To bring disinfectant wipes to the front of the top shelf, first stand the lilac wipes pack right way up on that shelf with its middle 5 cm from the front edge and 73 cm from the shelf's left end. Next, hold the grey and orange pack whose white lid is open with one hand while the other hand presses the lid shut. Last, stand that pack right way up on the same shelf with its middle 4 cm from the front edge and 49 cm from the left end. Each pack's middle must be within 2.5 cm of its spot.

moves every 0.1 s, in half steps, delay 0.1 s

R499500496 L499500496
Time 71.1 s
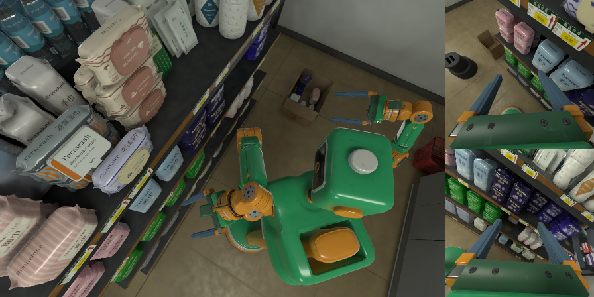C568 R607655356416543534518463591080e669675317 L484656259433573485468490594080e526638313

R499494496 L499496496
R497480496e500480500 L498482498e500482500
R498464498e500464500 L497466496e500464500
R498452498e503450495 L499454496e500454498
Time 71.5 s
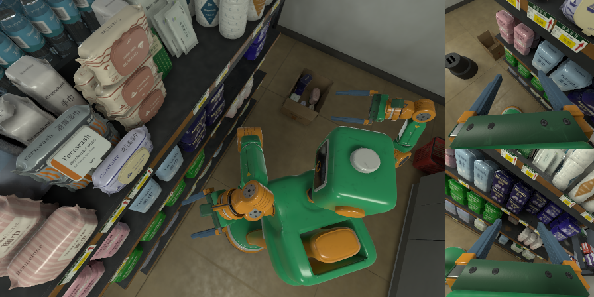C568 R607652356416542534518464591080e669673316 L484653260433573484468490594080e526636313

R499448496e504444491 L499452496e500454498
R499450496e503448495 L497454496e500456498
R498456498e500458500 L497458496e500460500
R498466498e497472507 L500468498e500464502
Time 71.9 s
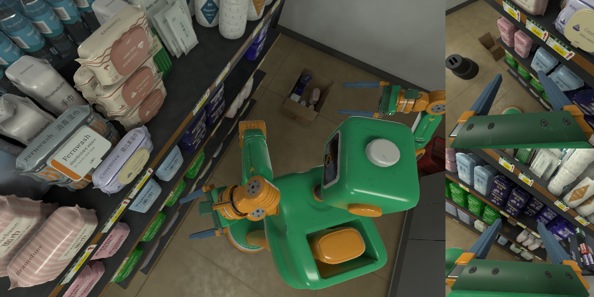C568 R607641356416543534518464591080e670661315 L484642259433573485468490594080e526626312

R500480498e494488513 L500482498e501472504
hold
hold
hold
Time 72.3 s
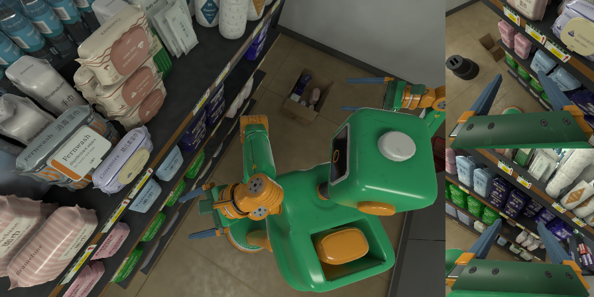C568 R607638356416542534518464591080e669658317 L484639259433572485468490594080e526620313

hold
L497500494
L492502489489500496500
R497500496 L486504480476498492500
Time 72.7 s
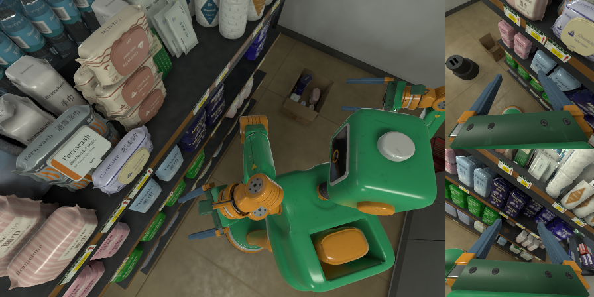C568 R607638356416542534518464591080e669658317 L483639259433573484468492594080e526620313

L478506467459496487500
L470506457444496482500
L466500449433496478500
L464494446424494475500
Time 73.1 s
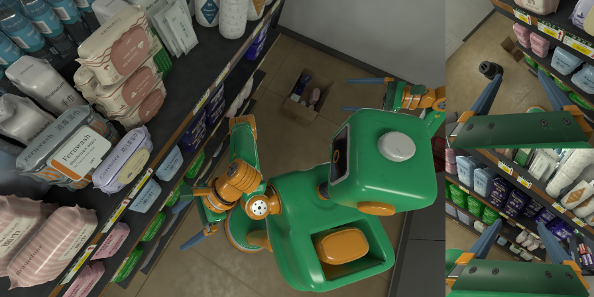C568 R607638356416542534518464591080e669658317 L478640252443570457467528590080e521627317

L466486445422494473500
L466476449422496471500
L469470455422498471500
L470466459422498471500e468594494
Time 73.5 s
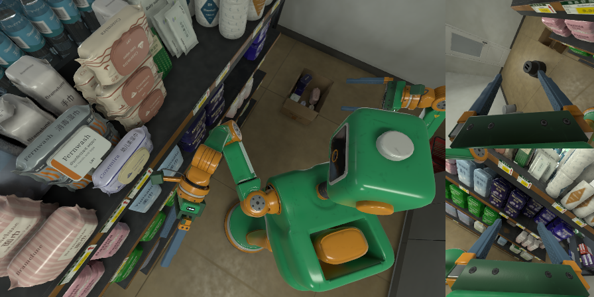C568 R607638356416542534518464591080e669658317 L471637241460544420477579556080e512644320

L470460467422496471500
L469456473424496471500
L468454481427496468500
L469454487425496469500
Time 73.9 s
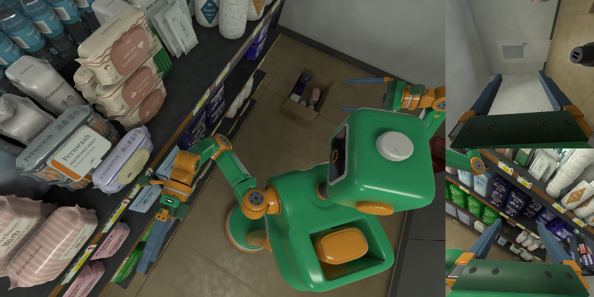C568 R607638356416543534518464591080e669658317 L464628234469501405498600502080e505664318

L471456495427494468500
L472456501427492468500
L471458507428492470500
L470460512430492470500
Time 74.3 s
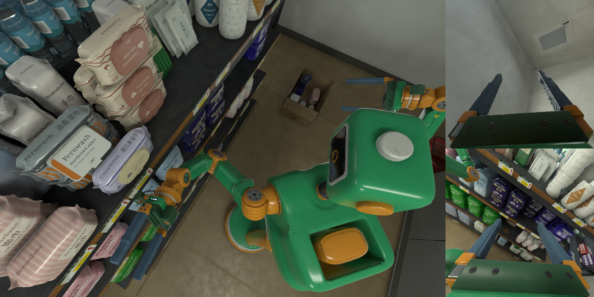C568 R607638356416543534518464591080e669658317 L458618234469458415523584450080e503679310

L471464517430490470500
L473470521430490470500
L474474525432488470500
L474478527434486471500
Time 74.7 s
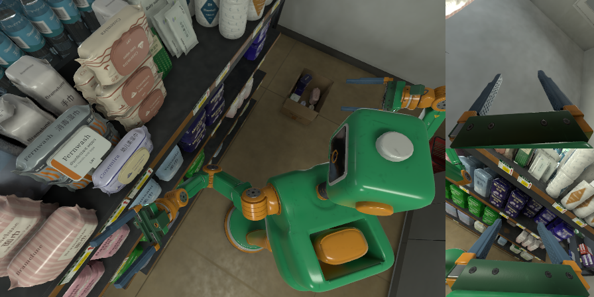C568 R607638356416543534518464591080e669658317 L452610238461427444544539419080e500689300

L477484529434486473500e488530431
L477488531433486476500e488526423
L481492530435486477500e491520418
L483496531435486477500e493512416
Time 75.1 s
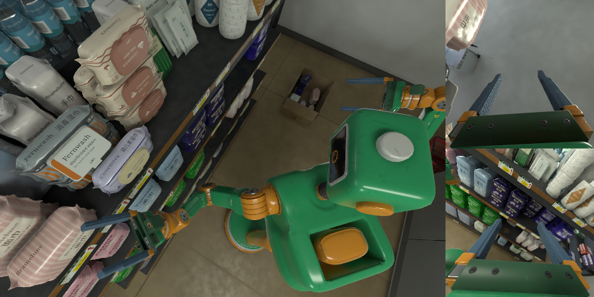C568 R607638356416543534518464591080e669658317 L446607245450416480556486418080e498696284

L486500533433484480500e495506414
L488502533436486481500e497498415
L490506534436486481500e498488419
L492512532436486483500e499482427
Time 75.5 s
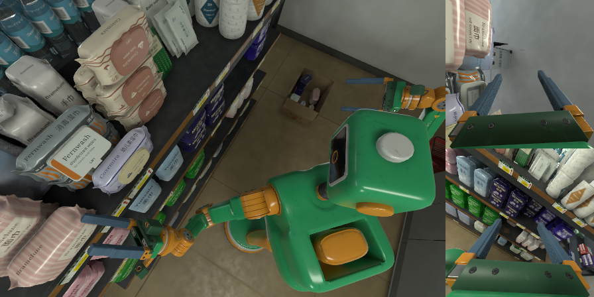C568 R607638356416542534518464591080e669658317 L443606253437424515558441444080e497697265

L494516534434486485500
L495518531437486487500
L497522531439486487500
L499524531437488487500
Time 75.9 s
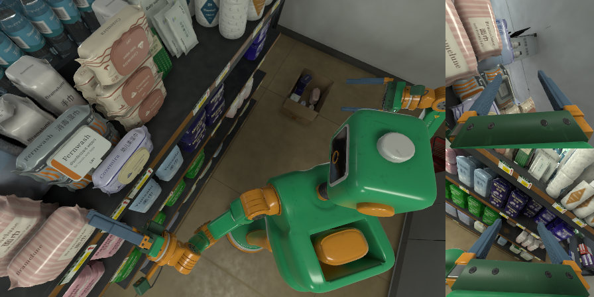C568 R607638356416542534518464591080e669658317 L442610261426447540553416487080e497692249

L503526528439490489500
L505528526439490489500
L504528522445492490500
L506528519450494491500e492460477
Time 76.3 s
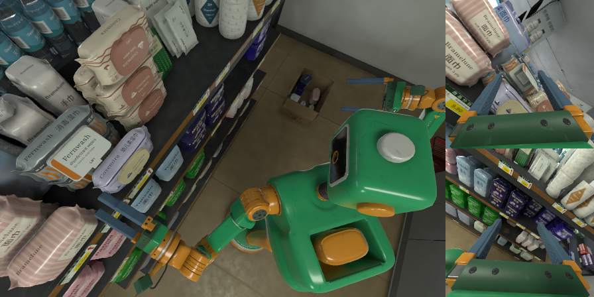C568 R607638356416542534518463591080e669658317 L442616267418476552544416532080e497683238

L507526515454496492500
L506524513458496493500
L506524511462496495500e486470499
L508524509464496494500e479474508
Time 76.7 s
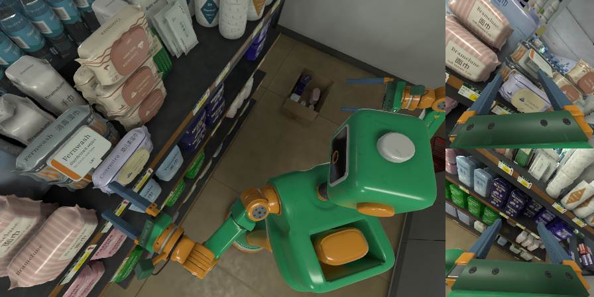C568 R607638356416542534518463591080e669658317 L443622270415500553538430560080e496674233

L505518507471498495500e488476502
L503514506479500496500
L503508504487500498500
L502504502494500499500
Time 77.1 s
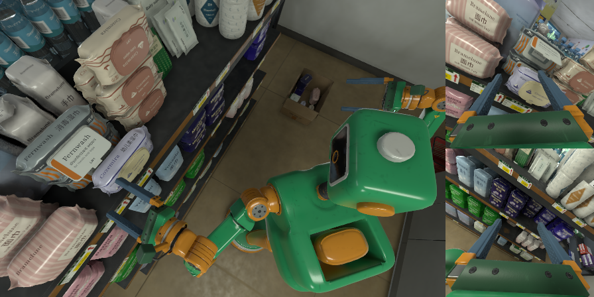C568 R607638356416542534518463591080e669658317 L444626272415513550535442574080e493669234

hold
hold
hold
L495500505
L486502513e490502512
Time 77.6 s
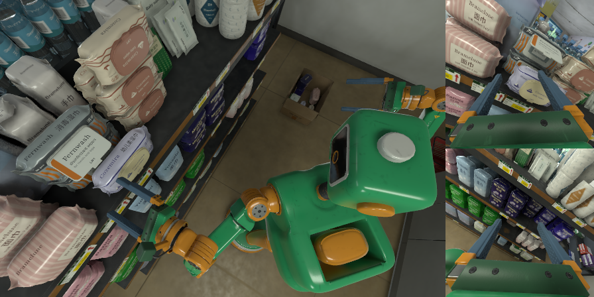C568 R607638356416542534518463591080e669658317 L444626272415514550535443575080e493668234

L477504520500502500500e484506521
L468506528e484506523
L463506531500502500500e485506521
L463506529e490504514
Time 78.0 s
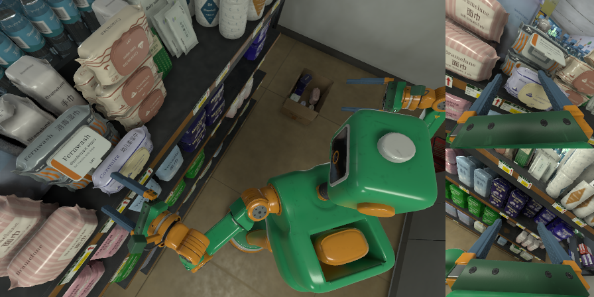C568 R607638356416542534518463591080e669658317 L439627276415514551535443574080e490669237

L464506525
L467504520
L474504515
L482504511
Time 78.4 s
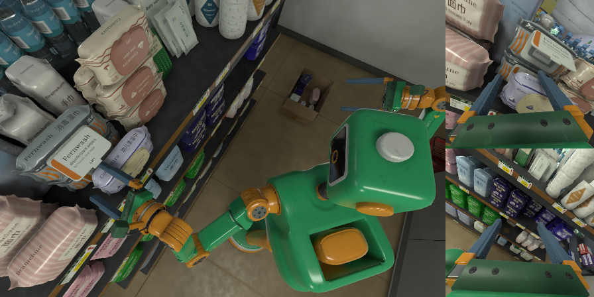C568 R607638356416543534518463591080e669658317 L430628282415515551535443574080e488669240

L491502506
L498500502
hold
hold
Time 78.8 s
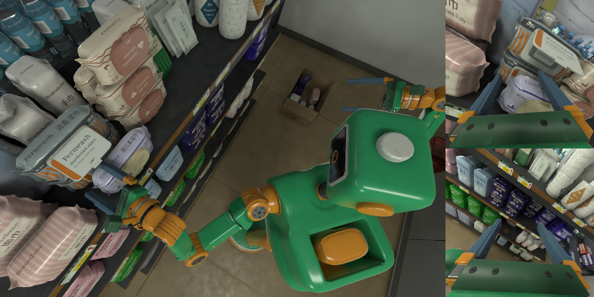C568 R607638356416543534518464591080e669658317 L427629284415514551535443574080e488669240

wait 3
L502500498
hold
hold
L502500500500500500492
L502502500500500500483
L504506499
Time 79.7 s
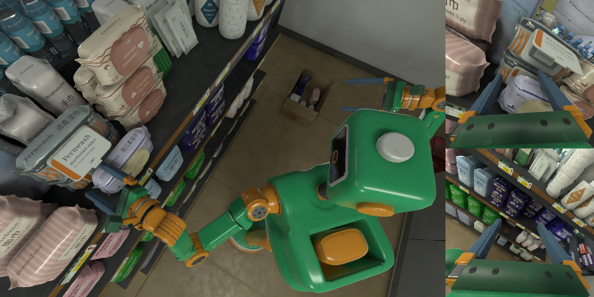C568 R607638356416543534518464591080e669658317 L428629284415514551535443574067e488669240

L504510501
R502500500 L505510503
L503510504
L503508504
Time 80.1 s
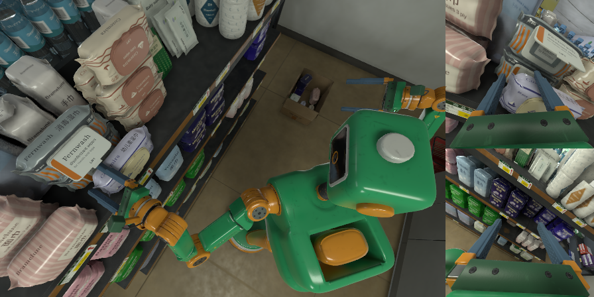C568 R607638356416543534518463591080e669658317 L428631284415514551535443574063e489670239

L503506508
L506504513
L512504520498502500500
L516504532
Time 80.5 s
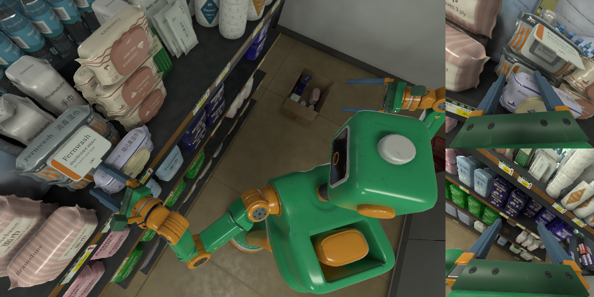C568 R607638355416542534518463591080e669658317 L429631285415513551535442574063e489671239

L522504545
L528504556
L533502561
L536502565
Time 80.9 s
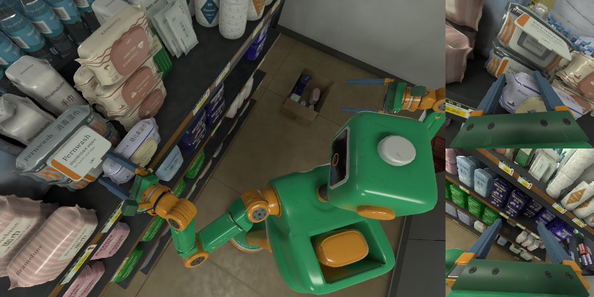C568 R607638355416542534518463591080e669658317 L433631293415513551535443574063e488670240

L536504567
L537504569500502500500
L537502569
L536502567
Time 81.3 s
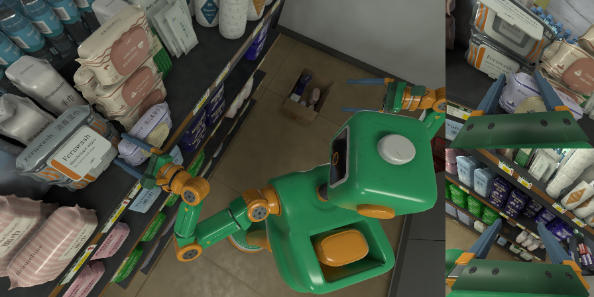C568 R607638355416542534518463591080e669658317 L440631306415513550535442574063e484664245

L537504569
L536504567
L536504565
L533504559
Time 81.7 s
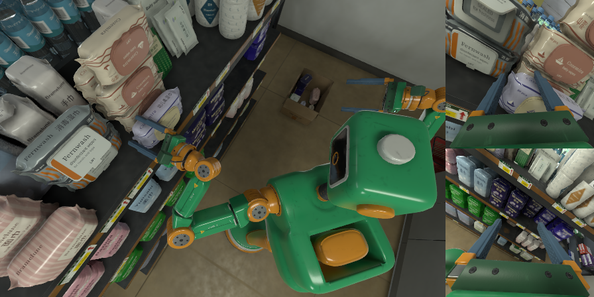C568 R607638355416542534519463591080e669658317 L448631319415513550535443574063e479656253

L530504554
L524502540500504500500
L517504529
L509504519
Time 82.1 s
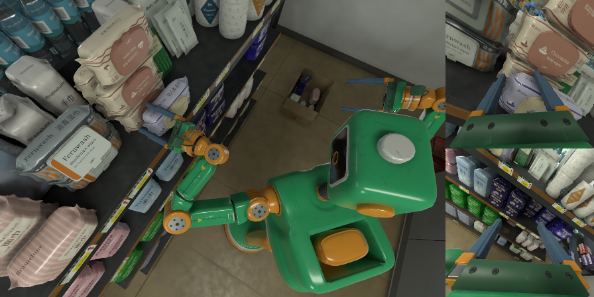C568 R607638356416543534518463591080e669658317 L453631328415513551535442574063e477650262

L506502511
hold
hold
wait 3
L503502506498500498508
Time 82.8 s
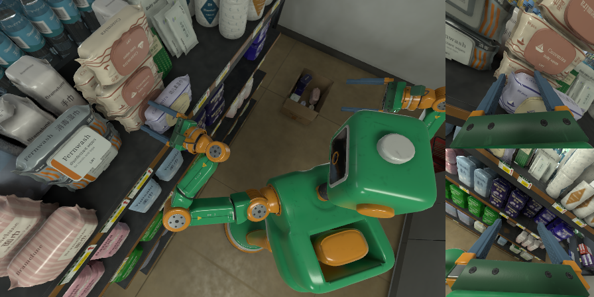C568 R607638355416542534518463591080e669658317 L453631330415513551536442574063e477649264

L501500504498500498515
L500496502
L500492498
L500490488502502500500
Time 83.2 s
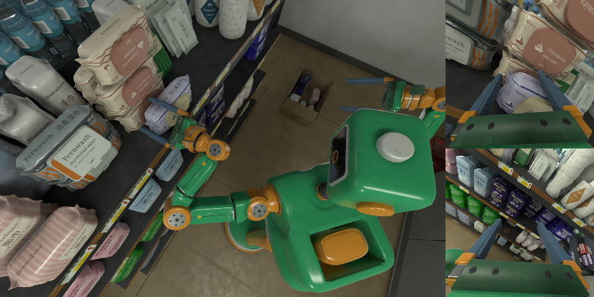C568 R607638356416543534518464591080e669658317 L453631330415514551535443574078e477648264

L500488476506504499500
L499488462512506498500
L499488449517508495488
Re498500500 L500486435523512492500e512554451
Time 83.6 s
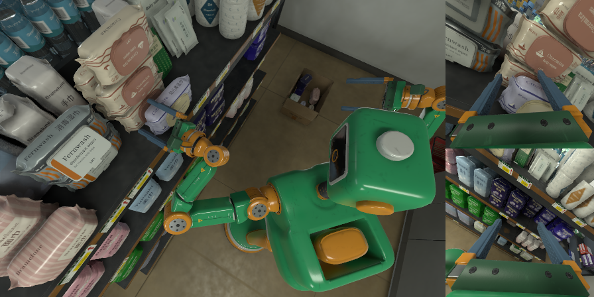C568 R607638356416543534518464591080e669658317 L453629326417513555537439570078e478651260

L500482423527516491478
L500474413532520488500
L499464405536524485483
L498456399540526485500
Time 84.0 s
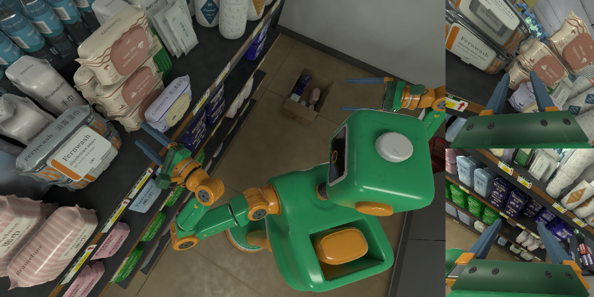C568 R607638356416543534518464591080e669658317 L454624310426506567540424551044e482665250

L496450397544528484500
L483458404546526484500
L466472413546522484500
L450488428542516484500
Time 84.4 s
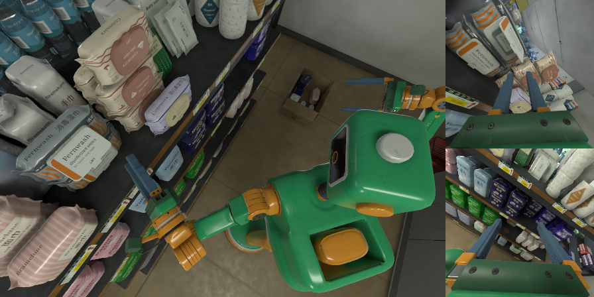C568 R607638356416542534518464591080e669658317 L453614288442489581538409514028e483671250

L441502442538510485500
L448508459530504486500
L463508474519502491500
L481504487509500496500
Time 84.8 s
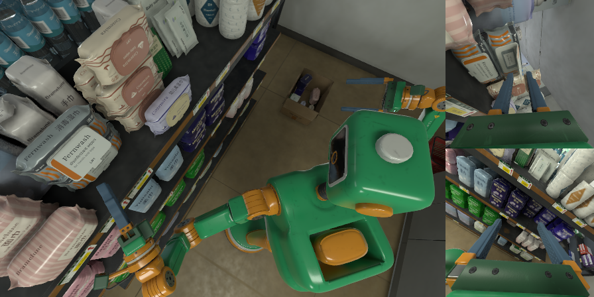C568 R606638356416542534518464591080e669658317 L442613275449471581528405484028e483674251

hold
hold
hold
L500500500
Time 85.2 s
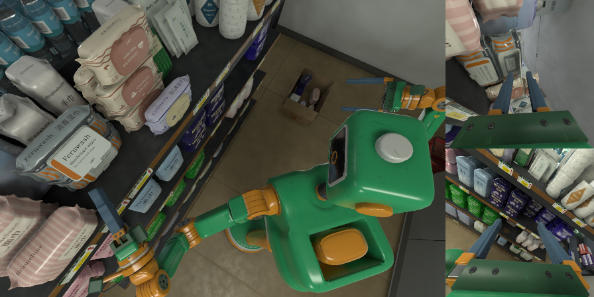C568 R607638356416543534518464591080e669658317 L440614273449469580527406480028e484674251

L498498502
L496494509
L490488522500498500500
L484484533
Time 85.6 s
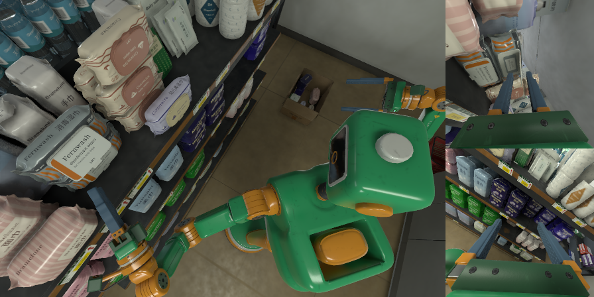C568 R607638356416543534518463591080e669658317 L439613274449469580526406480028e483674251

L477480543500498500500
L474480547
L474482547
L475484541
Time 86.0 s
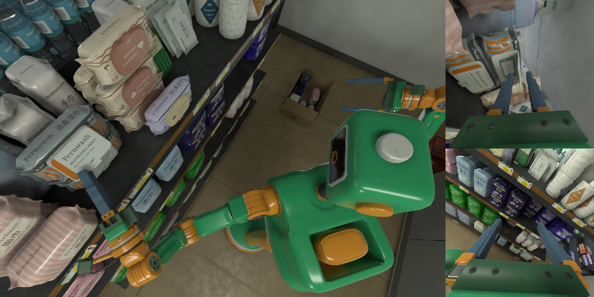C568 R607638356416543534518463591080e669658317 L434609283448469580526405481028e482672253

L478486534
L483490528
L487492521500498502500
L493494516
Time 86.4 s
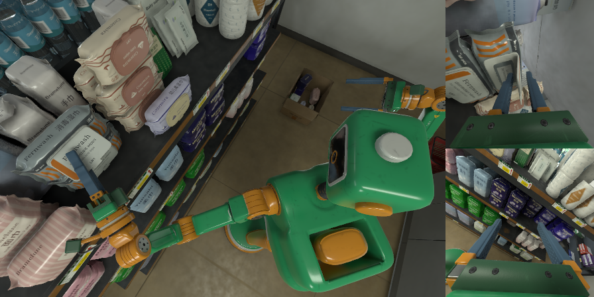C568 R607638356416543534518464591080e669658317 L428606291448470580526405481028e481670254

L497496509
hold
hold
L502500498500500500472
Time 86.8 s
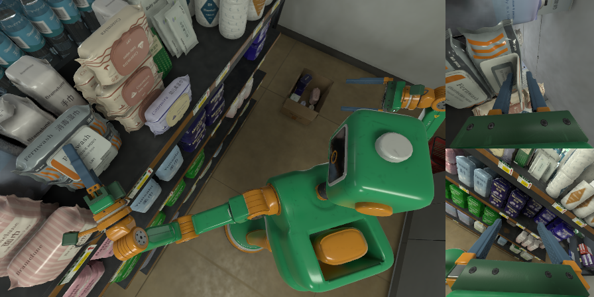C568 R607638356416543534518464591080e669658317 L426605294447469579527406481028e481669254

hold
hold
hold
hold
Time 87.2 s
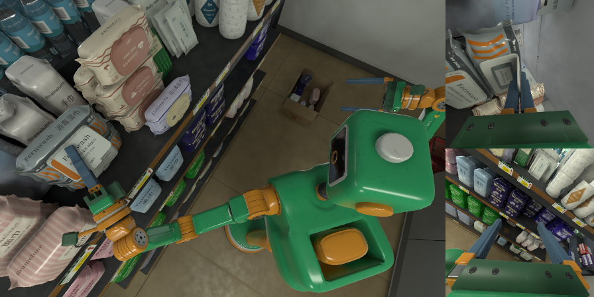C568 R607638356416543534518463591080e669658317 L426605293447469579527406481002e481669254

hold
L504496497499500496500
L507490495497498492500
L513482492494496487500
L522474488491496483500
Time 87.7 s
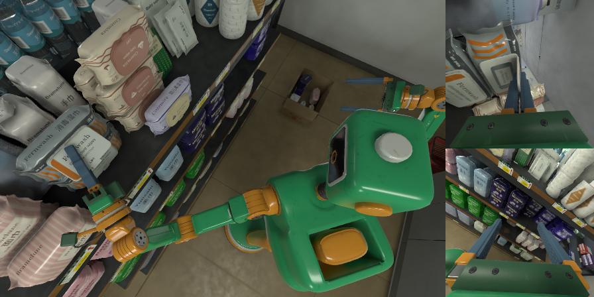C568 R606638356416543534518464591080e669658317 L427605293446472579524404483002e481667254

L537472479491500485500
L550472473492504487500
L563474468494510491500
L575480466499518494500
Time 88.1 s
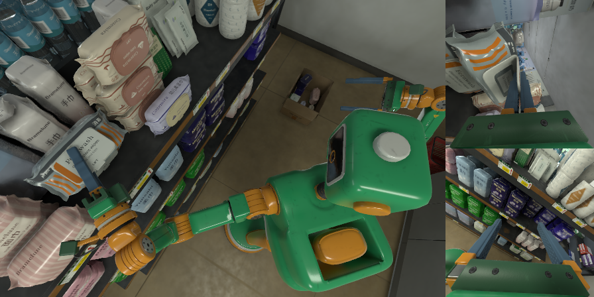C568 R606638356416543534518464591080e669658317 L433600290443487581512401492002e479656254

L579488476500522498500
L580490494500526500500
L582494524502530502500
L583500552502532502500
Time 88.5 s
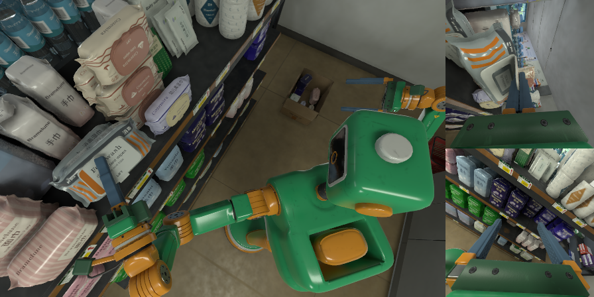C568 R606638356416543534518463591080e669658317 L450598285455491589507400493000e479649254

L584504572500534502500
L584506582498536502500
L584506584500538502500
R502500500 L584506584500538502500
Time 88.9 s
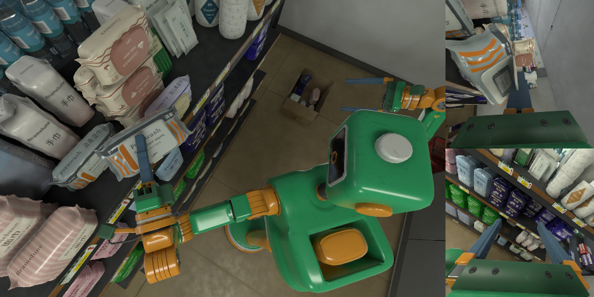C568 R606638356416543534518463591080e669658317 L467599300478490597505401491000e479654255

R498500498499500504500 L586508582500536502500
R494498501496502511500 L585510578500536502500e502514498
R483496507489504520500 L587514576502534502500e503510493
R470496514485504531500 L585516574502532502500
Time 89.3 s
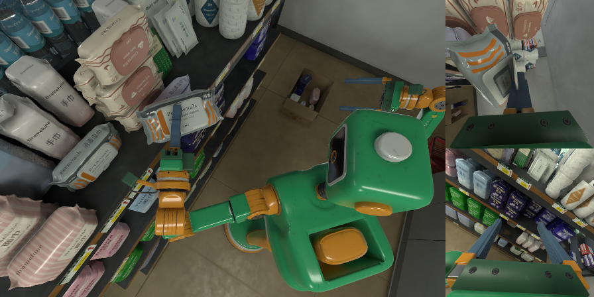C568 R605638356415540534520466592080e668660318 L484601319504491599503400490000e479658255

R460494517479506540500 L584518572502532502500
R453492521474508549500 L584518572502532502500
R449492523475508551500 L581518569500530500500
R451490523475510553500 L581518567502528500500
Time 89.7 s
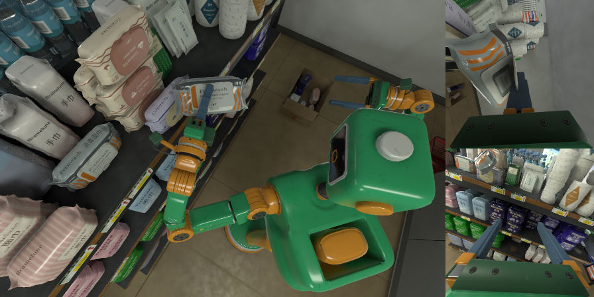C568 R596637361408520533531488594080e664670321 L502605336527490596501401490000e478657256

R452490525473510554500 L575516568502524500500
R452492525473510554500 L569512567502518500500
R454494527475510551500 L559510567502512500500
R454494527475510551500 L553508570502508500500
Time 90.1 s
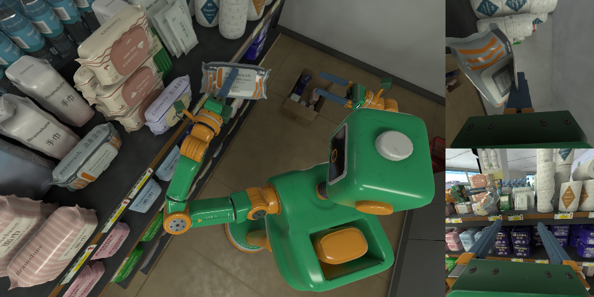C568 R584635366408490539536522591080e657683321 L518609353544491589499400490000e478648262

R454494527473508552500 L549508570502506500500
R456496524473508554500e409562504 L547506571502506500500
R459496522476508549500 L543506569502504498500
R463496519479508540500 L540506566504502497500
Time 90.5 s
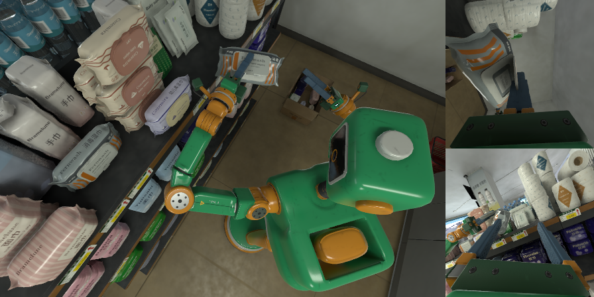C568 R574633372420464549526553581080e643695321 L529612370550491586499400491000e480637274

R470498514483506529500 L534502553504502499500
R477496510489502520500 L527500538502502500500
R478488512496500509500 L518498521
R477482516498500502500 L508496509
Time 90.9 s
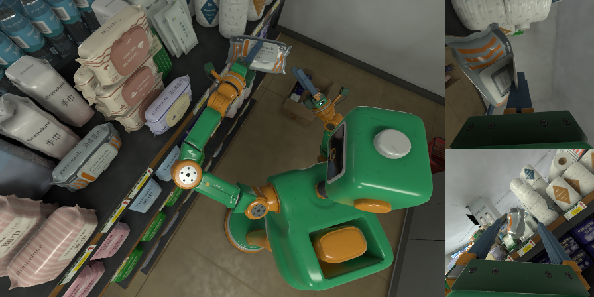C568 R567632376433453557515567572080e622703319 L537613383552491585498400490000e485632287

R470476526
R461470531
R461472531 L501496496
R468476526
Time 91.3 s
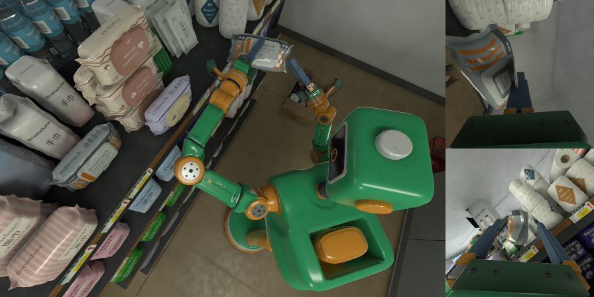C568 R560626383433453558514568572080e613698325 L537613385551491585498401490000e485631288

R482484515
R493490507500500500460
R500494500500500500460
R502498498500500500460 L507498495
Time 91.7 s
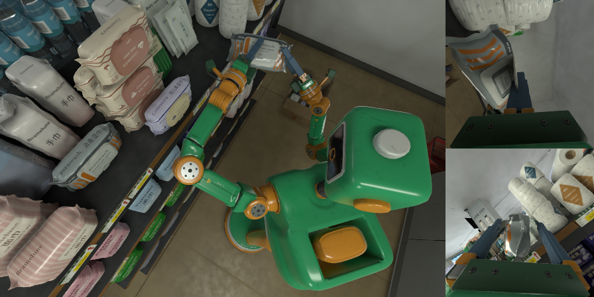C568 R554623387433453558514568572076e609694329 L537613385551490585498401490000e485631288

R504500497500500500460
R504500497500500500490
R504500497500502500490
R501500496500502500490
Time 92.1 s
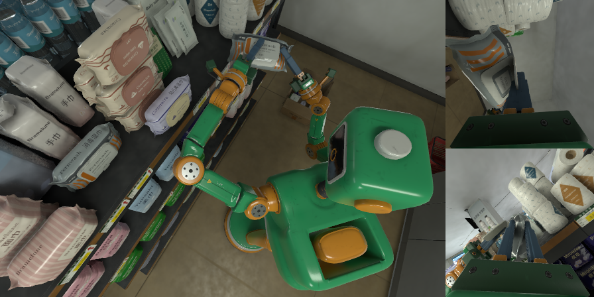C568 R554623387433453558514568572028e609694329 L537613385551490585498401490000e485631288

R501498496500500500490 L505496495
R503498495500498500490
R506498497500500500490 L505498495
R504500497500500500492
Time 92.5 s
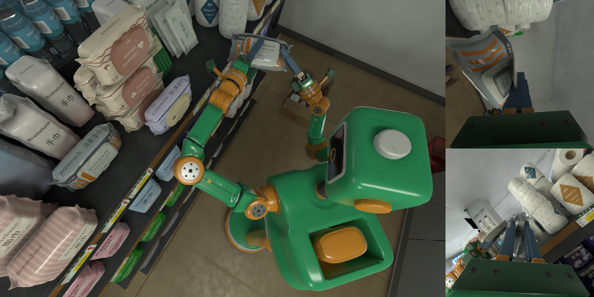C568 R553623387433453558514568572016e608694329 L537613385551491585498401490000e485631288

R503500495500500500491
R503500495500500500492
R504500497500500500494
R502500498500500500494
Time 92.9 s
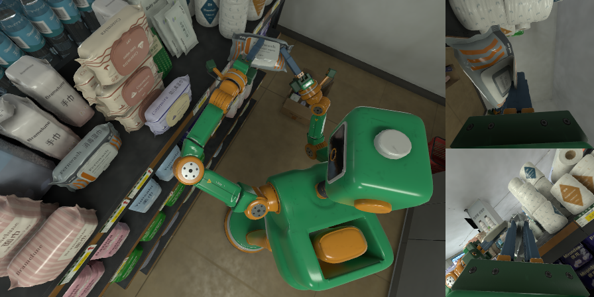C568 R554623387433453558514568572012e608694329 L537613385551491585498400490000e485631288

hold
L505500495500500500500
hold
hold
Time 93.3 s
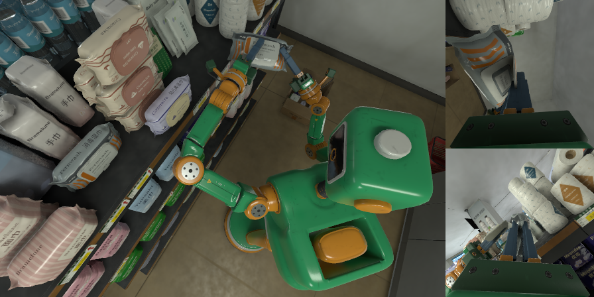C568 R553623387433453558514568572008e608694329 L537614385551491585498400491000e485631288

hold
hold
hold
hold
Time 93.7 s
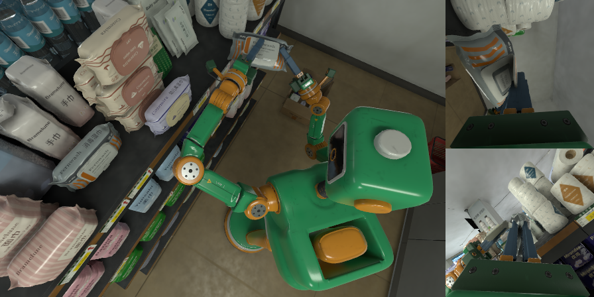C568 R553623387433453558514568572008e608694329 L537614385551492585499400491000e485631288

hold
hold
R505498495 L508494497504500499500
R507498493 L510492498
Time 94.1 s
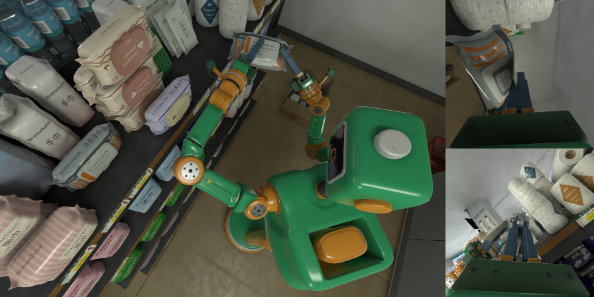C568 R554623387433453558514568572008e608694329 L537614385551491585498400491000e485631288

L510494498
R505500495
L505496495
hold
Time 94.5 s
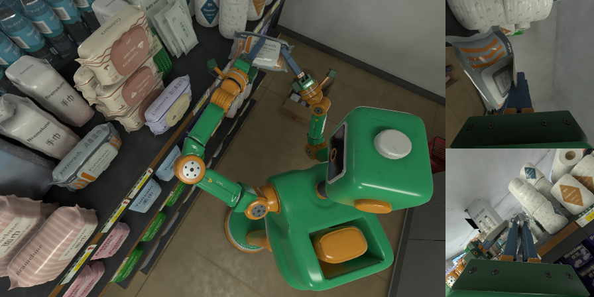C568 R554622387434453558514568572008e608694329 L538613386551490585499401490000e486630288

hold
hold
hold
hold
hold
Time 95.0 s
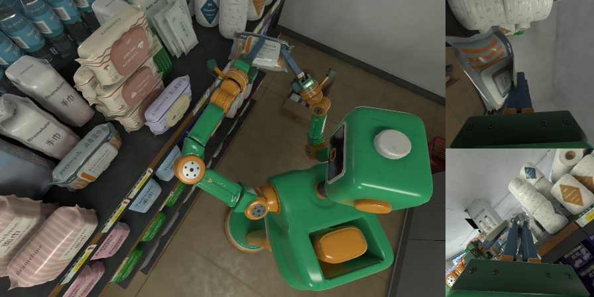C568 R554623387433453558514568572008e608694329 L538613386551491585499401490000e486630288

hold
hold
hold
hold
R502498498499500492500 L503498495501500492500
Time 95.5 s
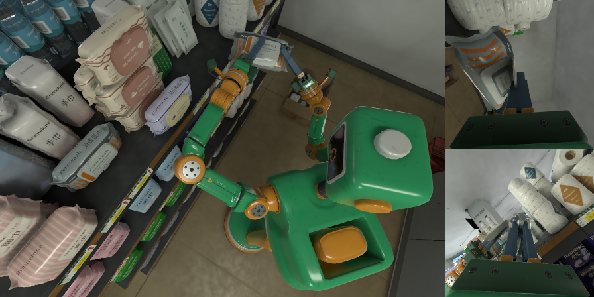C568 R554623387433453558514568572008e608694329 L538613386551491585499401490000e486630288

R502494498497500484500 L499500496499502484500
R501488496495500474500 L498508498495502472500
R499482496493500463500 L494512499493500463500
R497478496492500457500 L494514499490500455500
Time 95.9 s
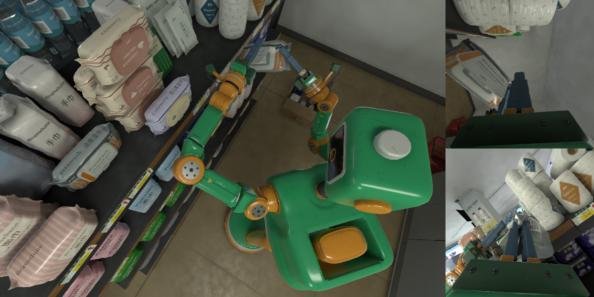C568 R553622387427466559525567569006e610690333 L536614386550484585482402492000e486630288

R497480494490498453500 L491516497489500451500
R495480495489498451500 L489516496489500449500
R493482495491500451500 L492518499489502449500e495522515
R491484496491500451500 L494520499489502449500e497520519
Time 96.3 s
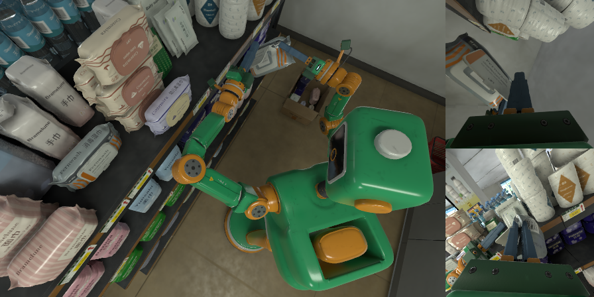C568 R551618388420501560549558565007e614669345 L533618386542473587447415499000e486630287

R487486494489498451500 L493522497489500449500e503508518
R487486494489498451500 L497520496489500449500e506506519
R487488494491498453500 L499520496489500449500e508506523
R486490492492498457500 L501518496492502455500e512500522
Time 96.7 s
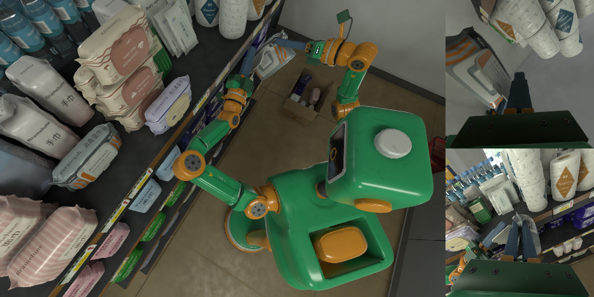C568 R548616388428537558569540561007e611644346 L532623387529466589418443505000e486633291

R489492494496498466500 L503514495494502465500e509502519
R493494495498498476500 L504510497494500477500
R497496496500500488500 L504506497496500487510
R500496498501500496500 L503502495
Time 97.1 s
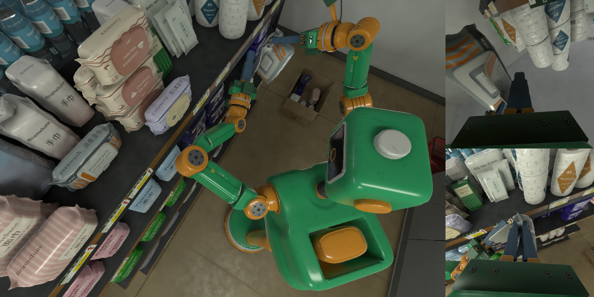C568 R546615388439556556577524560007e605625336 L531626387521464591407464507000e487633294

L501500496500500498520
R504498497 L499498494
L498498490
L494502481
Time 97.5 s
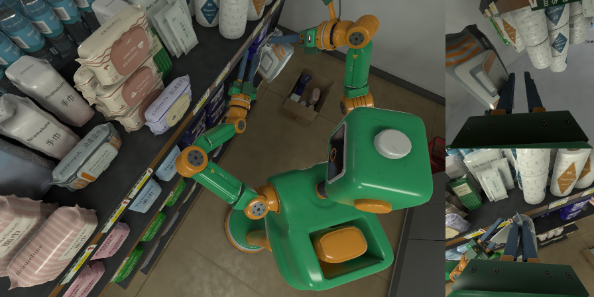C568 R546615389439556556577523560007e604623334 L531626386520464591406467507020e487633294

L490506469500500502509e490498479
L488512453e484504468
L483516440500502500517e475518454
L475518427498508498500e464542425
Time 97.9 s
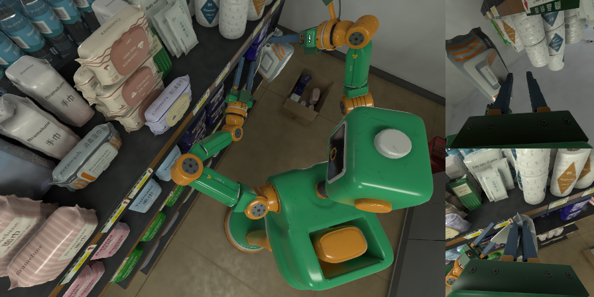C568 R546615389439556556577523560007e604623335 L528629379520464591406466508039e484634288

L465516419493514497517
R503502491502498500500 L459512420487520496500
R502504489502496500500 L460510426485524497500
R503510485502492498500 L462508426485526495517
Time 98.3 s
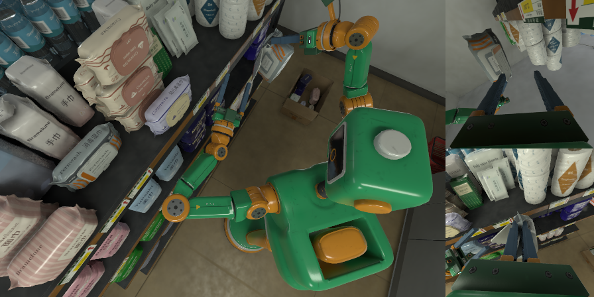C568 R546615388439556556576523561007e604624335 L519632362530471591407470521063e477649266

R503520481504484497500 L460502422485528495500e527564426
R502528475503478495500 L459502418483530497500e529552444
R500536464505468493500 L461514422478530500500e522546476
R495546452506460491500 L473528428474532501500e511532496
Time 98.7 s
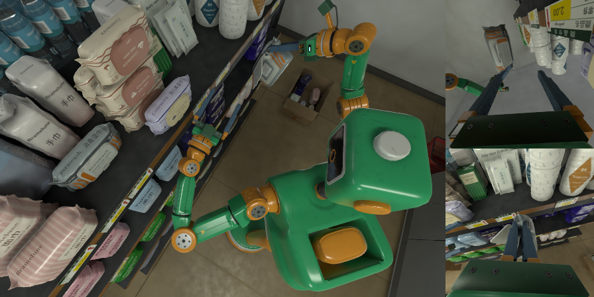C568 R545620384433557548568519571007e606629339 L510634345549480585413477544080e482667249

R495552450506458491500 L498550445469532508500e499510508
R493552448504456491500e519540517 L524568465466530516500
R495552450504454489500e523528512 L543582482461530521500
R499554447504454489500e520526511 L557592490460530526500
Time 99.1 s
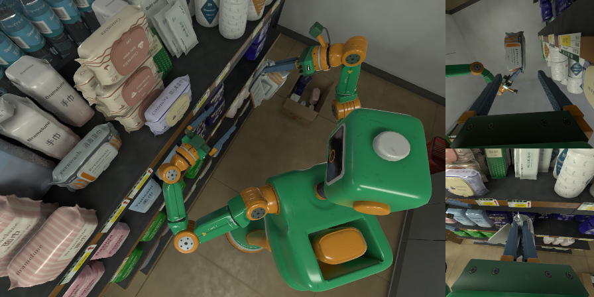C568 R542632373425560528543511590007e609640344 L510646335567504574427484567080e484671248

R501552447504454489500e516526507 L559592491462528527500
R498552445506454489500e507526505 L555590490462526527500
R496552446506454489500e505522503 L543576490468520524500
R496554446504454489500e500520502 L533558490475516519500
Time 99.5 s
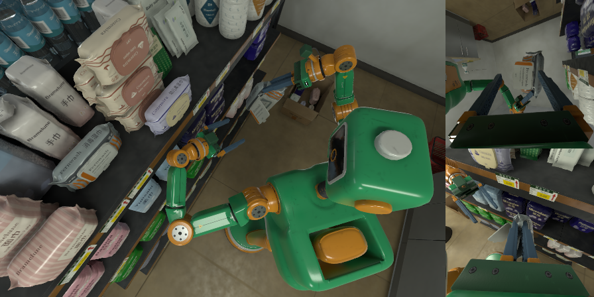C568 R542645362425566506511504599007e613647346 L522666335577536553445495583080e480663253

R499552447504454489500e496520501 L521534492484510511500
R501552447506454491500e498512502 L511514496493504505500
R501552447506454491500 L506504497498502502500
R501550451504456491500
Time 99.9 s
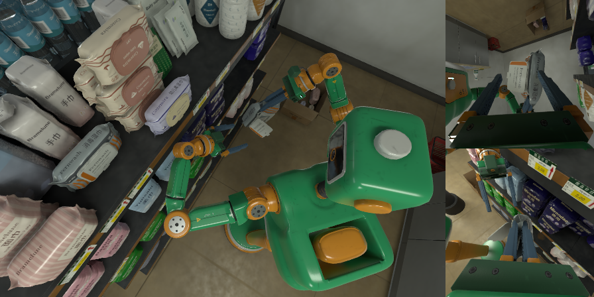C568 R541657351432572484478500597007e613651347 L526672334577546544451500587080e478658257

R502542457504462491500e487504498
R502532467503472493500e496500499
R504520479501482496500
R506508489502490498500
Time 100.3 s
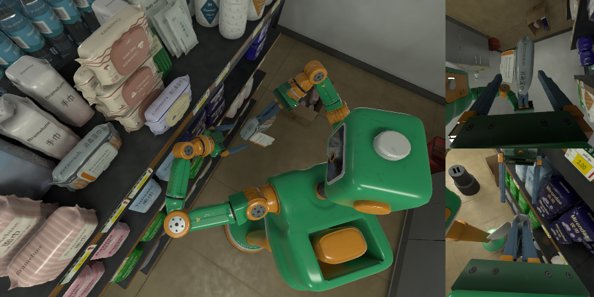C568 R540666343442576470454500589007e611654347 L526673334577546544451500587080e478658258

R505502493
hold
R504498497
hold
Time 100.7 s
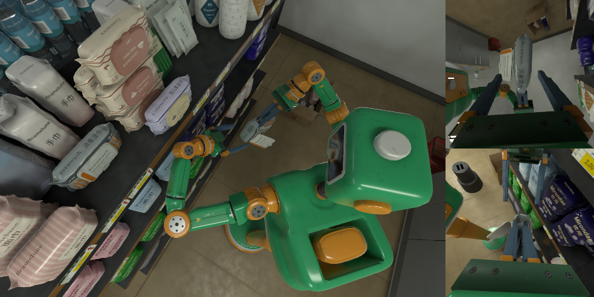C568 R540667342444577469451500587007e611654346 L526673334577546544451500587080e478658258

hold
hold
R506498497
R507498495 L506498497
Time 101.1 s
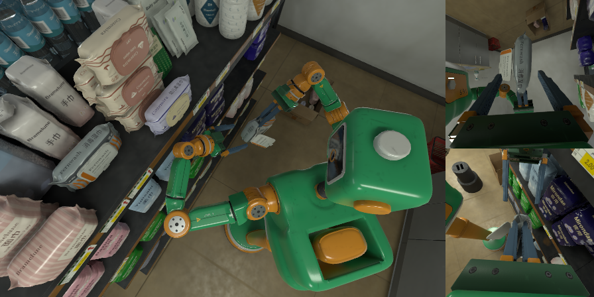C568 R540667342444577469451500587007e611654346 L526673334577546544451500587080e478658258

hold
R506496497
R504496497500500500500
R504498497
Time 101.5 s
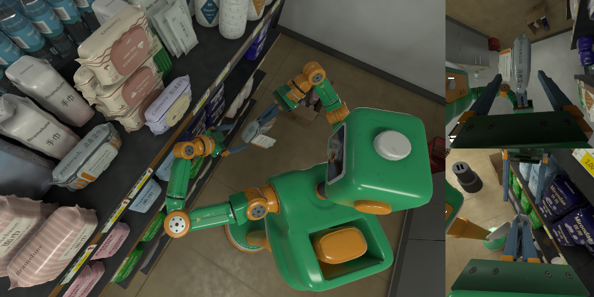C568 R541667342444577469451500587007e611654347 L526672334577546544451500587080e478658258

hold
hold
hold
hold
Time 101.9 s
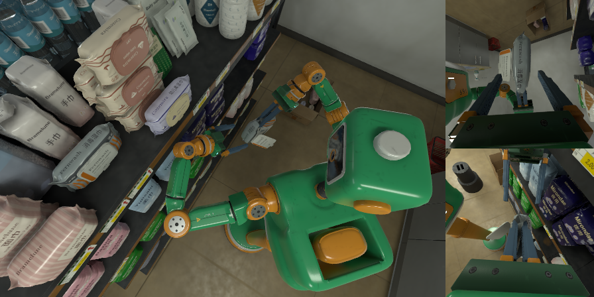C568 R541667342444577468451500587007e611654347 L526672334577546544451500587080e478658258

hold
hold
hold
hold
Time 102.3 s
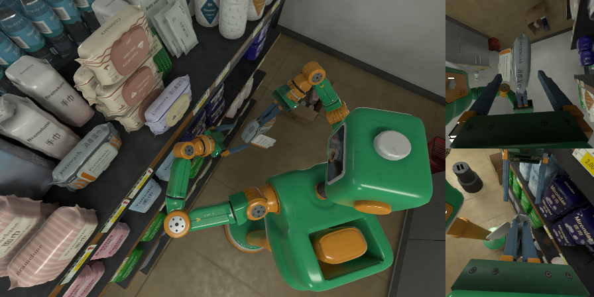C568 R541667342444577469451500587007e611654347 L526672334577546544451500587080e478658258

hold
hold
L512500500503498504500
L521500504503498508500
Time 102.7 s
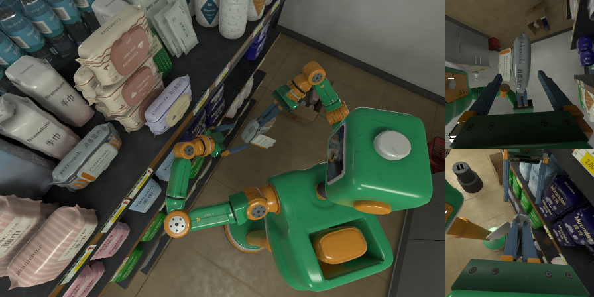C568 R541667342444577469451500587007e611654347 L526672334577546544451499587080e478658258

L530500509506498509500
L539500515508496513500
L544504518508496513500
L544508518508498509500
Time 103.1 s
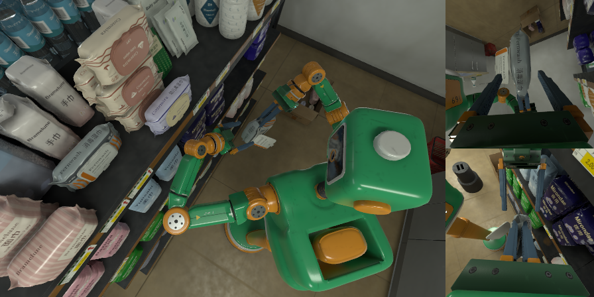C568 R541667342444577469451500587007e611654347 L533673338572551548449491586080e478656260

L540512517
L535516516502500502500
L531518517
L531520517
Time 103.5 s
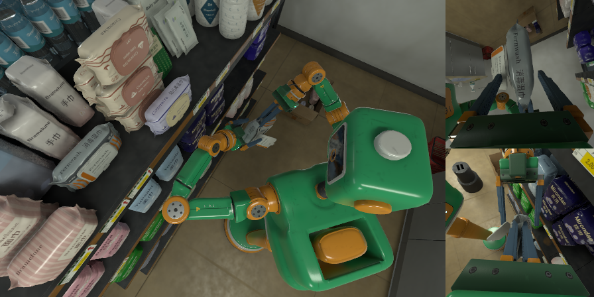C568 R541667342444577469451500587007e611654347 L541676342570552549449487585080e477651266

L531520517
L531520515
L531520515
L531520515
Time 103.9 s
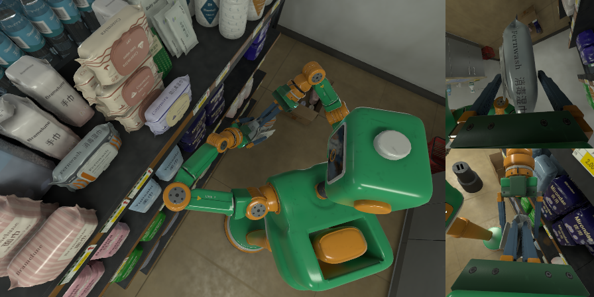C568 R541667342444577469451500587007e611654347 L547681347570552549449488585080e477646273

L527516513
L520514511
L513508506
L508504501
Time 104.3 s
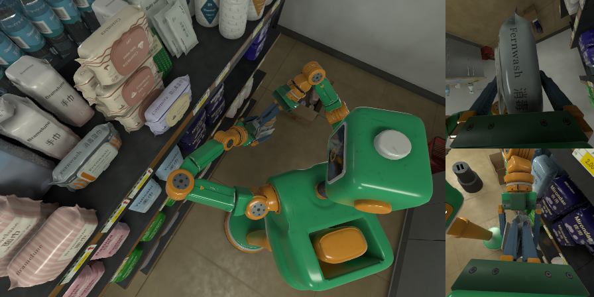C568 R541667342444577469451500587007e611654347 L552685350570552550449487585080e479642280

L506502497
hold
hold
L504498497502500500484
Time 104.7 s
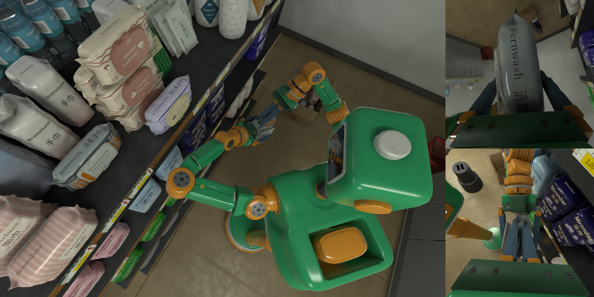C568 R541667342444577469451500587007e611654347 L552685350569552550449487585080e479642281

hold
L504500497500500500500
hold
hold
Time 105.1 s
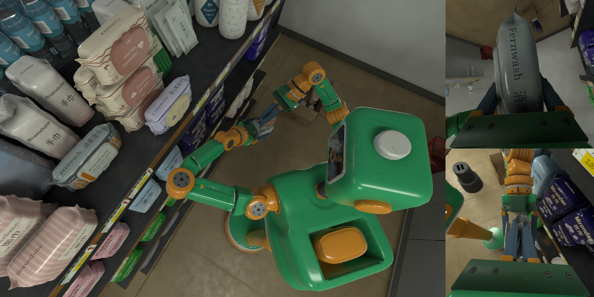C568 R541667342444577468451500587007e611654347 L552685351570552550449487585064e479642281

L506498497500500500490
L506500497500500500490
hold
hold
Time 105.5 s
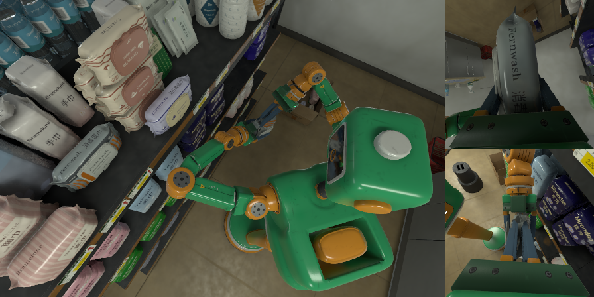C568 R541667342444577468451500587007e611654347 L552685351570551550449488585056e479642282

hold
L504500497500500502497
hold
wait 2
L503500495502500500493
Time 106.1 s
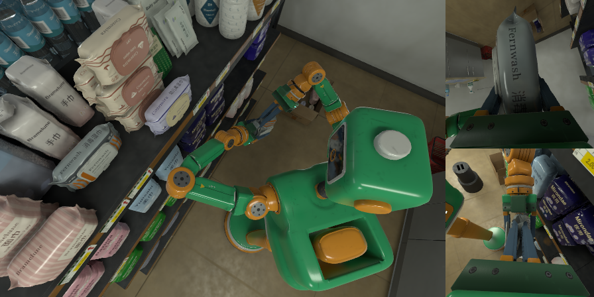C568 R541667342444577468451500587007e611654347 L552685351570552550449488585054e479642282

hold
hold
L504500497
hold
L504500497500500502496
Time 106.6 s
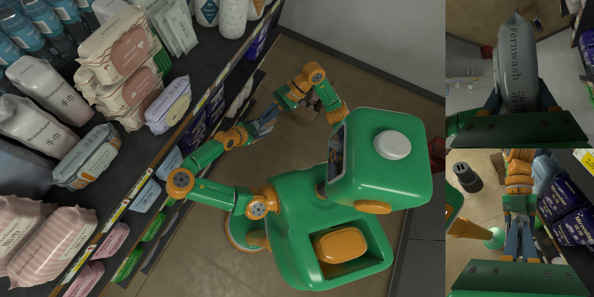C568 R541667342444577468451500587007e611654347 L552685351570551550449488585050e479642281

L504500497500500502509
hold
hold
hold
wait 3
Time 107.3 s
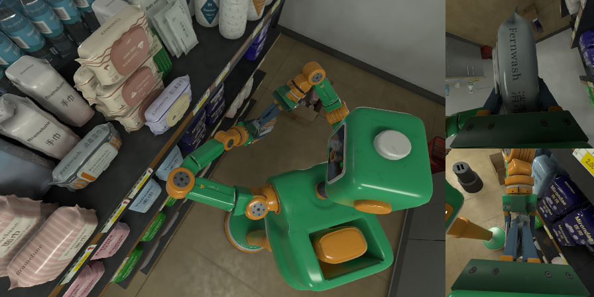C568 R541667342444577468451500587007e611654347 L552685351570552550449488585051e479642281

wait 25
R504498497500500500523
hold
hold
R504500499500500500497
hold
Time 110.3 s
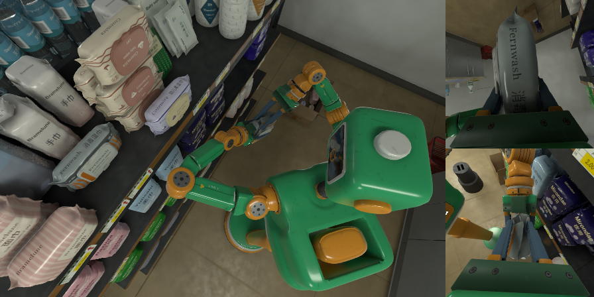C568 R541667342444577468451500587031e611654347 L552685351570552550449488585051e479642282

R502502498
R501502496502500502532
hold
R504500497500500500500
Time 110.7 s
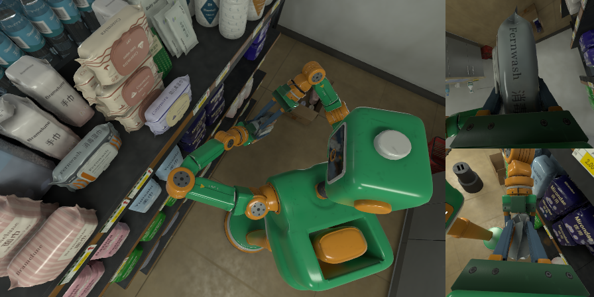C568 R541667342444577469451500587030e611654347 L552685351570552550449488585051e479642282

hold
hold
hold
hold
R510492498
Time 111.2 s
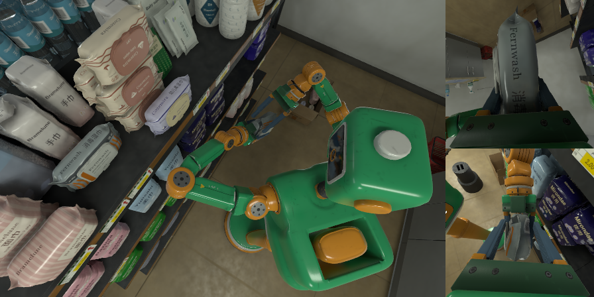C568 R541667342444577469451500587060e611654347 L552685351570552550449487585051e479642282

R517482503
R528468509e518464501
R539452513e528452497
R548442516e527444493 L495492493499498504500e501490494
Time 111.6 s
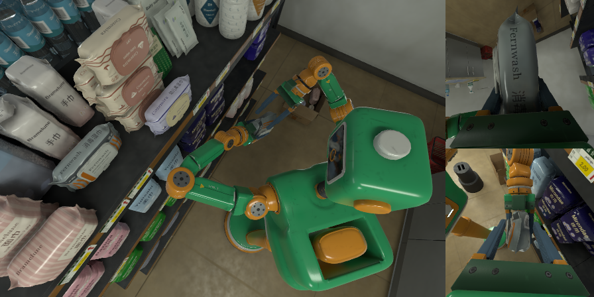C568 R545662344444577469451500587060e613650347 L552685351570552550449487585051e479642282

R550440515500498502500e523442490 L482482489497498509500e499486484
R543448513e514448489 L464472482493498516500
R530462509e508460488 L443460476488496523500
R517478503e503474491 L426450473487494529500
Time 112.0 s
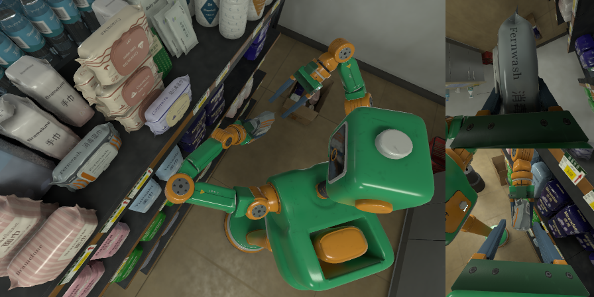C568 R554650349444576468451500587060e619638345 L546681348564560548448487585051e479640277

R508490501e499486494 L417446470485492531500
Re496494499 L417442466485490531500
L418440462486488533500
L423442457490484532500
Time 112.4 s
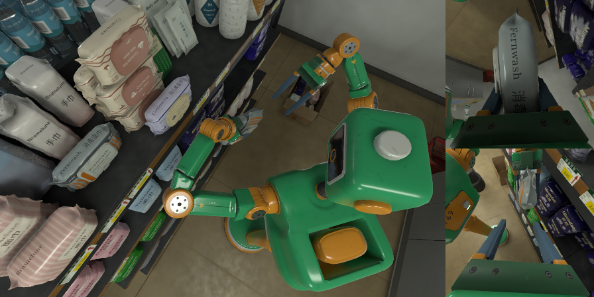C568 R555648350444576468451500587060e620635343 L527668341545577544447484583051e479638270

L426442448495480531500
L426442440499474531500
L428442438504472532500
L427440436504470532500
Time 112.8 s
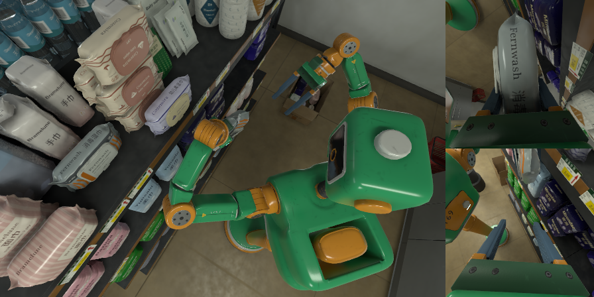C568 R555648350444576468451500587060e620635344 L510656329519586548439472574051e481635264

L429442436501470530500
L429440434502470532500
L429442436502470532500e522472466
L427450436495472531500e537462447
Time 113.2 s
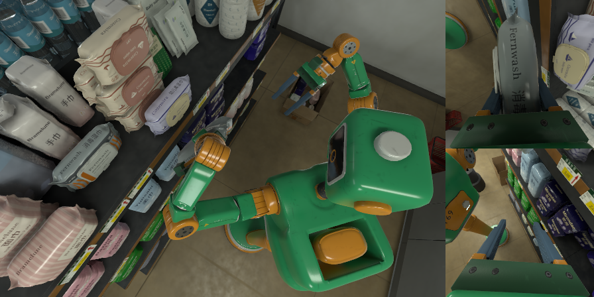C568 R555648350444576468451500587060e620635344 L494643314488585551433455559051e483632258

L423460435487474529500e548458440
L419476433476474525500e549460455
L417490434467474522500e544462474
L415498436461476521500e537464491
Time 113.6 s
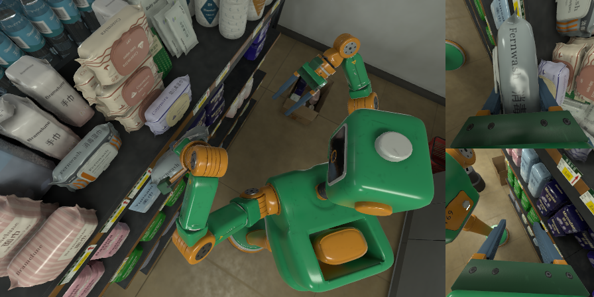C568 R555648349444576468451500587060e620635344 L476636300464586535431450552051e492624248

L416502440457478520500e533464502
L418502442457478518500e527464513
L423500445458480516500e512474524
L429502458464484513500
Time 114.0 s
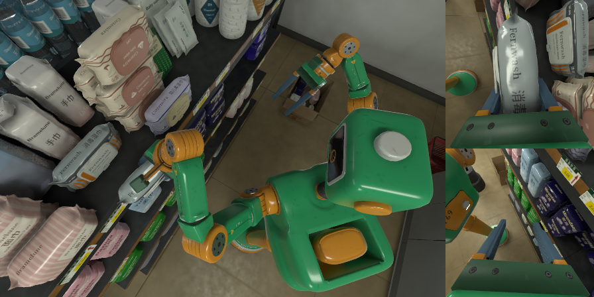C568 R555648350444576469451500587060e620635344 L458638288451587501428459555051e498617248

L433504476469488506500
L442508496477492498500
L453510512484496493500
L466508516488498492500
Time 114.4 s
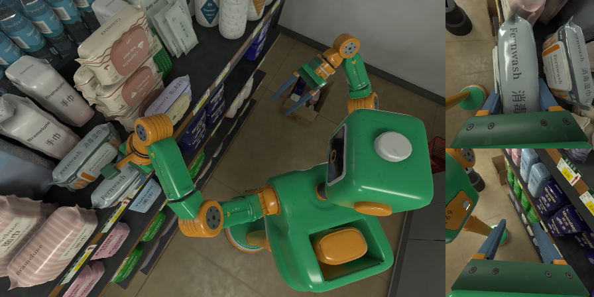C568 R555648349444577469451500587060e620635344 L443640285452586480423471557051e496615258

L478508512488500492500
L489506506493500495500
L496504501495500497500
L502500498
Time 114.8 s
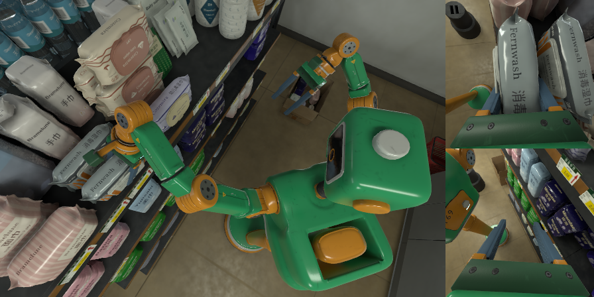C568 R555648350444577469451500587060e620635344 L438642288458587474422480559051e494615270

hold
hold
hold
hold
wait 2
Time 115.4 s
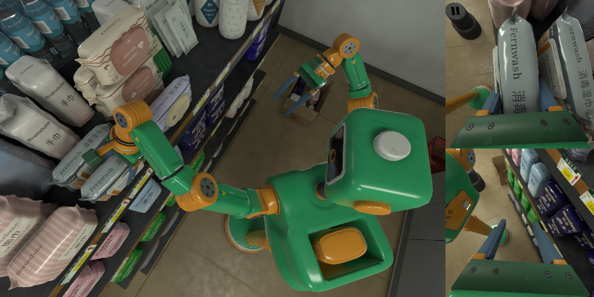C568 R555648350444577468451500587060e620635344 L437642288458587474422481559051e493615271

L508498497
hold
hold
hold
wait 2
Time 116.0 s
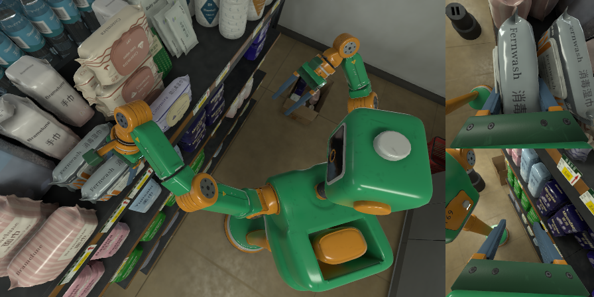C568 R555648350444577468451500587060e620635344 L438643288458587474422481559051e493615271

hold
L506500497
L506502497498500498500
L506506497497500496500
L506508499497500496500
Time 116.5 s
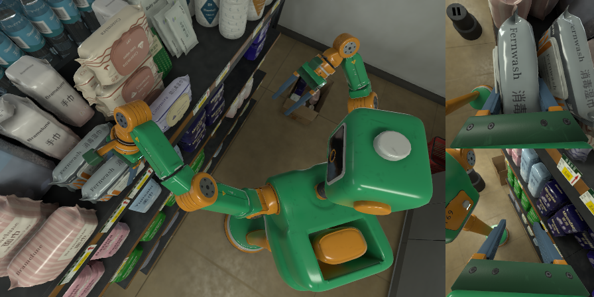C568 R555648349444577469451500587060e620635344 L438643288459587473421482559051e493615271

L506508499
L506508497
L506508497
L508508497
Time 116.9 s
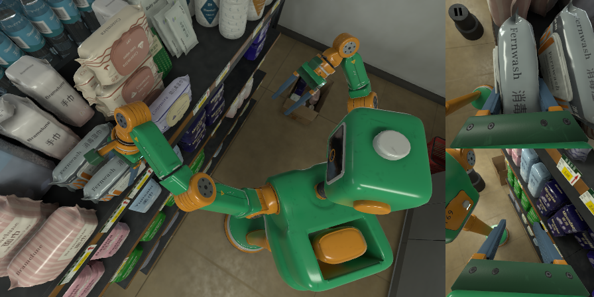C568 R555648350444577468451500587060e620635344 L437646288460587472421483559051e492616271

L506494497
hold
hold
hold
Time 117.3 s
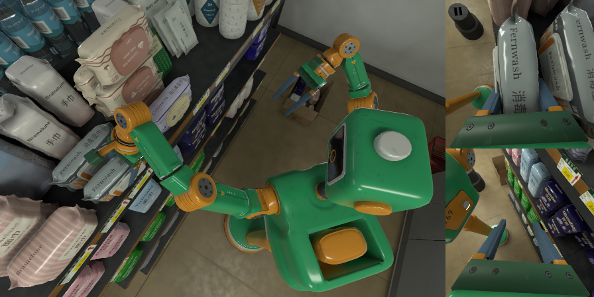C568 R555648350444577468451500587060e620635344 L438645288461588472421484559051e492616271

L506498497
hold
hold
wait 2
L506498497500500500505
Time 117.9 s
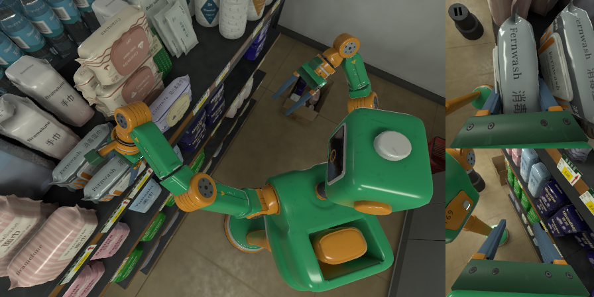C568 R555648350444577468451500587060e620635344 L438646288461588472421484559051e492616271

L504502497500500500516
L504504497
L506506497500500500511
hold
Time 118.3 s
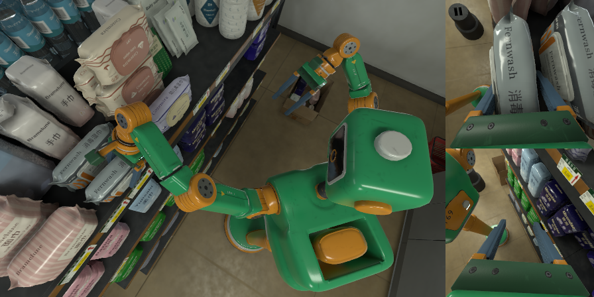C568 R555648350444576468451500587060e620635344 L438646288461588472421484559077e492616271

hold
L502502498
hold
L501498496498500502500
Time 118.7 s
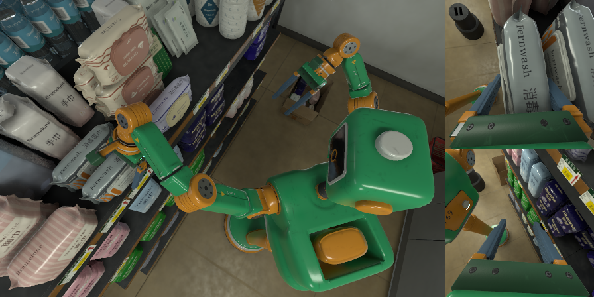C568 R555648350444576468451500587060e620635344 L438646288461588472421484559078e492617271

L501494496
L499484496497502507500
L499472494494502509500
L501462492492502512500
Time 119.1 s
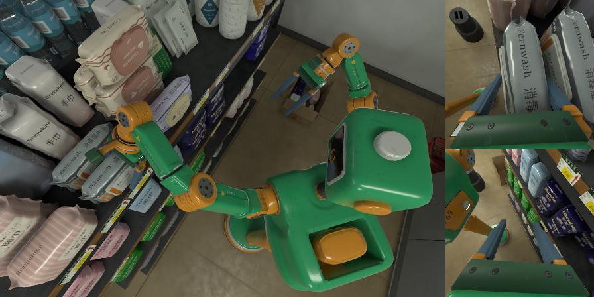C568 R555648349444577469451500587060e620635344 L437644288458586470422483560078e492616271

L501458492492504514500
L498458490490504514500
L496458489490502514500
L494458489497504517500
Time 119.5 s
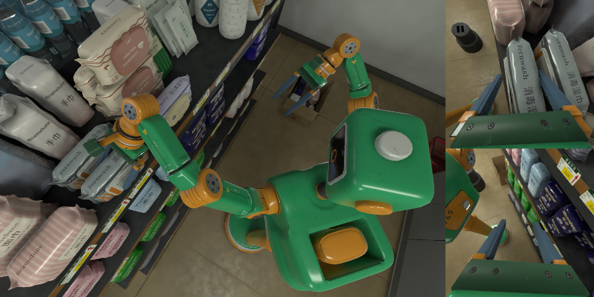C568 R555648350444576468451500587060e620635344 L436635286450579465425480563078e495613273

L496458487504508520500
L498458480510512523500
L502460477518516523500
L503464481525516524500
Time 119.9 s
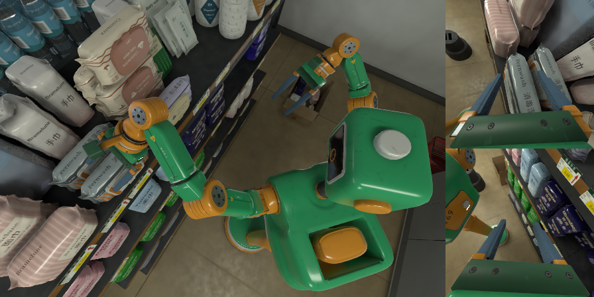C568 R555648350444576468451500587060e620635344 L435626283436572473434466567078e498611266

L502466487527514526500
L505472495525512524500
L513478496522508520500
L530484488517504515500
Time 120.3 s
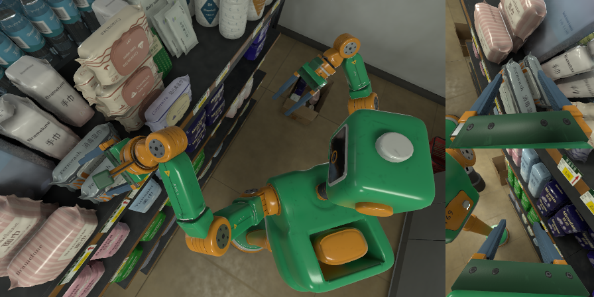C568 R555648349444576468451500587060e619635344 L436619280421561493450442564078e500614251

L548488475512502508500
L564492460507500503500e529510456
L573496452
L569500455
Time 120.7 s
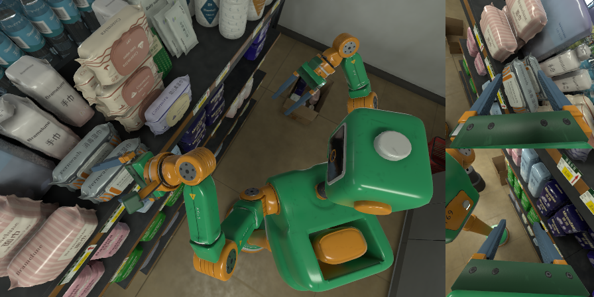C568 R555648350444577468451500587060e619635344 L446617275417555499455434560078e504618240

L558500463
L540500474
L522502486
L511502492
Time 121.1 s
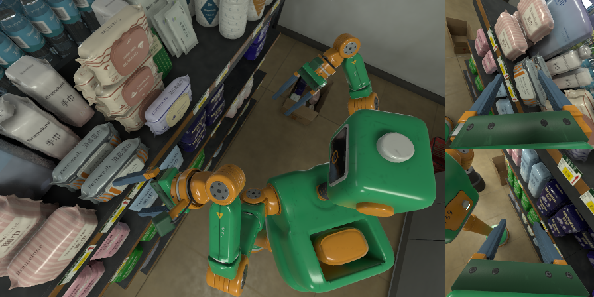C568 R555648349444576468451500587060e619635344 L457617268417556499455434560078e509620234

hold
hold
hold
hold
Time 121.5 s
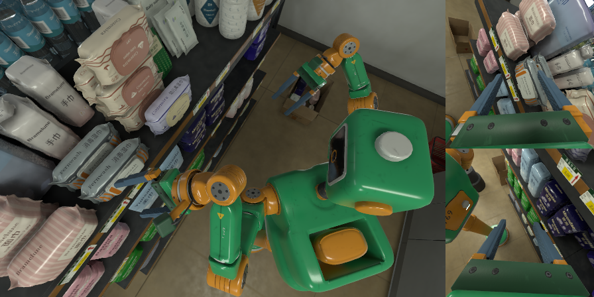C568 R555648349444577469451500587060e619635344 L457617268418556498454435560078e510620233

hold
hold
hold
hold
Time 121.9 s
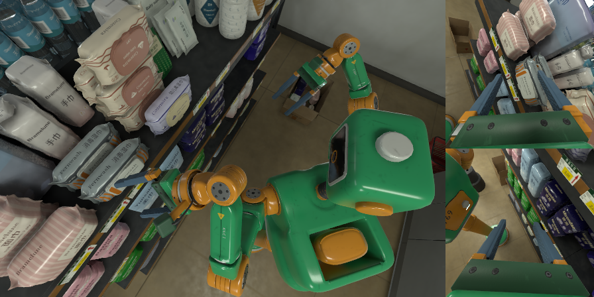C568 R555648349444576469451500587060e619635344 L458617268418557498454435560078e510620234

hold
hold
hold
hold
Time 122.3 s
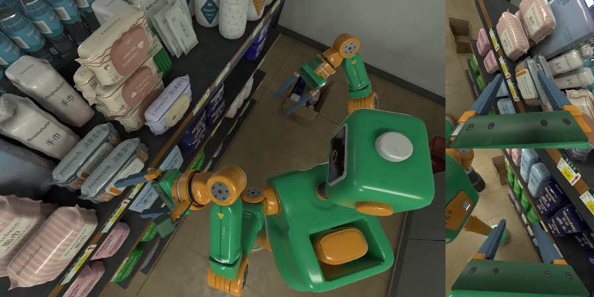C568 R555648349444577469451500587060e619635344 L457617268418557498454435560078e510620234

done
